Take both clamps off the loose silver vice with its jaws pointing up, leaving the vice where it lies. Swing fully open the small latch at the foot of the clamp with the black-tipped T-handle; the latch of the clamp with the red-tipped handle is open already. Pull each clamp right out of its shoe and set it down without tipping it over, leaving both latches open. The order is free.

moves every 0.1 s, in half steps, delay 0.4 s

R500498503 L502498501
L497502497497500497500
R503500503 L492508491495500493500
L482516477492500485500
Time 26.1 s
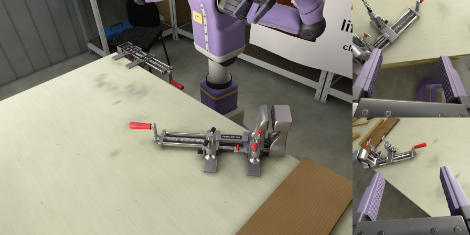C539 R454567516499530405404526509068e450598593 L539580451431558458452506587068e599601477

L471524460485502477500
L463530451482502472500
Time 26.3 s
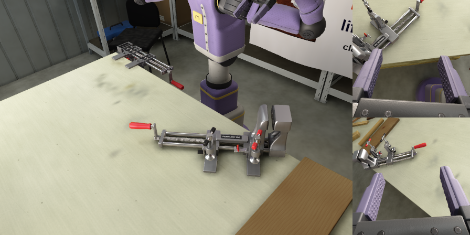C539 R454567516499530405404526509068e450598593 L539580451431558458452507587068e599600477

L461534447479502469500
L461534447479502469500
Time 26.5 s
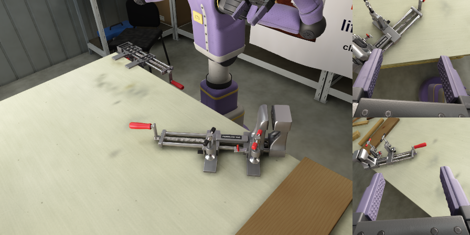C539 R454567516499530405404526509068e450598593 L538581449433560456452510587068e599600477

L461532447479500469500
L460530445477500468500
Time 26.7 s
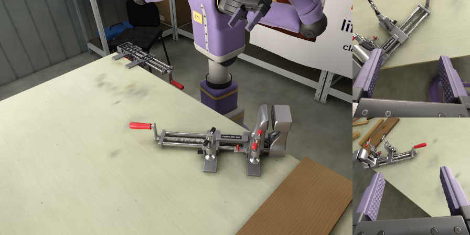C539 R454567516499530405404526510068e450598593 L534584444439564453455520587068e599598474

L460532445479502466500
L460532445480502468500
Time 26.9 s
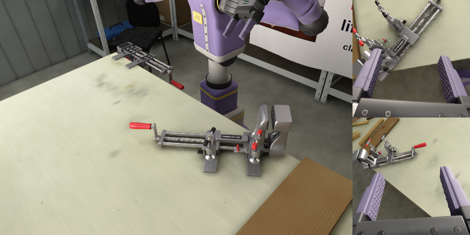C539 R454567516499530405404526510068e450598593 L530588438446567449458531585068e597594471

L460530445479500469500
L461530447479500469500
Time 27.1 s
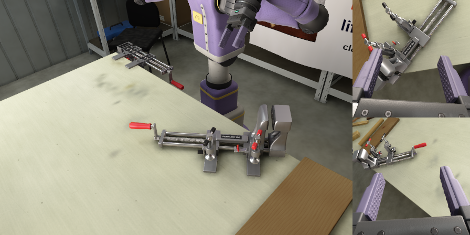C539 R454567516499530405404526510068e450598593 L525592431454569444463542583068e595590466

L461530447479502469500
L460530445479502469500
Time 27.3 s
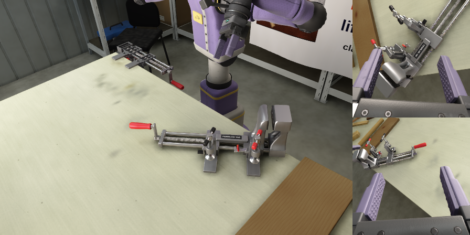C539 R454567516499530405404526510068e450598593 L521596425462570439470553580068e590586461

L460528448479502469500
L466522456481502473500
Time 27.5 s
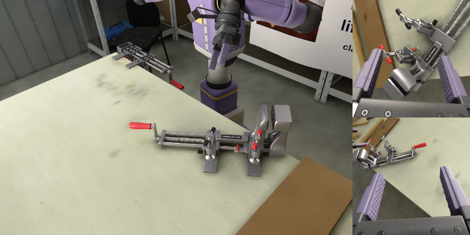C539 R454567516499530405404526510068e450598593 L516599419471569434477561575068e585584455

L476516469485500480500
L487508484492500488500
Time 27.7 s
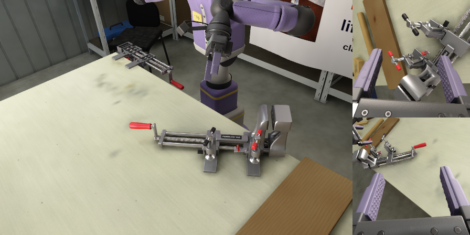C539 R454567516499530405404526510068e450598593 L512603412478568430485569571068e578584451

L497502495
hold
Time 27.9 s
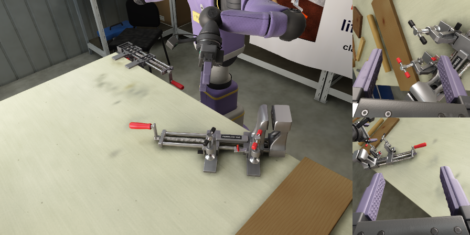C539 R454567516499530405404526510068e450598593 L507606406485565425494575566068e571584447

hold
L500498503
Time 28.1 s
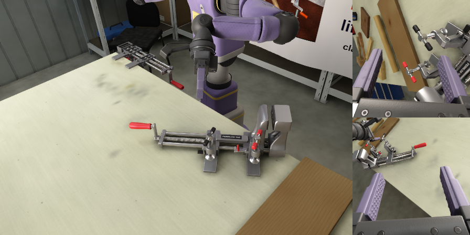C539 R454567516499530405404526510068e450598593 L505608403490562422499578563068e567585445

hold
hold
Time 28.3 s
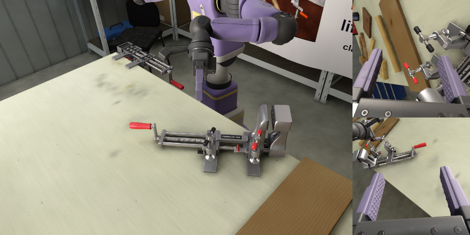C539 R454567516499530405404526509068e450598594 L505608403490562422500578562068e565586445

L500496506
hold
hold
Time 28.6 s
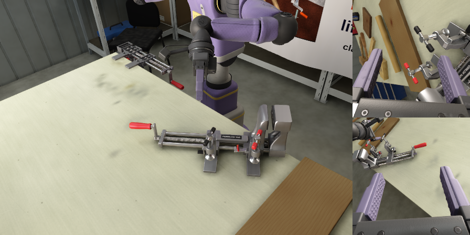C539 R454567516499530405404526509068e450598594 L505608403490562422500578562068e565586445

hold
R500504503 L503502503
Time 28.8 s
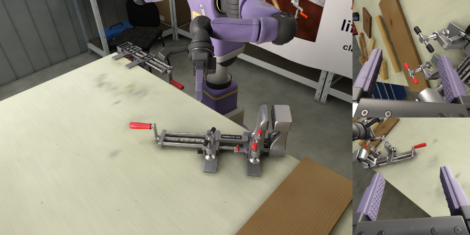C539 R454567516499530405404526509068e450598593 L505608403490562422500578562068e565586445

R500514503e500512503 L503514503e496518499
R500528503e499524504 L500530503e494536498
R500542503e499536507 L500542503e493546496
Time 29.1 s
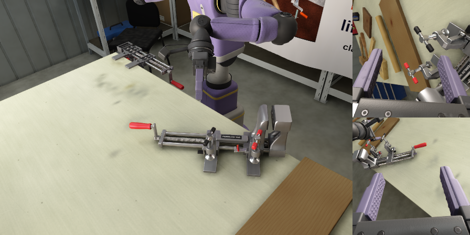C539 R454567516499530405404526509068e450598593 L505608403490562422500578562068e565586445

R500552503e502544510 L500548503e494552498
R502550504e502544507 L500548503e494550498
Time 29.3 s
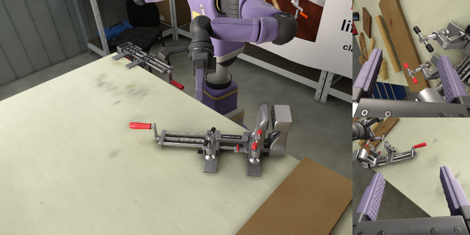C539 R454568516499530405404526509068e450599594 L505608403490562422500578562068e565586445

R502542504e499540502 L503542503e494544498
R502538504e496538499 L503536503e494544498
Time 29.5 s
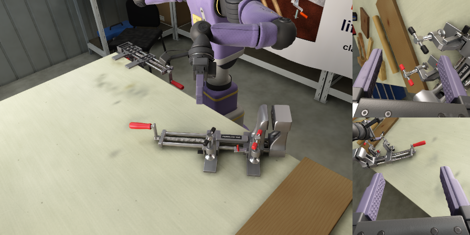C539 R454572516499530405404526509068e451601595 L505613403490562422500578562068e565589445

R503540503e496540499 L500540503e494548498
R502540501e497540500 L500540503e493548496
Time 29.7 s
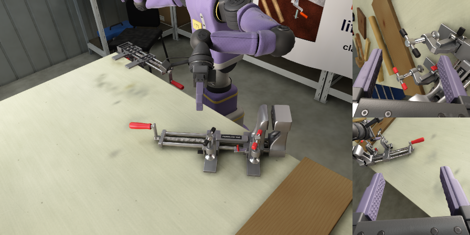C539 R453578516499530405404526510068e451606596 L504619403490562422500578562068e565595444

R500536503e497536500 L502536501e494542498
R502534504e496534499 L503534503e494540498
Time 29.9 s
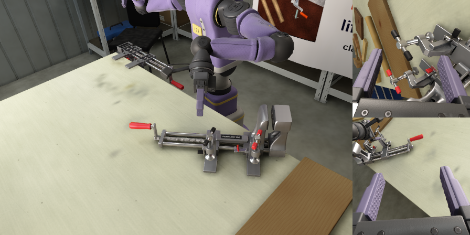C539 R453583516499530405404526510068e451610597 L505623403490562422500578562068e565599444

R505536504e496536499 L502534504e494544498
R503532503e494534498 L502530504e494544498
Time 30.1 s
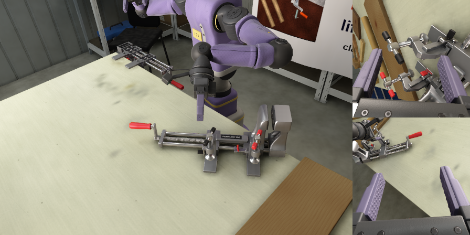C539 R454588516499530405404526510068e451615597 L504628403490562422500578562068e565604444

R502520504e493524496 L503520503e493538496
hold
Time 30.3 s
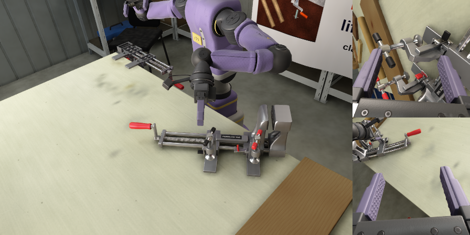C539 R453592516499530405404526510068e450618597 L505632403490562422500578562068e565609444

hold
hold
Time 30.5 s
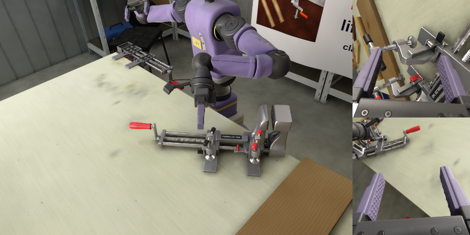C539 R454596516499530405404526510068e450622598 L504636403490562422500578562068e565613444

hold
hold
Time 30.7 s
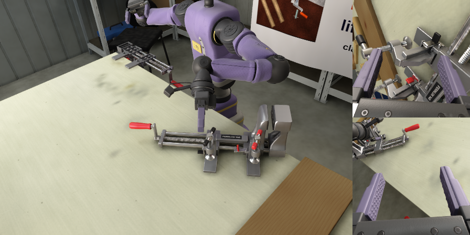C539 R454597516499530405404526510068e449625597 L505638403490562422500578562068e565617444

L498512496500500497500
L493524489501500496500
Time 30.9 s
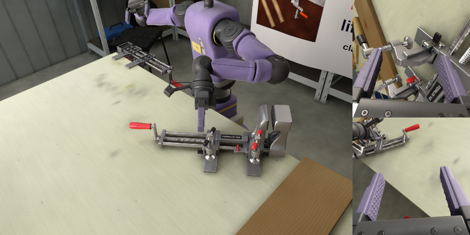C539 R454597516499530405404526509068e449625597 L505637403490562422500578562068e565618444

L492534485502500494500
L492538485502500494500
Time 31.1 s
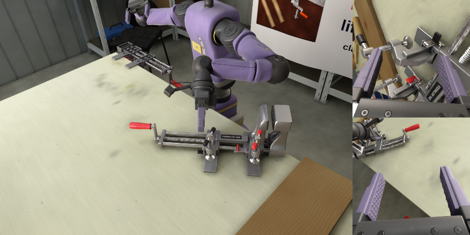C539 R454597516499530405404526509068e449625597 L505638403490562422500578562068e565618444

L495526491503500497500
L498508499501500498500
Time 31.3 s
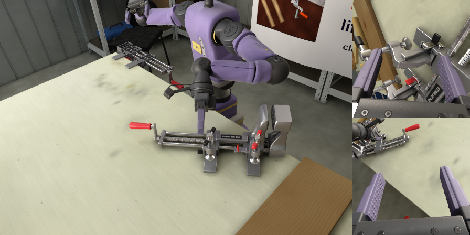C539 R454597516499530405404526510068e449625597 L504640402491562422501578562068e565618444

hold
hold
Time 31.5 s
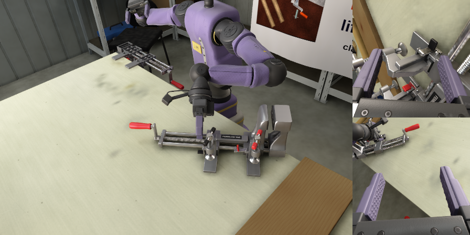C539 R454597516499530405404526510068e449625597 L503644400493563423503578563068e563620443

hold
L501500498
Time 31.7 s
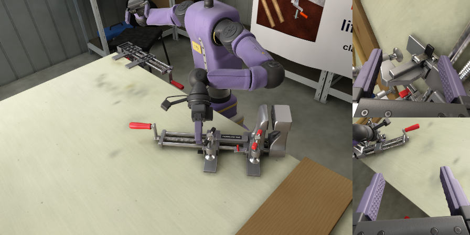C539 R454597516499530405404526510068e449625597 L502646399493564423504577564068e562621443

L501504496
L501508493
L501510490
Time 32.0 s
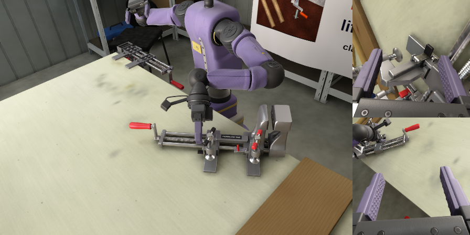C539 R454597516499530405404526509068e449625597 L502646399493564423504577564068e561621443

L500512487
L500512484
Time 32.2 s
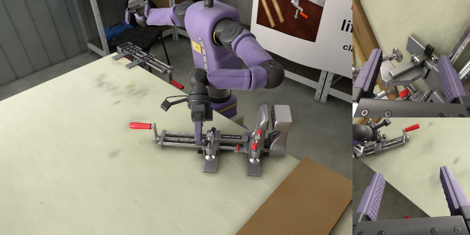C539 R454597516499530405404526510068e449625597 L502646399493564423504577564068e561621443

L500510487
L499508492
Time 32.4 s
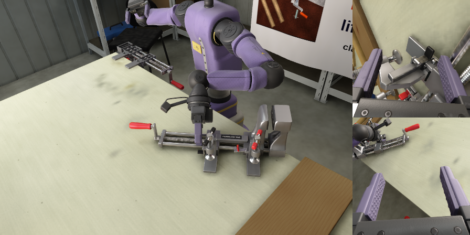C539 R454597516499530405404526510068e449625597 L502647397493564423504577564068e561621443

L498506499499502502500
L500504503495504503500
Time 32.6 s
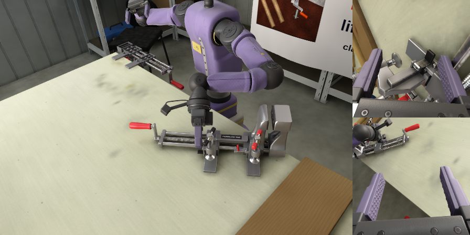C539 R454597516499530405404526509068e449625597 L502649396493564423504577564068e561622443

L499500507491508508500
L498500509488510511500
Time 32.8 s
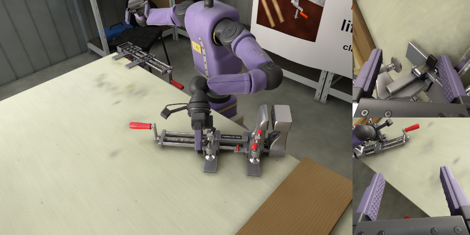C539 R454597516499530405404526510068e449625597 L502650394493564423504577564068e560622443

L496498507485512511500
L496496507484514513500
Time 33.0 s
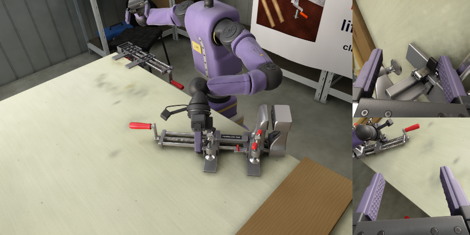C539 R454597516499530405404526509068e449625597 L502650393493564423504577564067e560623443

L498496509484514513500
L498496509484512513500
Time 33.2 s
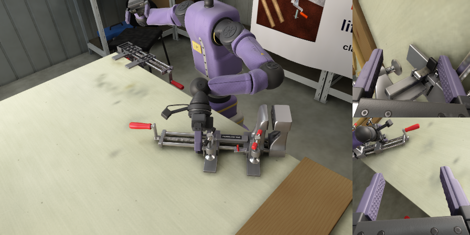C539 R454597516499530405404526509068e449625597 L502650394489561421503579561067e562622443

L498498509485510511500
L501500508489508509500
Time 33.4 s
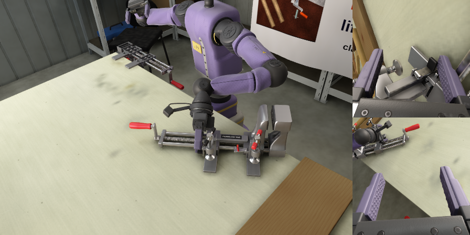C539 R454597516499530405404526509068e449625597 L501650394484557419503582557067e564621444

hold
L502502504
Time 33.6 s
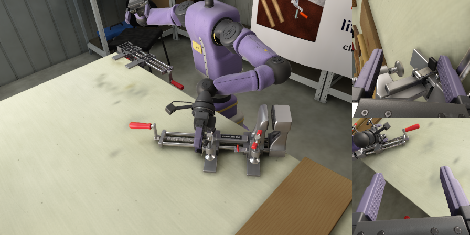C539 R454597516499530405404526509068e449625597 L501649395477551417502585552067e567619445

hold
hold
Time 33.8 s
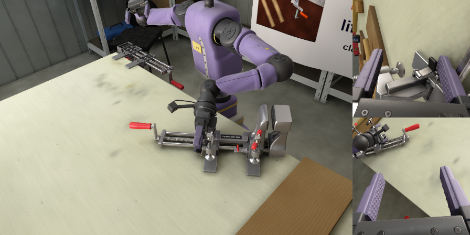C539 R454597516499530405404526509068e449625597 L501648395472546416501588548067e569617445

L499500504497500503500
L496498505495500503500
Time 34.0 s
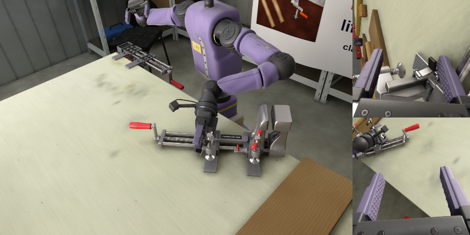C539 R454597516499530405404526510068e449625597 L500648395469544416501589546066e570616446

L492492504493502505500
L487486503492504506500
L486480501
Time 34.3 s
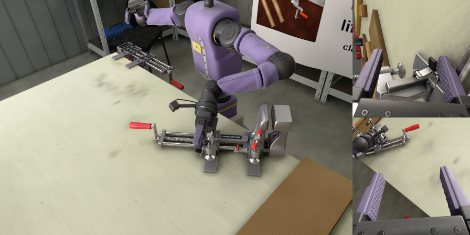C539 R454597516499530405404526509068e449625597 L500648395469544416501589546067e570616446

L490476502
L496474502497500503500
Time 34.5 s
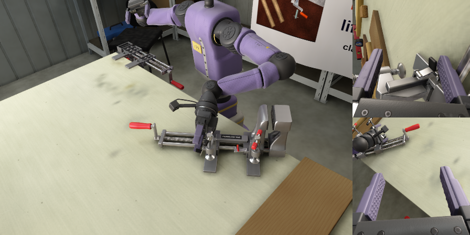C539 R454597516499530405404526509068e449625597 L500648395469543416501589545067e570616446

L500476503
L503478503
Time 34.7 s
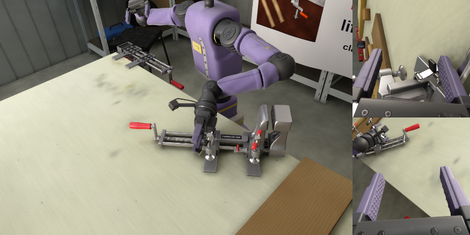C539 R454597516499530405404526510068e449625597 L499647395466541415500590544068e569617446

L504480501
L506486500
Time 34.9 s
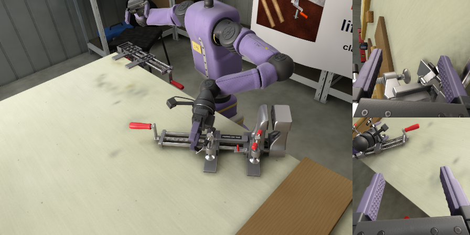C539 R453597516499530405404526510068e449625597 L497645395466540415499590543068e569617445

L504492501
L503492505
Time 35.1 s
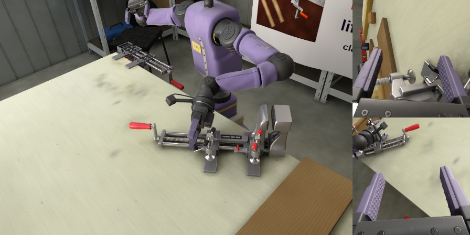C539 R454597516499530405404526510068e449625597 L497642396465539415498591542068e569617445

L503492513500500500460
L504490524502498501500
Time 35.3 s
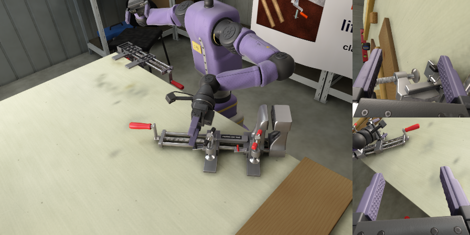C539 R454597516499530405404526509068e449625597 L497640395465539415498591542068e569616446

L507490529503496505500
L507494526507492514500
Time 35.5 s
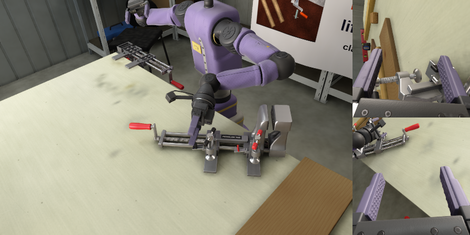C539 R453597516499530405404526510068e449625597 L497640395465539415498591542068e569616446

L506502518510486519500
L505510512515482523500
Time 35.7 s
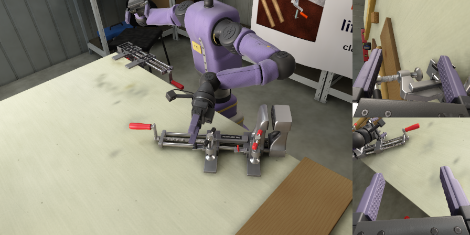C539 R454597516499530405404526509068e449625597 L498639396465539415498591542064e570615446

L504514508515480526500
L502514507517480527500
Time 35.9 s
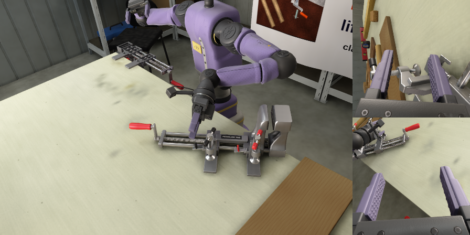C539 R454597516499530405404526509068e449625597 L498638399466540415496590543035e570615446

L503514505517480527500
L503512505515480528500
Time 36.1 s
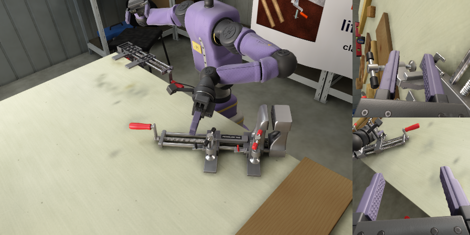C539 R454597516499530405404526509068e449625597 L499638401467540415487588546028e570615446

L502512507515480528500
L504514508517482527500
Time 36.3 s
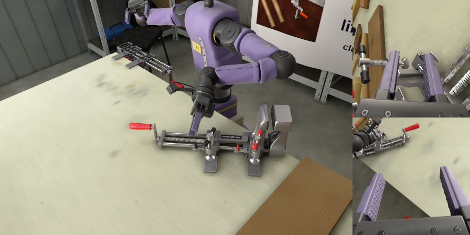C539 R454597516499530405404526510068e449625597 L499639402470542415475583550028e570616446

L505514507517482527500
L503514505517480527500
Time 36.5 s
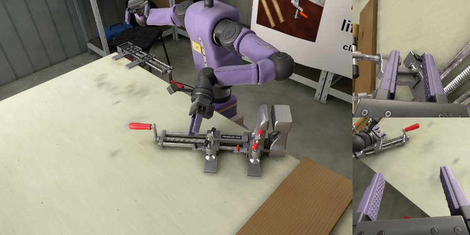C539 R454597516499530405404526510068e449625597 L499641402472544415463577553028e569616445

L502514507515480526500
L502514507514480527500
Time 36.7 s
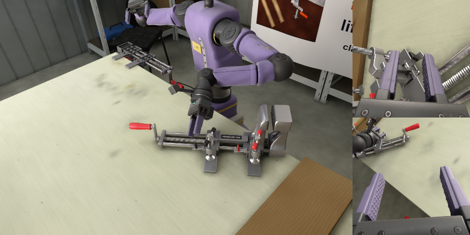C539 R454597516499530405404526510068e449625597 L499643403473546416451569553028e568617445

L502512507515480528500
L502512507517480527500
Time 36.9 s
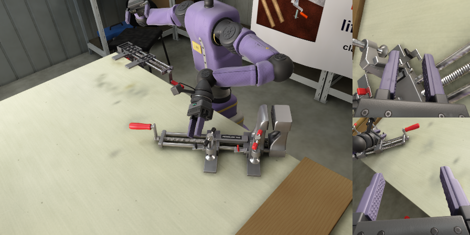C539 R454597516499530405404526510068e449625597 L499644403474549417440560554028e568617445

L501514508517482527500
L502514507515482526500
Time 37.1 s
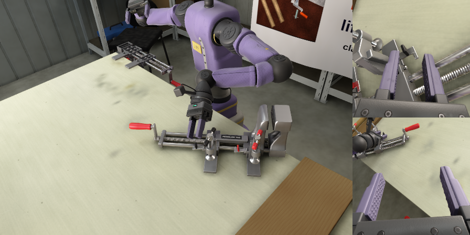C539 R454597516499530405404526510068e449625597 L499646404475551418431550552028e567618445

L502512507514482524500
L502506507510488519500
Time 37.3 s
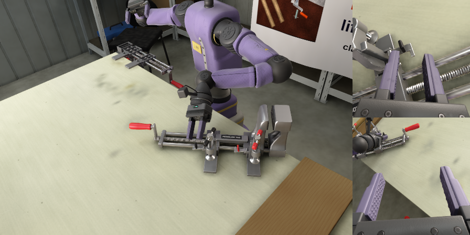C539 R454597516499530405404526509068e449625597 L499648404476553419422539549028e567618445

L502502504507492511500
L503500503
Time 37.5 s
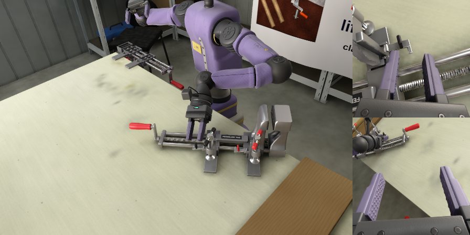C539 R454597516499530405404526509068e449625597 L499650405476556420415527545028e567619445

hold
hold
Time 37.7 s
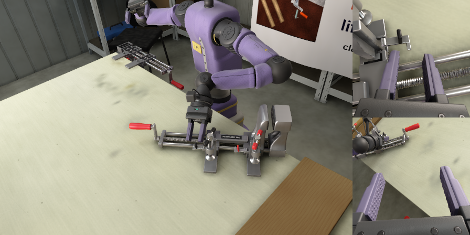C539 R454597516499530405404526509068e449625597 L499651405476557422410517540028e567619445

hold
hold
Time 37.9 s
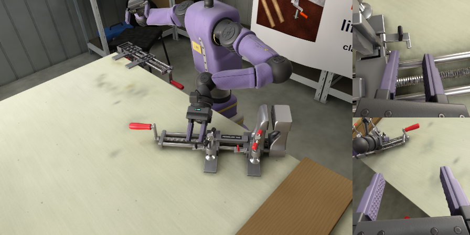C539 R454597516499530405404526509068e449625597 L500652406476558422408511537028e567619445

hold
L503500503
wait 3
L500500497
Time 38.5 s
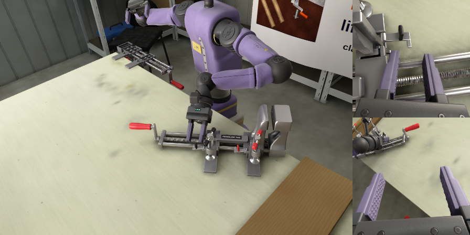C539 R454597516499530405404526509068e449625597 L500652406476559423408511537028e567619445

L498504493
L496508486
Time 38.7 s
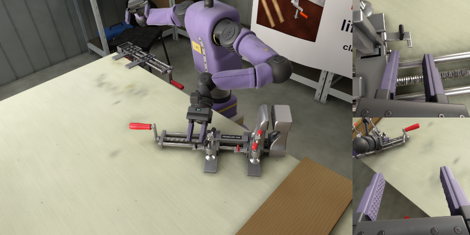C539 R454597516499530405404526509068e449625597 L500652406476559423408511537028e567618445

L496512483
L496512486
L498508490
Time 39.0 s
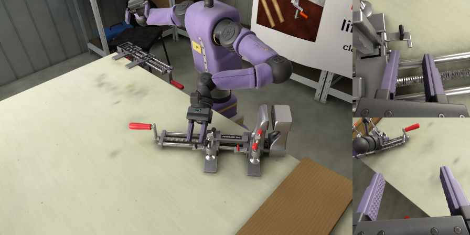C539 R454597516499530405404526509068e449625597 L500652405476559423408511537028e567619445

L500508494
L500508500498500499500
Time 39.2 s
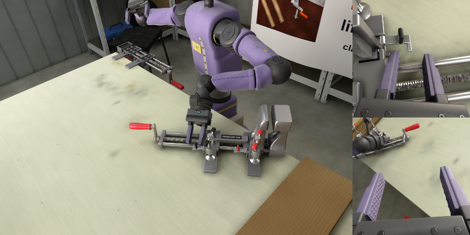C539 R454597516499530405404526510068e449625597 L499653403476559423408511537028e566619444

L500504503497504495500
L499504504498506490500
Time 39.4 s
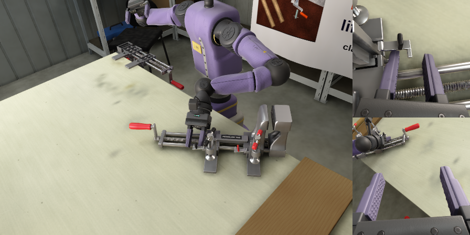C539 R454597516499530405404526510068e449625597 L498655401476559423408511537028e566621444

L497504503496510486500
L497504503496512483500
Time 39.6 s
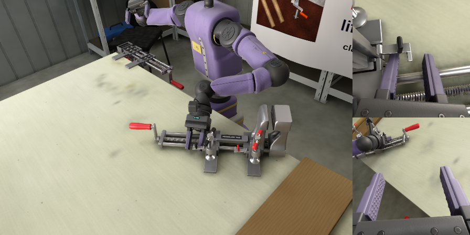C539 R454597516499530405404526510068e449625597 L498656400476559423408511537028e565621444

L497504503497510485500
L500504503497508487500
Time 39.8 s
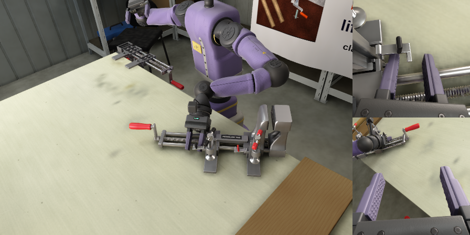C539 R454597516499530405404526509068e449625597 L498656400476558422408513538028e565621444

L500504500495506488500
hold
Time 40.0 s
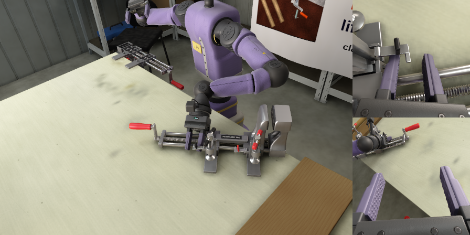C539 R454597516499530405404526509068e449625597 L498655400476558422410518540027e565622444

hold
L502506501500502494500
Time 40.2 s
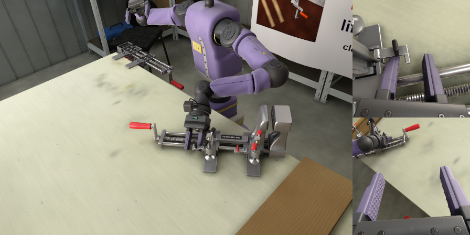C539 R454597516499530405404526509068e449625597 L498655400476558422412521543028e564622444

hold
hold
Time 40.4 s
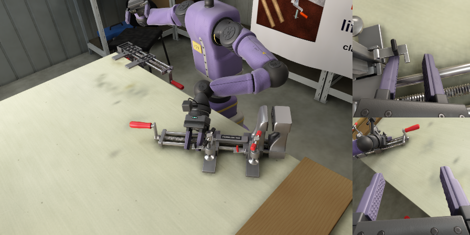C539 R454597516499530405404526509068e449625597 L497655401476558422414524544028e564622444

L502506501500498500500
L504506501502496504500
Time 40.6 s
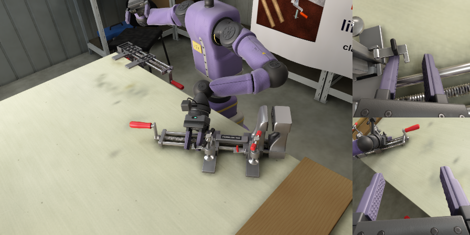C539 R454597516499530405404526510068e449625597 L497655401476558422414525545028e564622444

L504504501504492511500
L506504502506488515500
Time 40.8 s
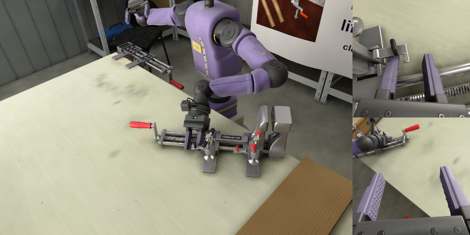C539 R454597516499530405404526509068e449625597 L497655401476558422414525545028e564622444

L506498502504488514500
L506492505504492511500
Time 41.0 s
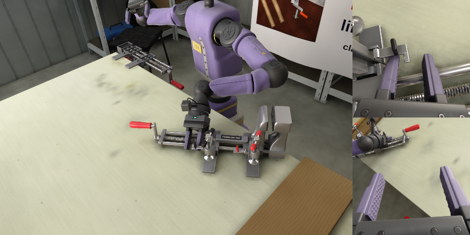C539 R454597516499530405404526509068e449625597 L497655401476558422413524544028e564622444

L509484518
L511474527502500501496
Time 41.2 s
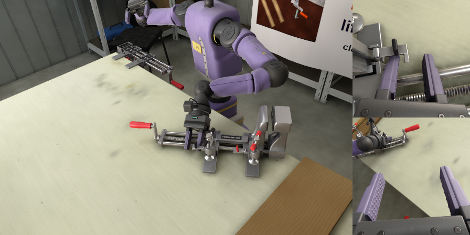C539 R453597516499530405404526509068e449625597 L498656401476558422411518541028e565622444

L518458525502500501500
L527448517502500501500
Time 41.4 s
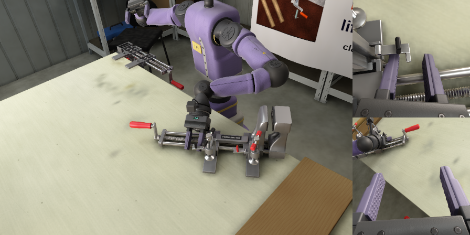C539 R453597516499530405404526510068e449625597 L498655401476558422408513538028e565621444

L544454503504498501500
L560466490506494502500
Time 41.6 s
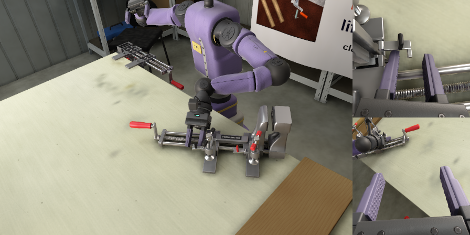C539 R454597516499530405404526509068e449625597 L499654403476559423408511537028e566620444

L575496482507492504500
L585524480507494504500
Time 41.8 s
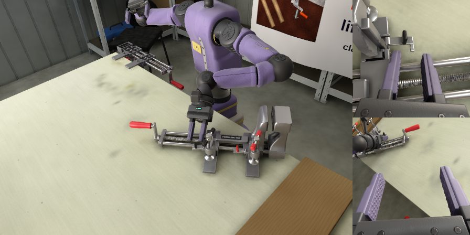C539 R454597516499530405404526509068e449625597 L501649405475559423408510538024e568617445

L582534480506494502500
L568532484506494502500
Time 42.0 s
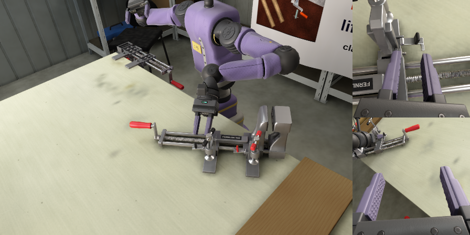C539 R454597516499530405404526509068e449625597 L506644405476560424407509537024e572612447

L543522492
L521510497
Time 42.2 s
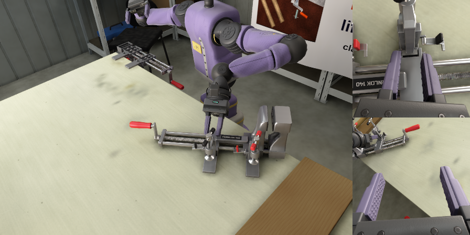C539 R454597516499530405404526509068e449625597 L515645403477562425406507534024e578605452

L507502501
hold
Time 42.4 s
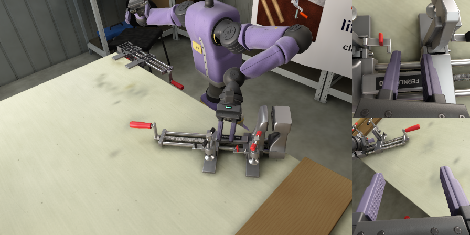C539 R454597516499530405404526509068e449625597 L523649400478563426406505533024e582600456

L502498504
hold
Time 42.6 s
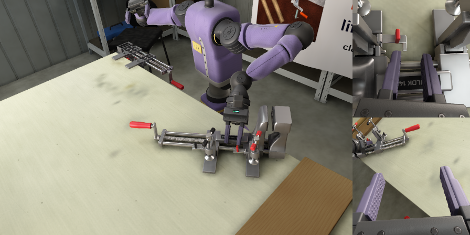C539 R454597516499530405404526509068e449625597 L527651399478564426405504532024e583599458

hold
L500500500
L498504496
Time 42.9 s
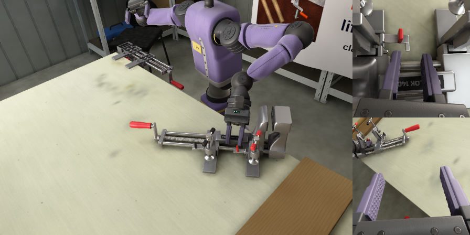C539 R454597516499530405404526509068e449625597 L528651399478564426405504532024e584599459

L496508492
L497512487
L497512487
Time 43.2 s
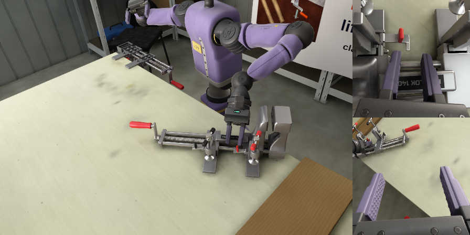C539 R454597516499530405404526509068e449625597 L528651399478564426405504532024e584599459

L497516487
L496520486
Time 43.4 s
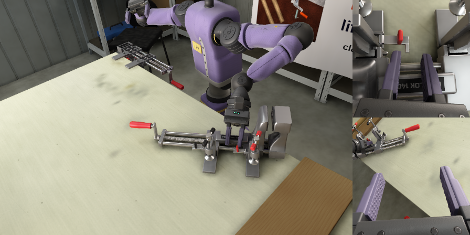C539 R454597516499530405404526509068e449625597 L527652398478564426405504532024e583599458

L500516494
L503512500497502497500
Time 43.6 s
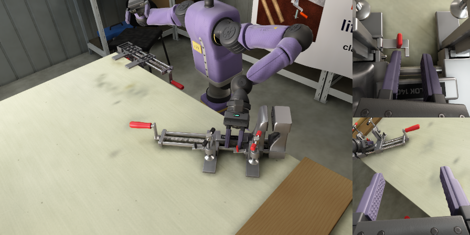C539 R454597516499530405404526509068e449625597 L527653397478564426405504532024e583600457

L502510501493504496500
L502510501488508493500
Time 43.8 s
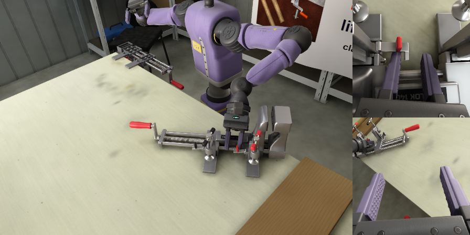C539 R454597516499530405404526509068e449625597 L526654395478564426405504532024e582601456

L500508500485512487500
L500506500483512486500
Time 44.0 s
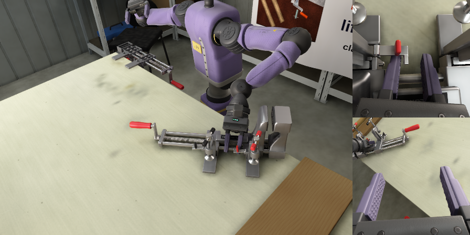C539 R453597516499530405404526509068e449625597 L526655395478564426405504532024e581602455

L500508500485512487500
L499508502488510490500
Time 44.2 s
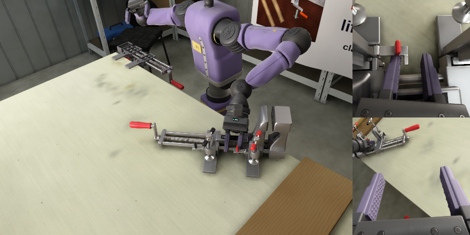C539 R454597516499530405404526509068e449625597 L526655395477562425406504532024e581602455

L500510503491508492500
hold
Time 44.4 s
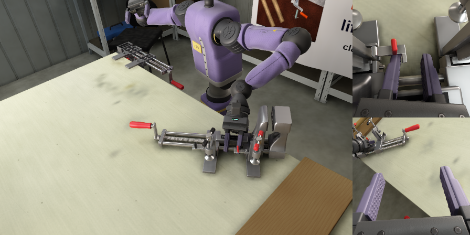C539 R454597516499530405404526509068e449625597 L526654394477559423407510536025e581602455

L502512501
hold
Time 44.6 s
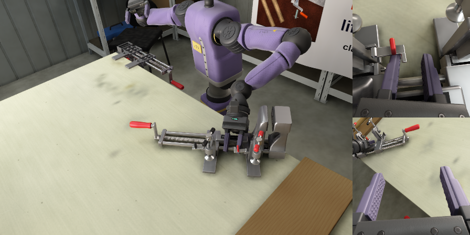C539 R454597516499530405404526509068e449625597 L526653394476557421408514538026e582602456

hold
L502514501500502497500
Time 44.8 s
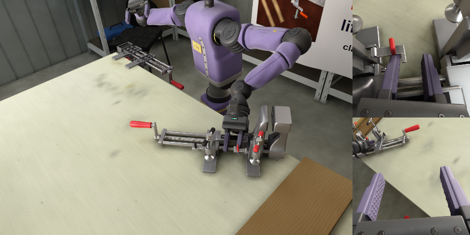C539 R454597516499530405404526509068e449625597 L525653394476555420409515538025e582602456

L503514503504500498500
L503514503509496502500
L505514504513492506500
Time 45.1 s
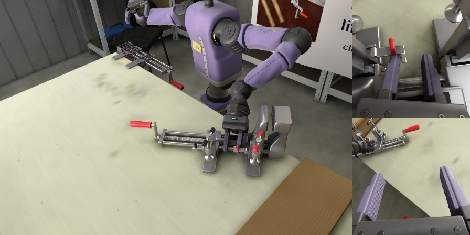C539 R453597516499530405404526509068e449625597 L525653394476555420409515538025e582602456

L506510505513492506500
L505502507510492503500
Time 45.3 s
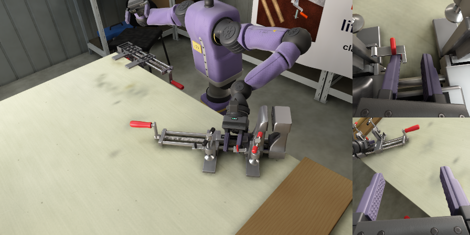C539 R453597516499530405404526509068e449625597 L525654394476556421408513537024e582603456

L507492516504496501500
L508476525
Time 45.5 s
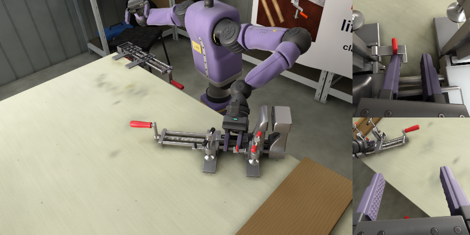C539 R453597516499530405404526509068e449625597 L526654395476560423407509536024e582602456

L501458524499504502500
L490440518499508502506
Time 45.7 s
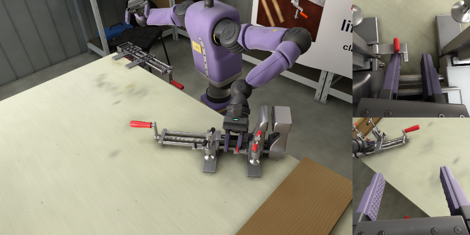C539 R454597516499530405404526509068e449625597 L526655395477563426406505533024e582602456

L474426507497512503500
L461416496499516504500
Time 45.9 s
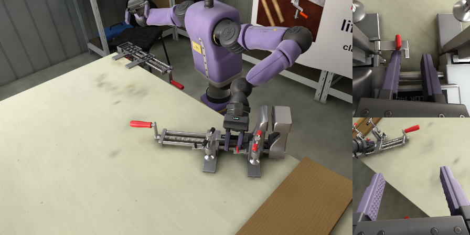C539 R454597515499530405404526510068e449625597 L527654397478564427405504532024e582601456

L454420490498516506500
L452432489498514506500
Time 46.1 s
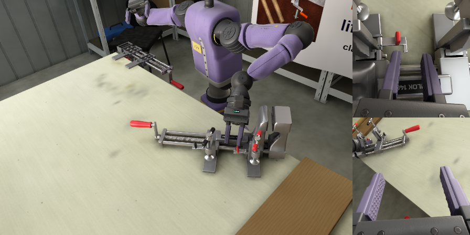C539 R454597516499530405404526509068e449625597 L526648399476564427406503534024e584599459

L465454492499510504500
L480474496499506502500
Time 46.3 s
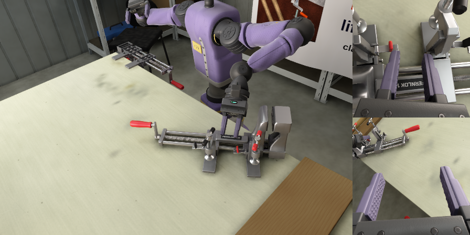C539 R454597516499530405404526510068e449625597 L523640399472563428408503538030e584596460

hold
hold
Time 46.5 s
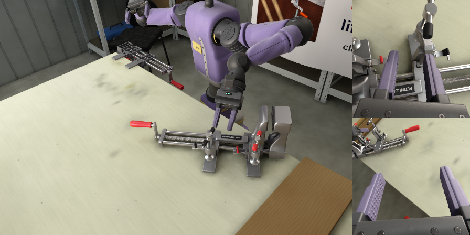C539 R454597516499530405404526510068e449625597 L517632398467562429410501544030e583596459

L500498503499500502500
hold
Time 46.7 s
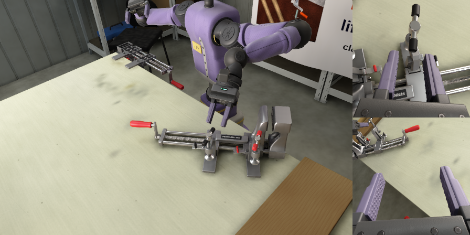C539 R454597516499530405404526510068e449625597 L514628396464562431411500546030e581597457

hold
L501502498
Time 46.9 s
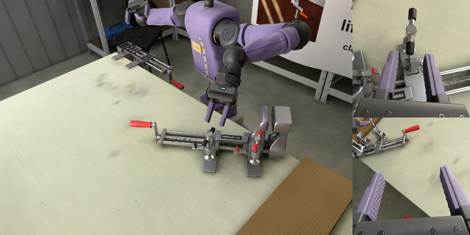C539 R454597516499530405404526510068e449625597 L513627396463562431412500547030e580597457

L498506493
L493512486500498500500
L491516482
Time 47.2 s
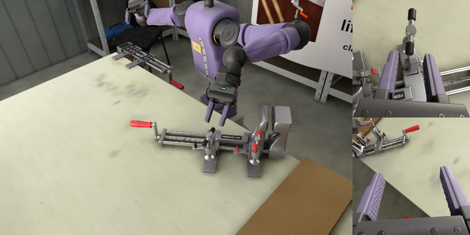C539 R454597516499530405404526510068e449625597 L513627396463561430412500547030e580597456

L493514486500498500500
L495510491
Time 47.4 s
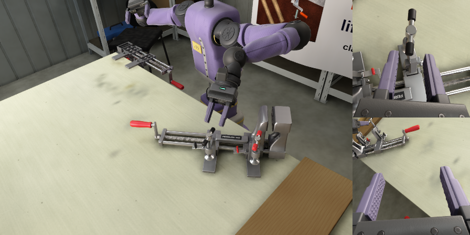C539 R454597516499530405404526510068e449625597 L513627396463561430412500547030e580597456

hold
L502500501
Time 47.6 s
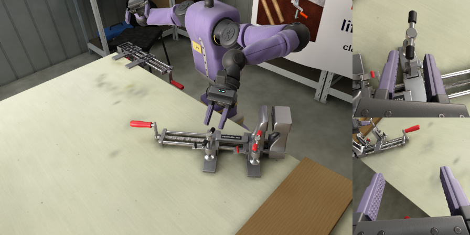C539 R454597516499530405404526509068e449625597 L512629394463561430411500546030e579599455

hold
L502498504500500500497
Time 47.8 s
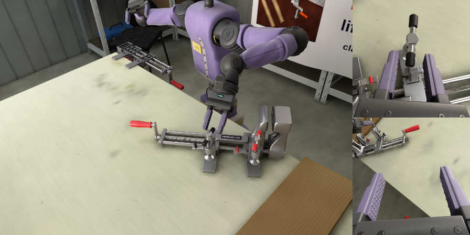C539 R454597516499530405404526510068e449625597 L511630392464562430411500546030e578600453

L500498503500500500496
hold
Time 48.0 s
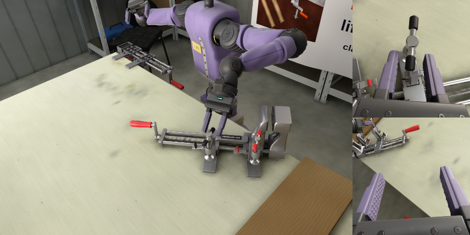C539 R454597516499530405404526510068e449625597 L511631391464562430411500546030e577601452

L503498503499500502497
hold
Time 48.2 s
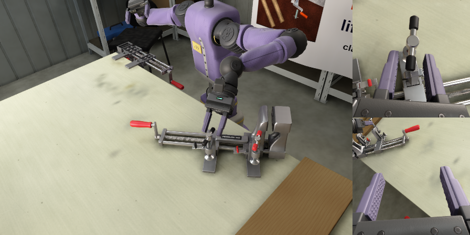C539 R454597516499530405404526510068e449625597 L511631391464562430411500546030e577601452

L502498504498500499497
hold
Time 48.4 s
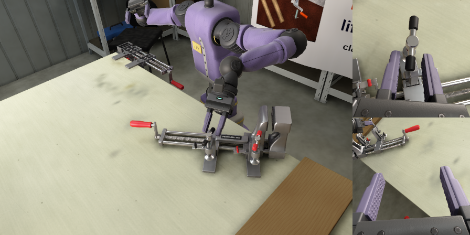C539 R454597516499530405404526510068e449625597 L511631391464562430411500546026e577601452

L500498503500500500497
hold
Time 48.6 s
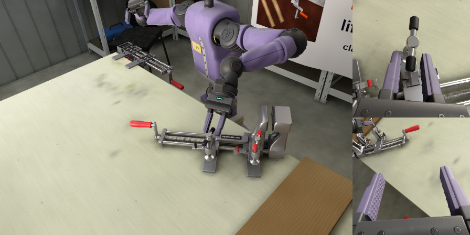C539 R454597516499530405404526510068e449625597 L511631391464561430411500546023e577601452

L502498504500500500497
hold
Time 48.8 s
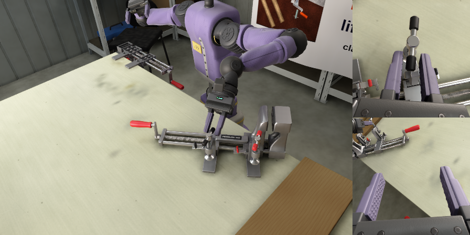C539 R454597516499530405404526509068e449625597 L511631391464561430411501546020e577601452

L502498504500500500497
hold
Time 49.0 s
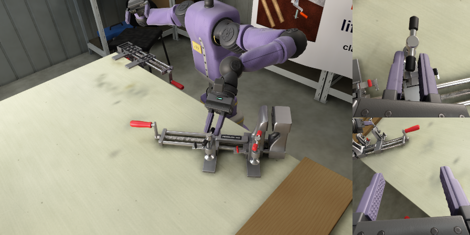C539 R454597516499530405404526510068e449625597 L511631391464561430411500546017e577601452

L502498504500500500497
hold
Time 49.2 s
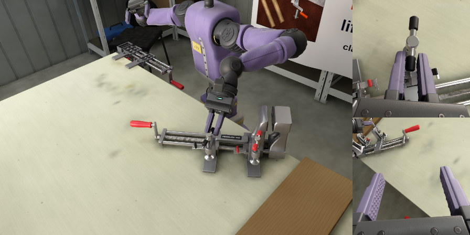C539 R454597516499530405404526509068e449625597 L511631391464561430411500546014e577601452

hold
hold
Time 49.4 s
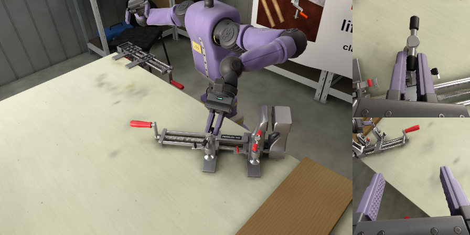C539 R454597516499530405404526509068e449625597 L511631391464562430411500546012e577601452

hold
L502496501
L500492503
L500486506499502502500
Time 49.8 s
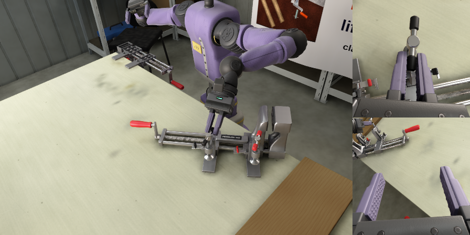C539 R454597516499530405404526509068e449625597 L511631391464562430411500546011e577601452

L500484506
L502486504500502500500
L502490504500502500500
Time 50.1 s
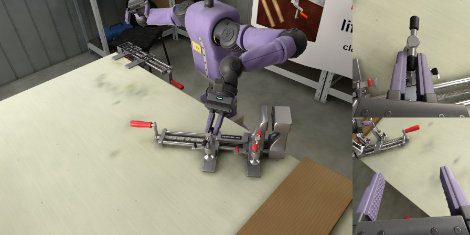C539 R454597516499530405404526510068e449625597 L511631391464562430411500546011e577601452

hold
hold
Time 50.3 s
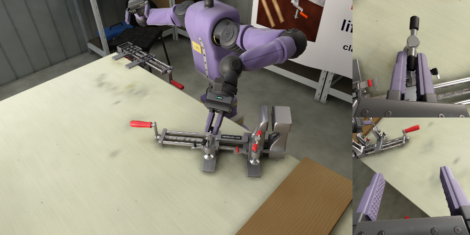C539 R454597516499530405404526510068e449625597 L511630391464561430411500546011e577601452

hold
L502492504500500500495
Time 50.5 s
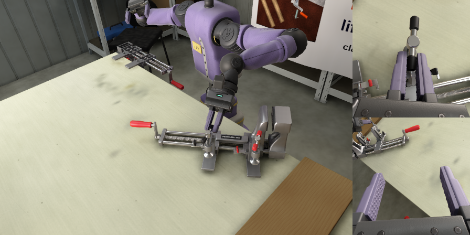C539 R454597516499530405404526509068e449625597 L511629391463562430412500547011e577601453

L502484504
L502474504
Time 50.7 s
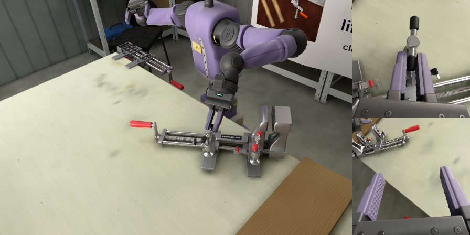C539 R454597516499530405404526510068e449625597 L511628391463562430412500547011e577601453

L499466502
L494466492497500500500
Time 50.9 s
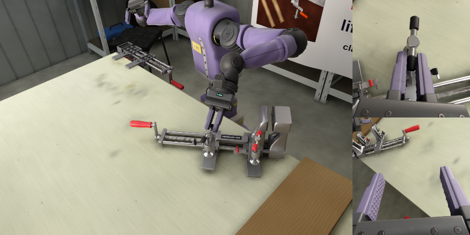C539 R454597516499530405404526509068e449625597 L511628391463562430412500547011e577601453

L488474480
L481494466
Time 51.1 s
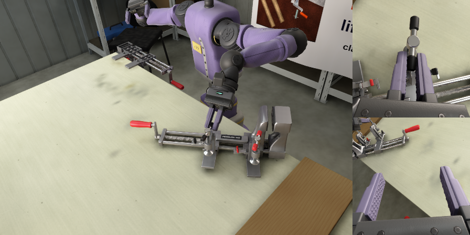C539 R454597516499530405404526509068e449625597 L511627391463562431412500547011e577601453

L479514456e431614455
L484530460e439598473
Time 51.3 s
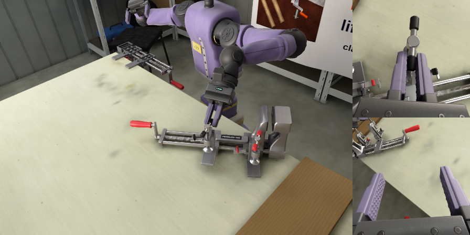C539 R454597516499530405404526509068e449625597 L510623391463562431412500547011e577601452

L484534476499500502500e456556487
L491530489e478528495
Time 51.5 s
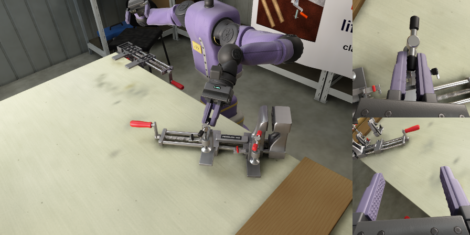C539 R454597516499530405404526510068e449625597 L508621388463561430412501547011e574604450

L497522497e493512499
L502514501
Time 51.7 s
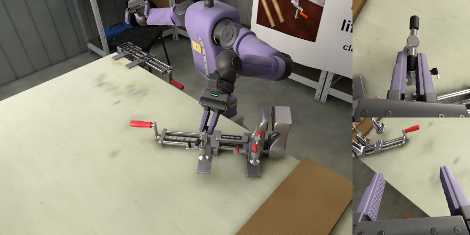C539 R454597516499530405404526510068e449625598 L506624382463562431412500547011e568616445

L505508504
hold
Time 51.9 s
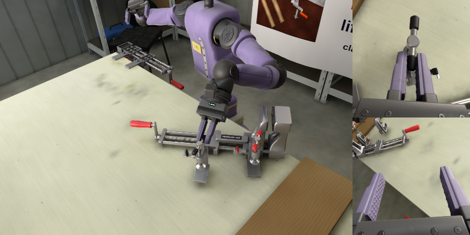C539 R454597516499530405404526510068e449625598 L504628379463561430412500547011e563622443

hold
hold
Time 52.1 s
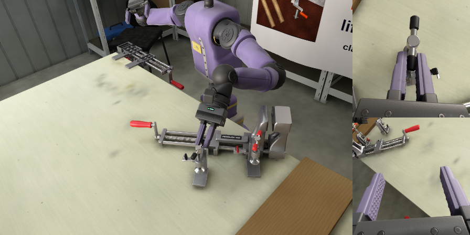C539 R454597516499530405404526510068e449625598 L504630379463561430412500547011e563623443

L502498504
L502498504500500500519
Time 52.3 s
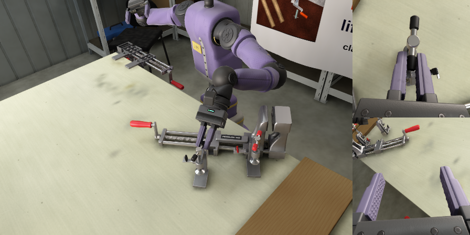C539 R454597516499530405404526510068e449625598 L504631379463561430412500547011e563623444

hold
hold
hold
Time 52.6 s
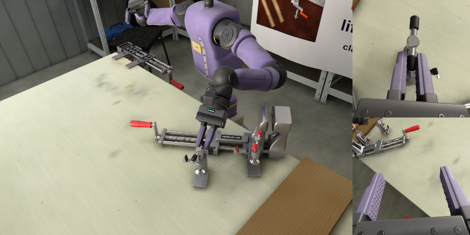C539 R454597516499530405404526510068e449625598 L504631379463561430412500547011e564623444

hold
hold
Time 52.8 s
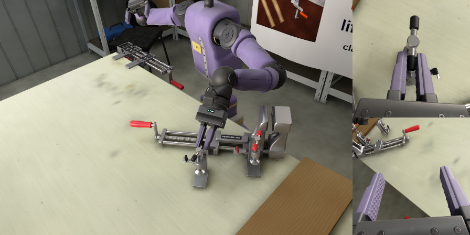C539 R454597516499530405404526510068e449625598 L504631378463561430412500547011e563623444

hold
L507494511
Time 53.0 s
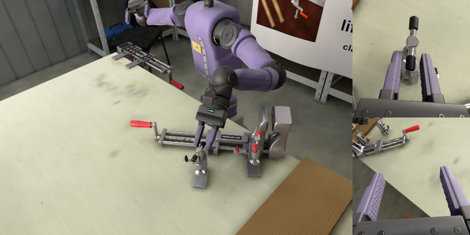C539 R454597516499530405404526509068e449625598 L504631379463561430412500547029e563623444

L511488517
L521478525
L532472530504502498500
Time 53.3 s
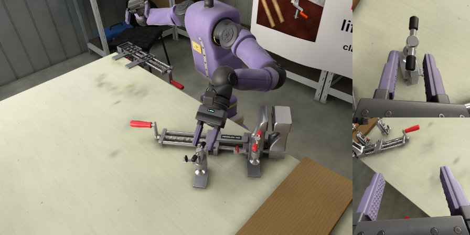C539 R454597516499530405404526510068e449625598 L504631379463561430412500547030e563623443

L558472525511502493500
L588474514518498491500
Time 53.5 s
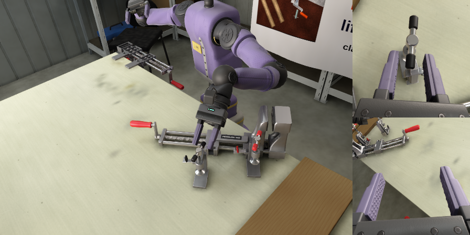C539 R454597516499530405404526509068e449625598 L504630379463561430412500547030e564622444

L599484510522498490500
L602496512523500488500
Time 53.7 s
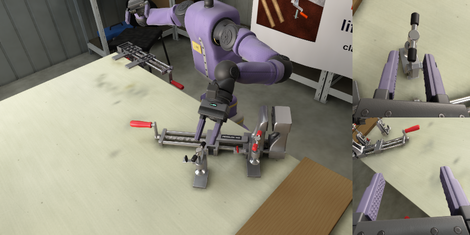C539 R454597516499530405404526509068e449625598 L506628382463562431412500548030e567618445

L598504520522500487500
L590510526520500488500
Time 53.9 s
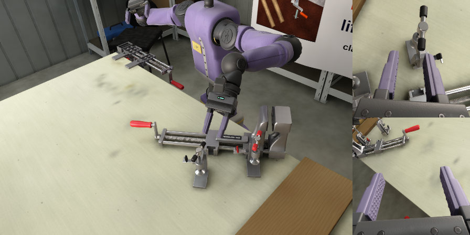C539 R454597516499530405404526509068e449625598 L513625384465566434412501547030e573604449

L564510523515500492500
L540508515509500492500
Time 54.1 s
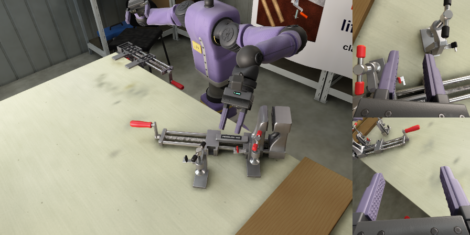C539 R454597516499530405404526509068e449625598 L524624385467573439412500547030e577599453

L519504508
hold
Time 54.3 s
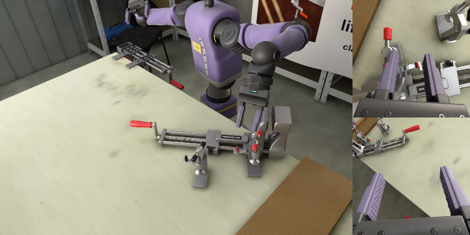C539 R454597516499530405404526509068e449625597 L535624387471578445412500547030e581596457

hold
hold
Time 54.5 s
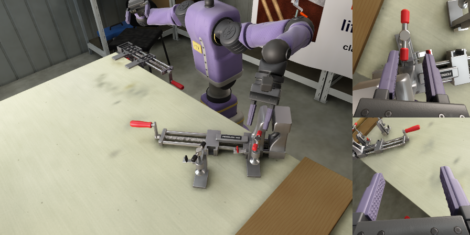C539 R454597516499530405404526509068e449625597 L541625389473582449412500547030e583596460

L499502502500496500500
L498508499500492500500
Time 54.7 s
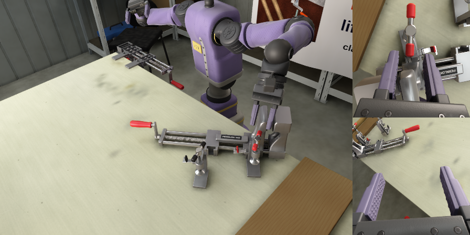C539 R454597516499530405404526509068e449625597 L542626389474583450412500547030e584595460

L498516493500490500500
L496522489500492500500
L495518491
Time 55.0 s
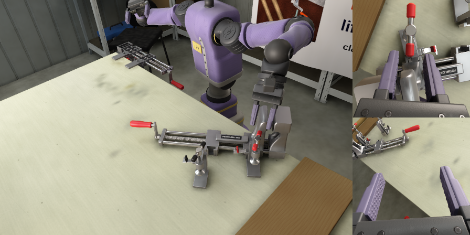C539 R454597516499530405404526509068e449625597 L542626389474583450412501547030e584595460

L498514493500498500500
hold
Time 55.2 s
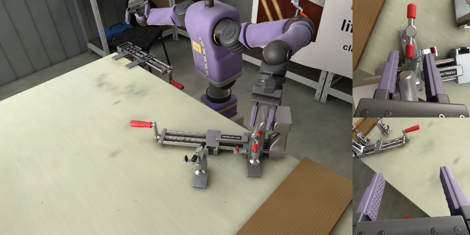C539 R454597516499530405404526510068e449625597 L542627389475583450410500544030e583595460

L500500503
L502498504499500502497
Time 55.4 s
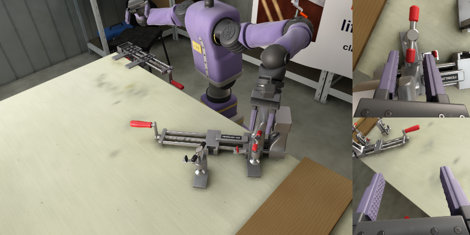C539 R454597516499530405404526510068e449625597 L541629387477583449409500541030e582596459

L500498503499500502496
L500498503500500500500
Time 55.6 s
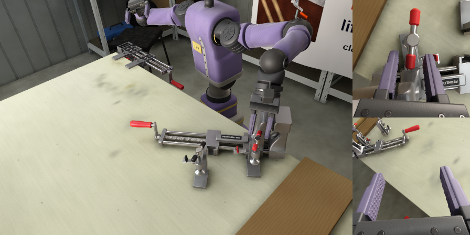C539 R454597516499530405404526510068e449625597 L541631386478583449409500541030e582596458

L502500504500500500497
hold
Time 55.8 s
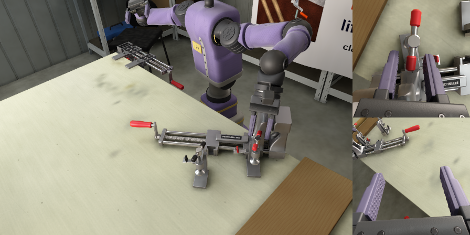C539 R454597516499530405404526509068e449625598 L541632386478583449409500540030e582597458

L502498504500500500497
hold
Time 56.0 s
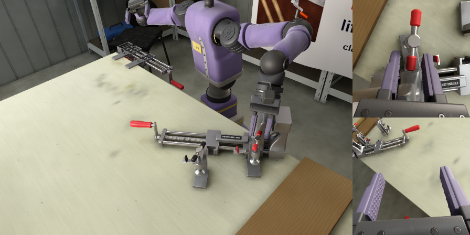C539 R454597516499530405404526510068e449625598 L541632386477583448409500540026e582597458

L500498503500500500497
hold
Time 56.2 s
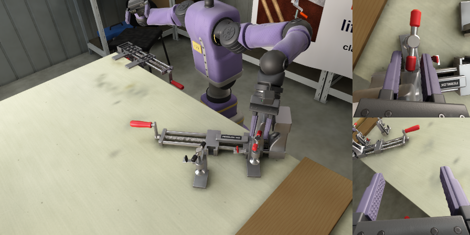C539 R454597516499530405404526510068e449625597 L541632386477583449409500540023e582597458

L500498503500500500497
hold
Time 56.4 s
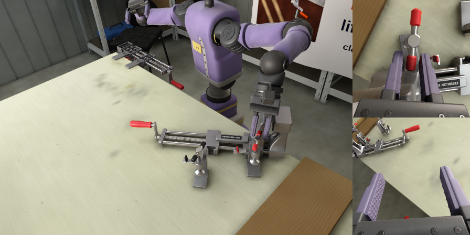C539 R454597516499530405404526509068e449625597 L541632386477583449409500540020e582597458

L502498504500500500497
hold
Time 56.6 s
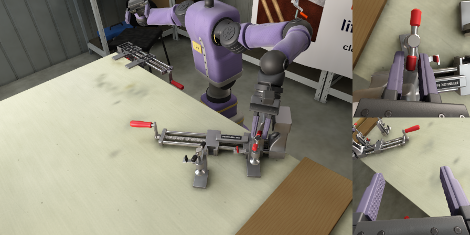C539 R454597516499530405404526509068e449625597 L541632386477583449409500540017e582597458

L502498504498500499497
hold
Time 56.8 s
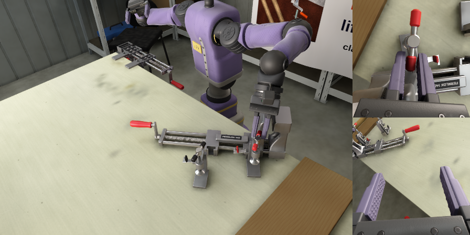C539 R454597516499530405404526509068e449625597 L541632386477583449409500540014e582597458

hold
hold
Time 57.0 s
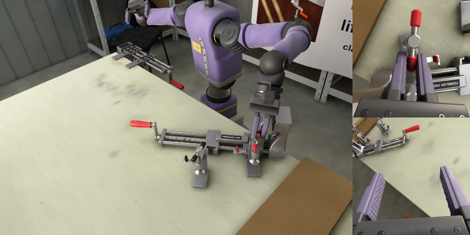C539 R454597516499530405404526509068e449625597 L541632386477583449409500540012e582597458

hold
L500496503
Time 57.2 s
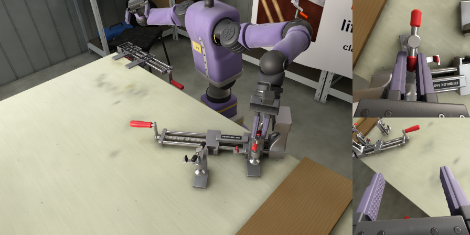C539 R454597516499530405404526509068e449625598 L541632386477583449409500540011e582596458

L500492503500502500500
L499486504500506500500
L499484504499510502500
L497486503499510502500
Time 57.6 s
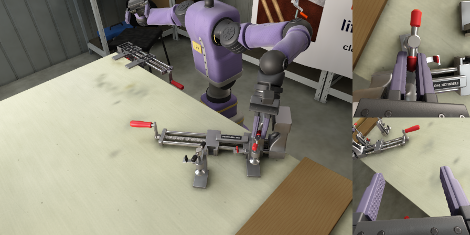C539 R454597516499530405404526510068e449625598 L541632386478583449409500540011e582596458

L499490504500508500500
L499492504
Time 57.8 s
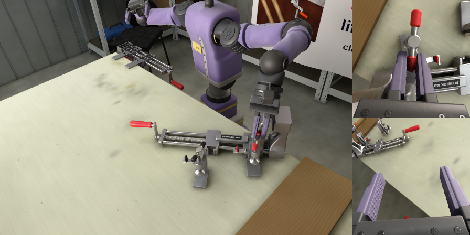C539 R454597516499530405404526509068e449625598 L541631386477583449409500542011e582597458

hold
hold
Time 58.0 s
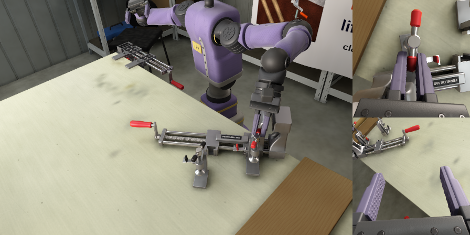C539 R454597516499530405404526509068e449625598 L540630386475583450411500545011e582597458

hold
L502492504499500502495
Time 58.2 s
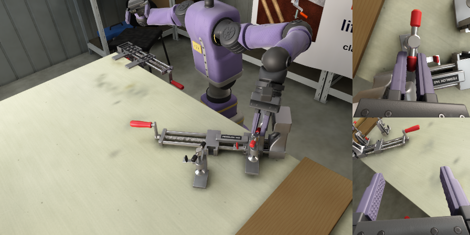C539 R454597516499530405404526510068e449625598 L540629386474583451412500547011e581597457

L502484504
L502474504
L500466500
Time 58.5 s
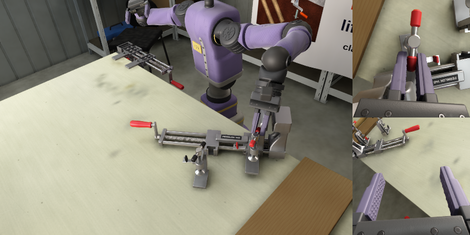C539 R454597516499530405404526509068e449625598 L540629386474583451412500547011e581597457

L496468489
L492476478
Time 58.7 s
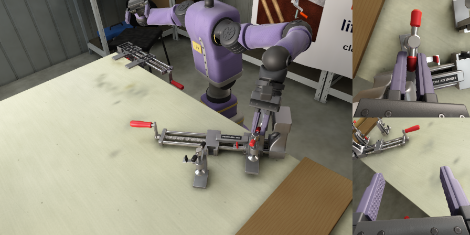C539 R454597516499530405404526510068e449625598 L540628386473583451412500547011e581597457

L485494464
L482512456
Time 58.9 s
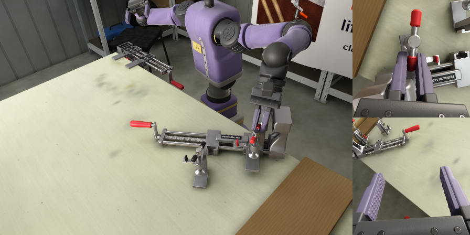C539 R454597516499530405404526509068e449625598 L540625386473583451412500547011e581597457

L485528459
L492534470
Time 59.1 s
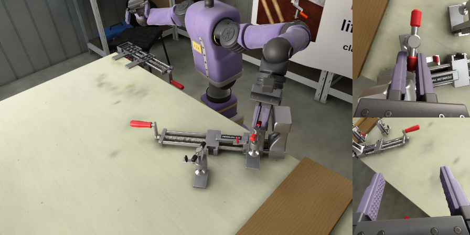C539 R454597516499530405404526510068e449625598 L539622384473583451412500547011e579597456

L494530485
L498522496
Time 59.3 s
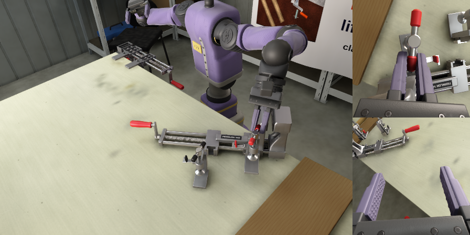C539 R454597516499530405404526510068e449625598 L537622379473583451412500548011e575598452

L500514503
L502508507
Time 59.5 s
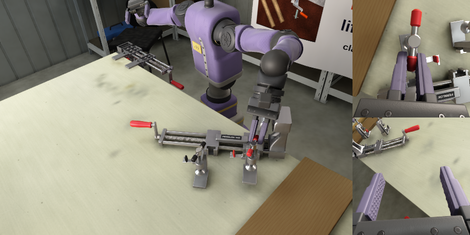C539 R454597516499530405404526510068e449625598 L536626374473583451412500547011e570600449

L502502507
hold
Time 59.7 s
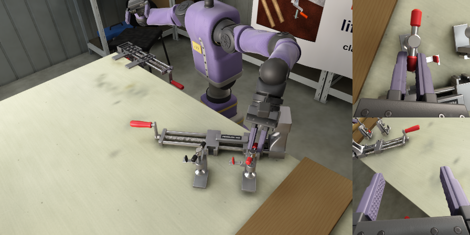C539 R454597516499530405404526510068e449625598 L535630372473583451412500547011e569601447

hold
hold
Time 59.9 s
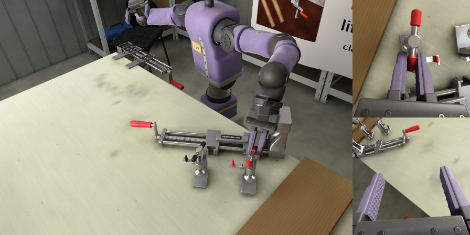C539 R454597516499530405404526510068e449625598 L535631372473583451412500547011e568602447

hold
L502496510
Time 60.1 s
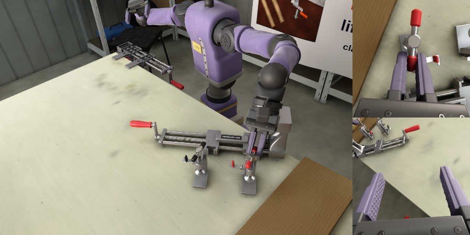C539 R454597516499530405404526510068e449625598 L535632372473583451412500547011e569602447

hold
L502498510
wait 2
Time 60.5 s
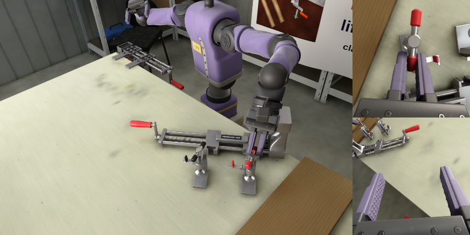C539 R454597516499530405404526510068e449625598 L535632372473583451412500547011e569602447

hold
L503498505500500500519
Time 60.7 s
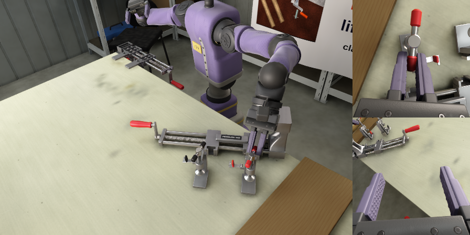C539 R454597516499530405404526509068e449625598 L535632372473583451412500547011e569602447

hold
hold
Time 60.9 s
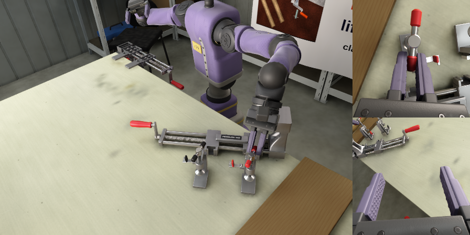C539 R454597516499530405404526509068e449625598 L535632372473583451412500547011e569602447

hold
L502496507
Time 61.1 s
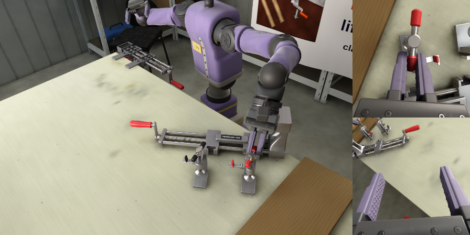C539 R454597516499530405404526509068e449625598 L535632372473583451412500547011e569602447

L505488512
L509474521
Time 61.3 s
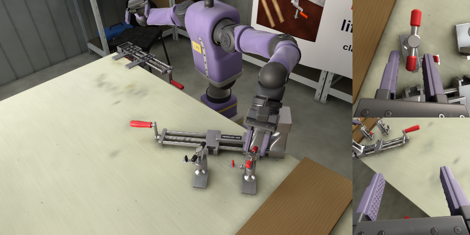C539 R454597516499530405404526509068e449625598 L535632372473583451412500547030e569602447

L515460528e518496513
L520444538e520488514
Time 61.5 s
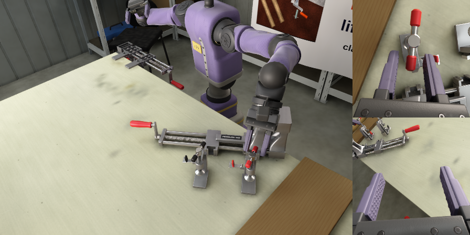C539 R454597516499530405404526510068e449625598 L535632372473583451412500547030e569602447

L524428543
L524418549500500500510
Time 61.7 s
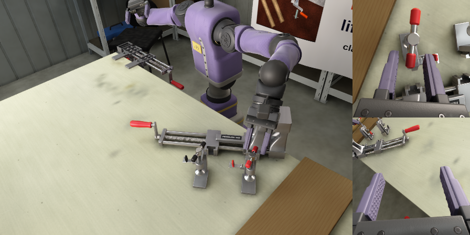C539 R454597516499530405404526509068e449625598 L536630373473583451412500548030e570602448

L526412550
L526414550
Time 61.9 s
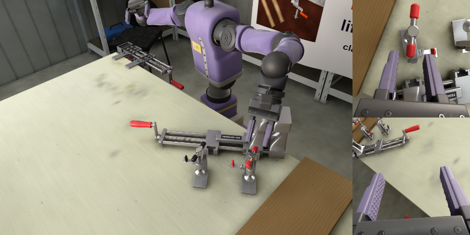C539 R454597516499530405404526509068e449625598 L537625376473583451412500547030e572601449

L524418546
L519434537
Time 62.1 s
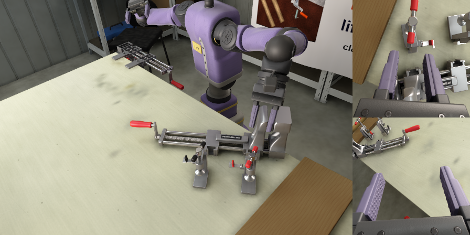C539 R454597516499530405404526509068e449625598 L540617381473583450412500547030e574599451

L511458525
L506478515
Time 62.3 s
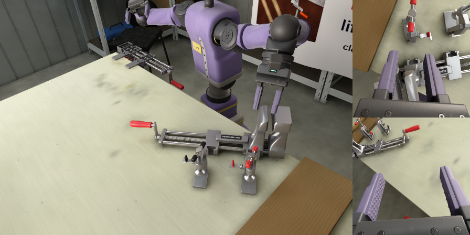C539 R454597516499530405404526509068e449625597 L542607386473583450412500547038e576594454

hold
L502496504
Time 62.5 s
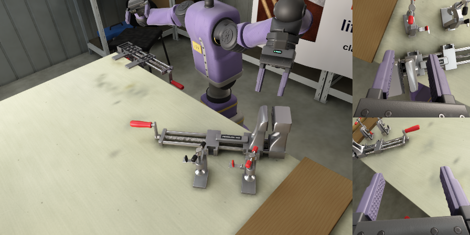C539 R454597516499530405404526509068e449625597 L545599390473583450412500547040e577590457

hold
hold
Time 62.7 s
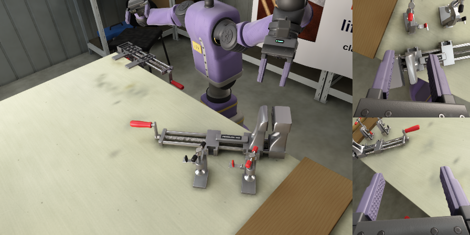C539 R454597516499530405404526510068e449625597 L546595392473583450412500547040e576587459

hold
hold
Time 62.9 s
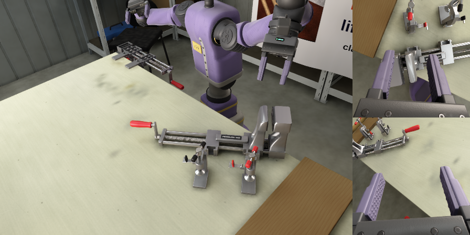C539 R454597516499530405404526509068e449625597 L546595392473583451412500547040e576587459

L502500501
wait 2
L500498503
hold
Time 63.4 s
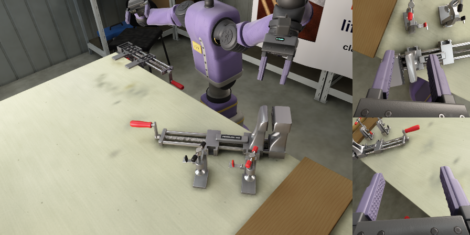C539 R454597516499530405404526510068e449625597 L546595392473583451412500547040e576587459

hold
hold
hold
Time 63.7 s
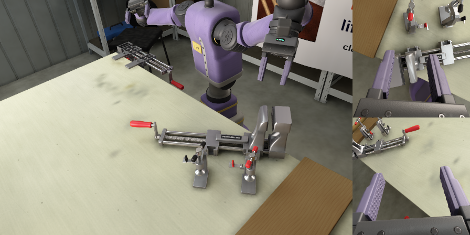C539 R454597516499530405404526510068e449625597 L546595392473583451412500547040e576587459

hold
hold
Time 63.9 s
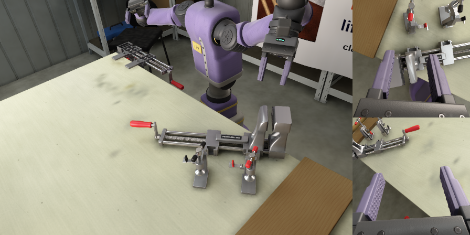C539 R454597516499530405404526509068e449625597 L546595392473583451412500547040e576587459

hold
hold
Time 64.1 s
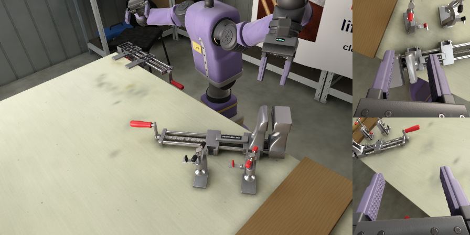C539 R454597516499530405404526510068e449625597 L546595392473583451412500547040e576587459

hold
hold
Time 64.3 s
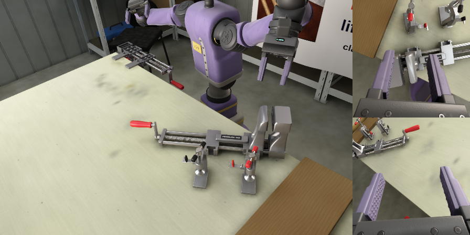C539 R454597516499530405404526510068e449625597 L546595392473583451412500547040e576587459

hold
hold
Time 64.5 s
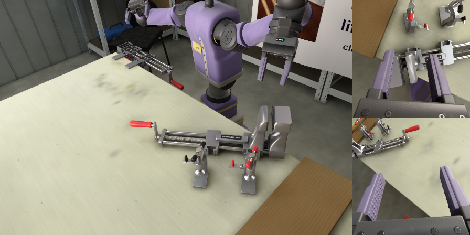C539 R454597516499530405404526509068e449625597 L546595392473583451412500547040e576587459

done
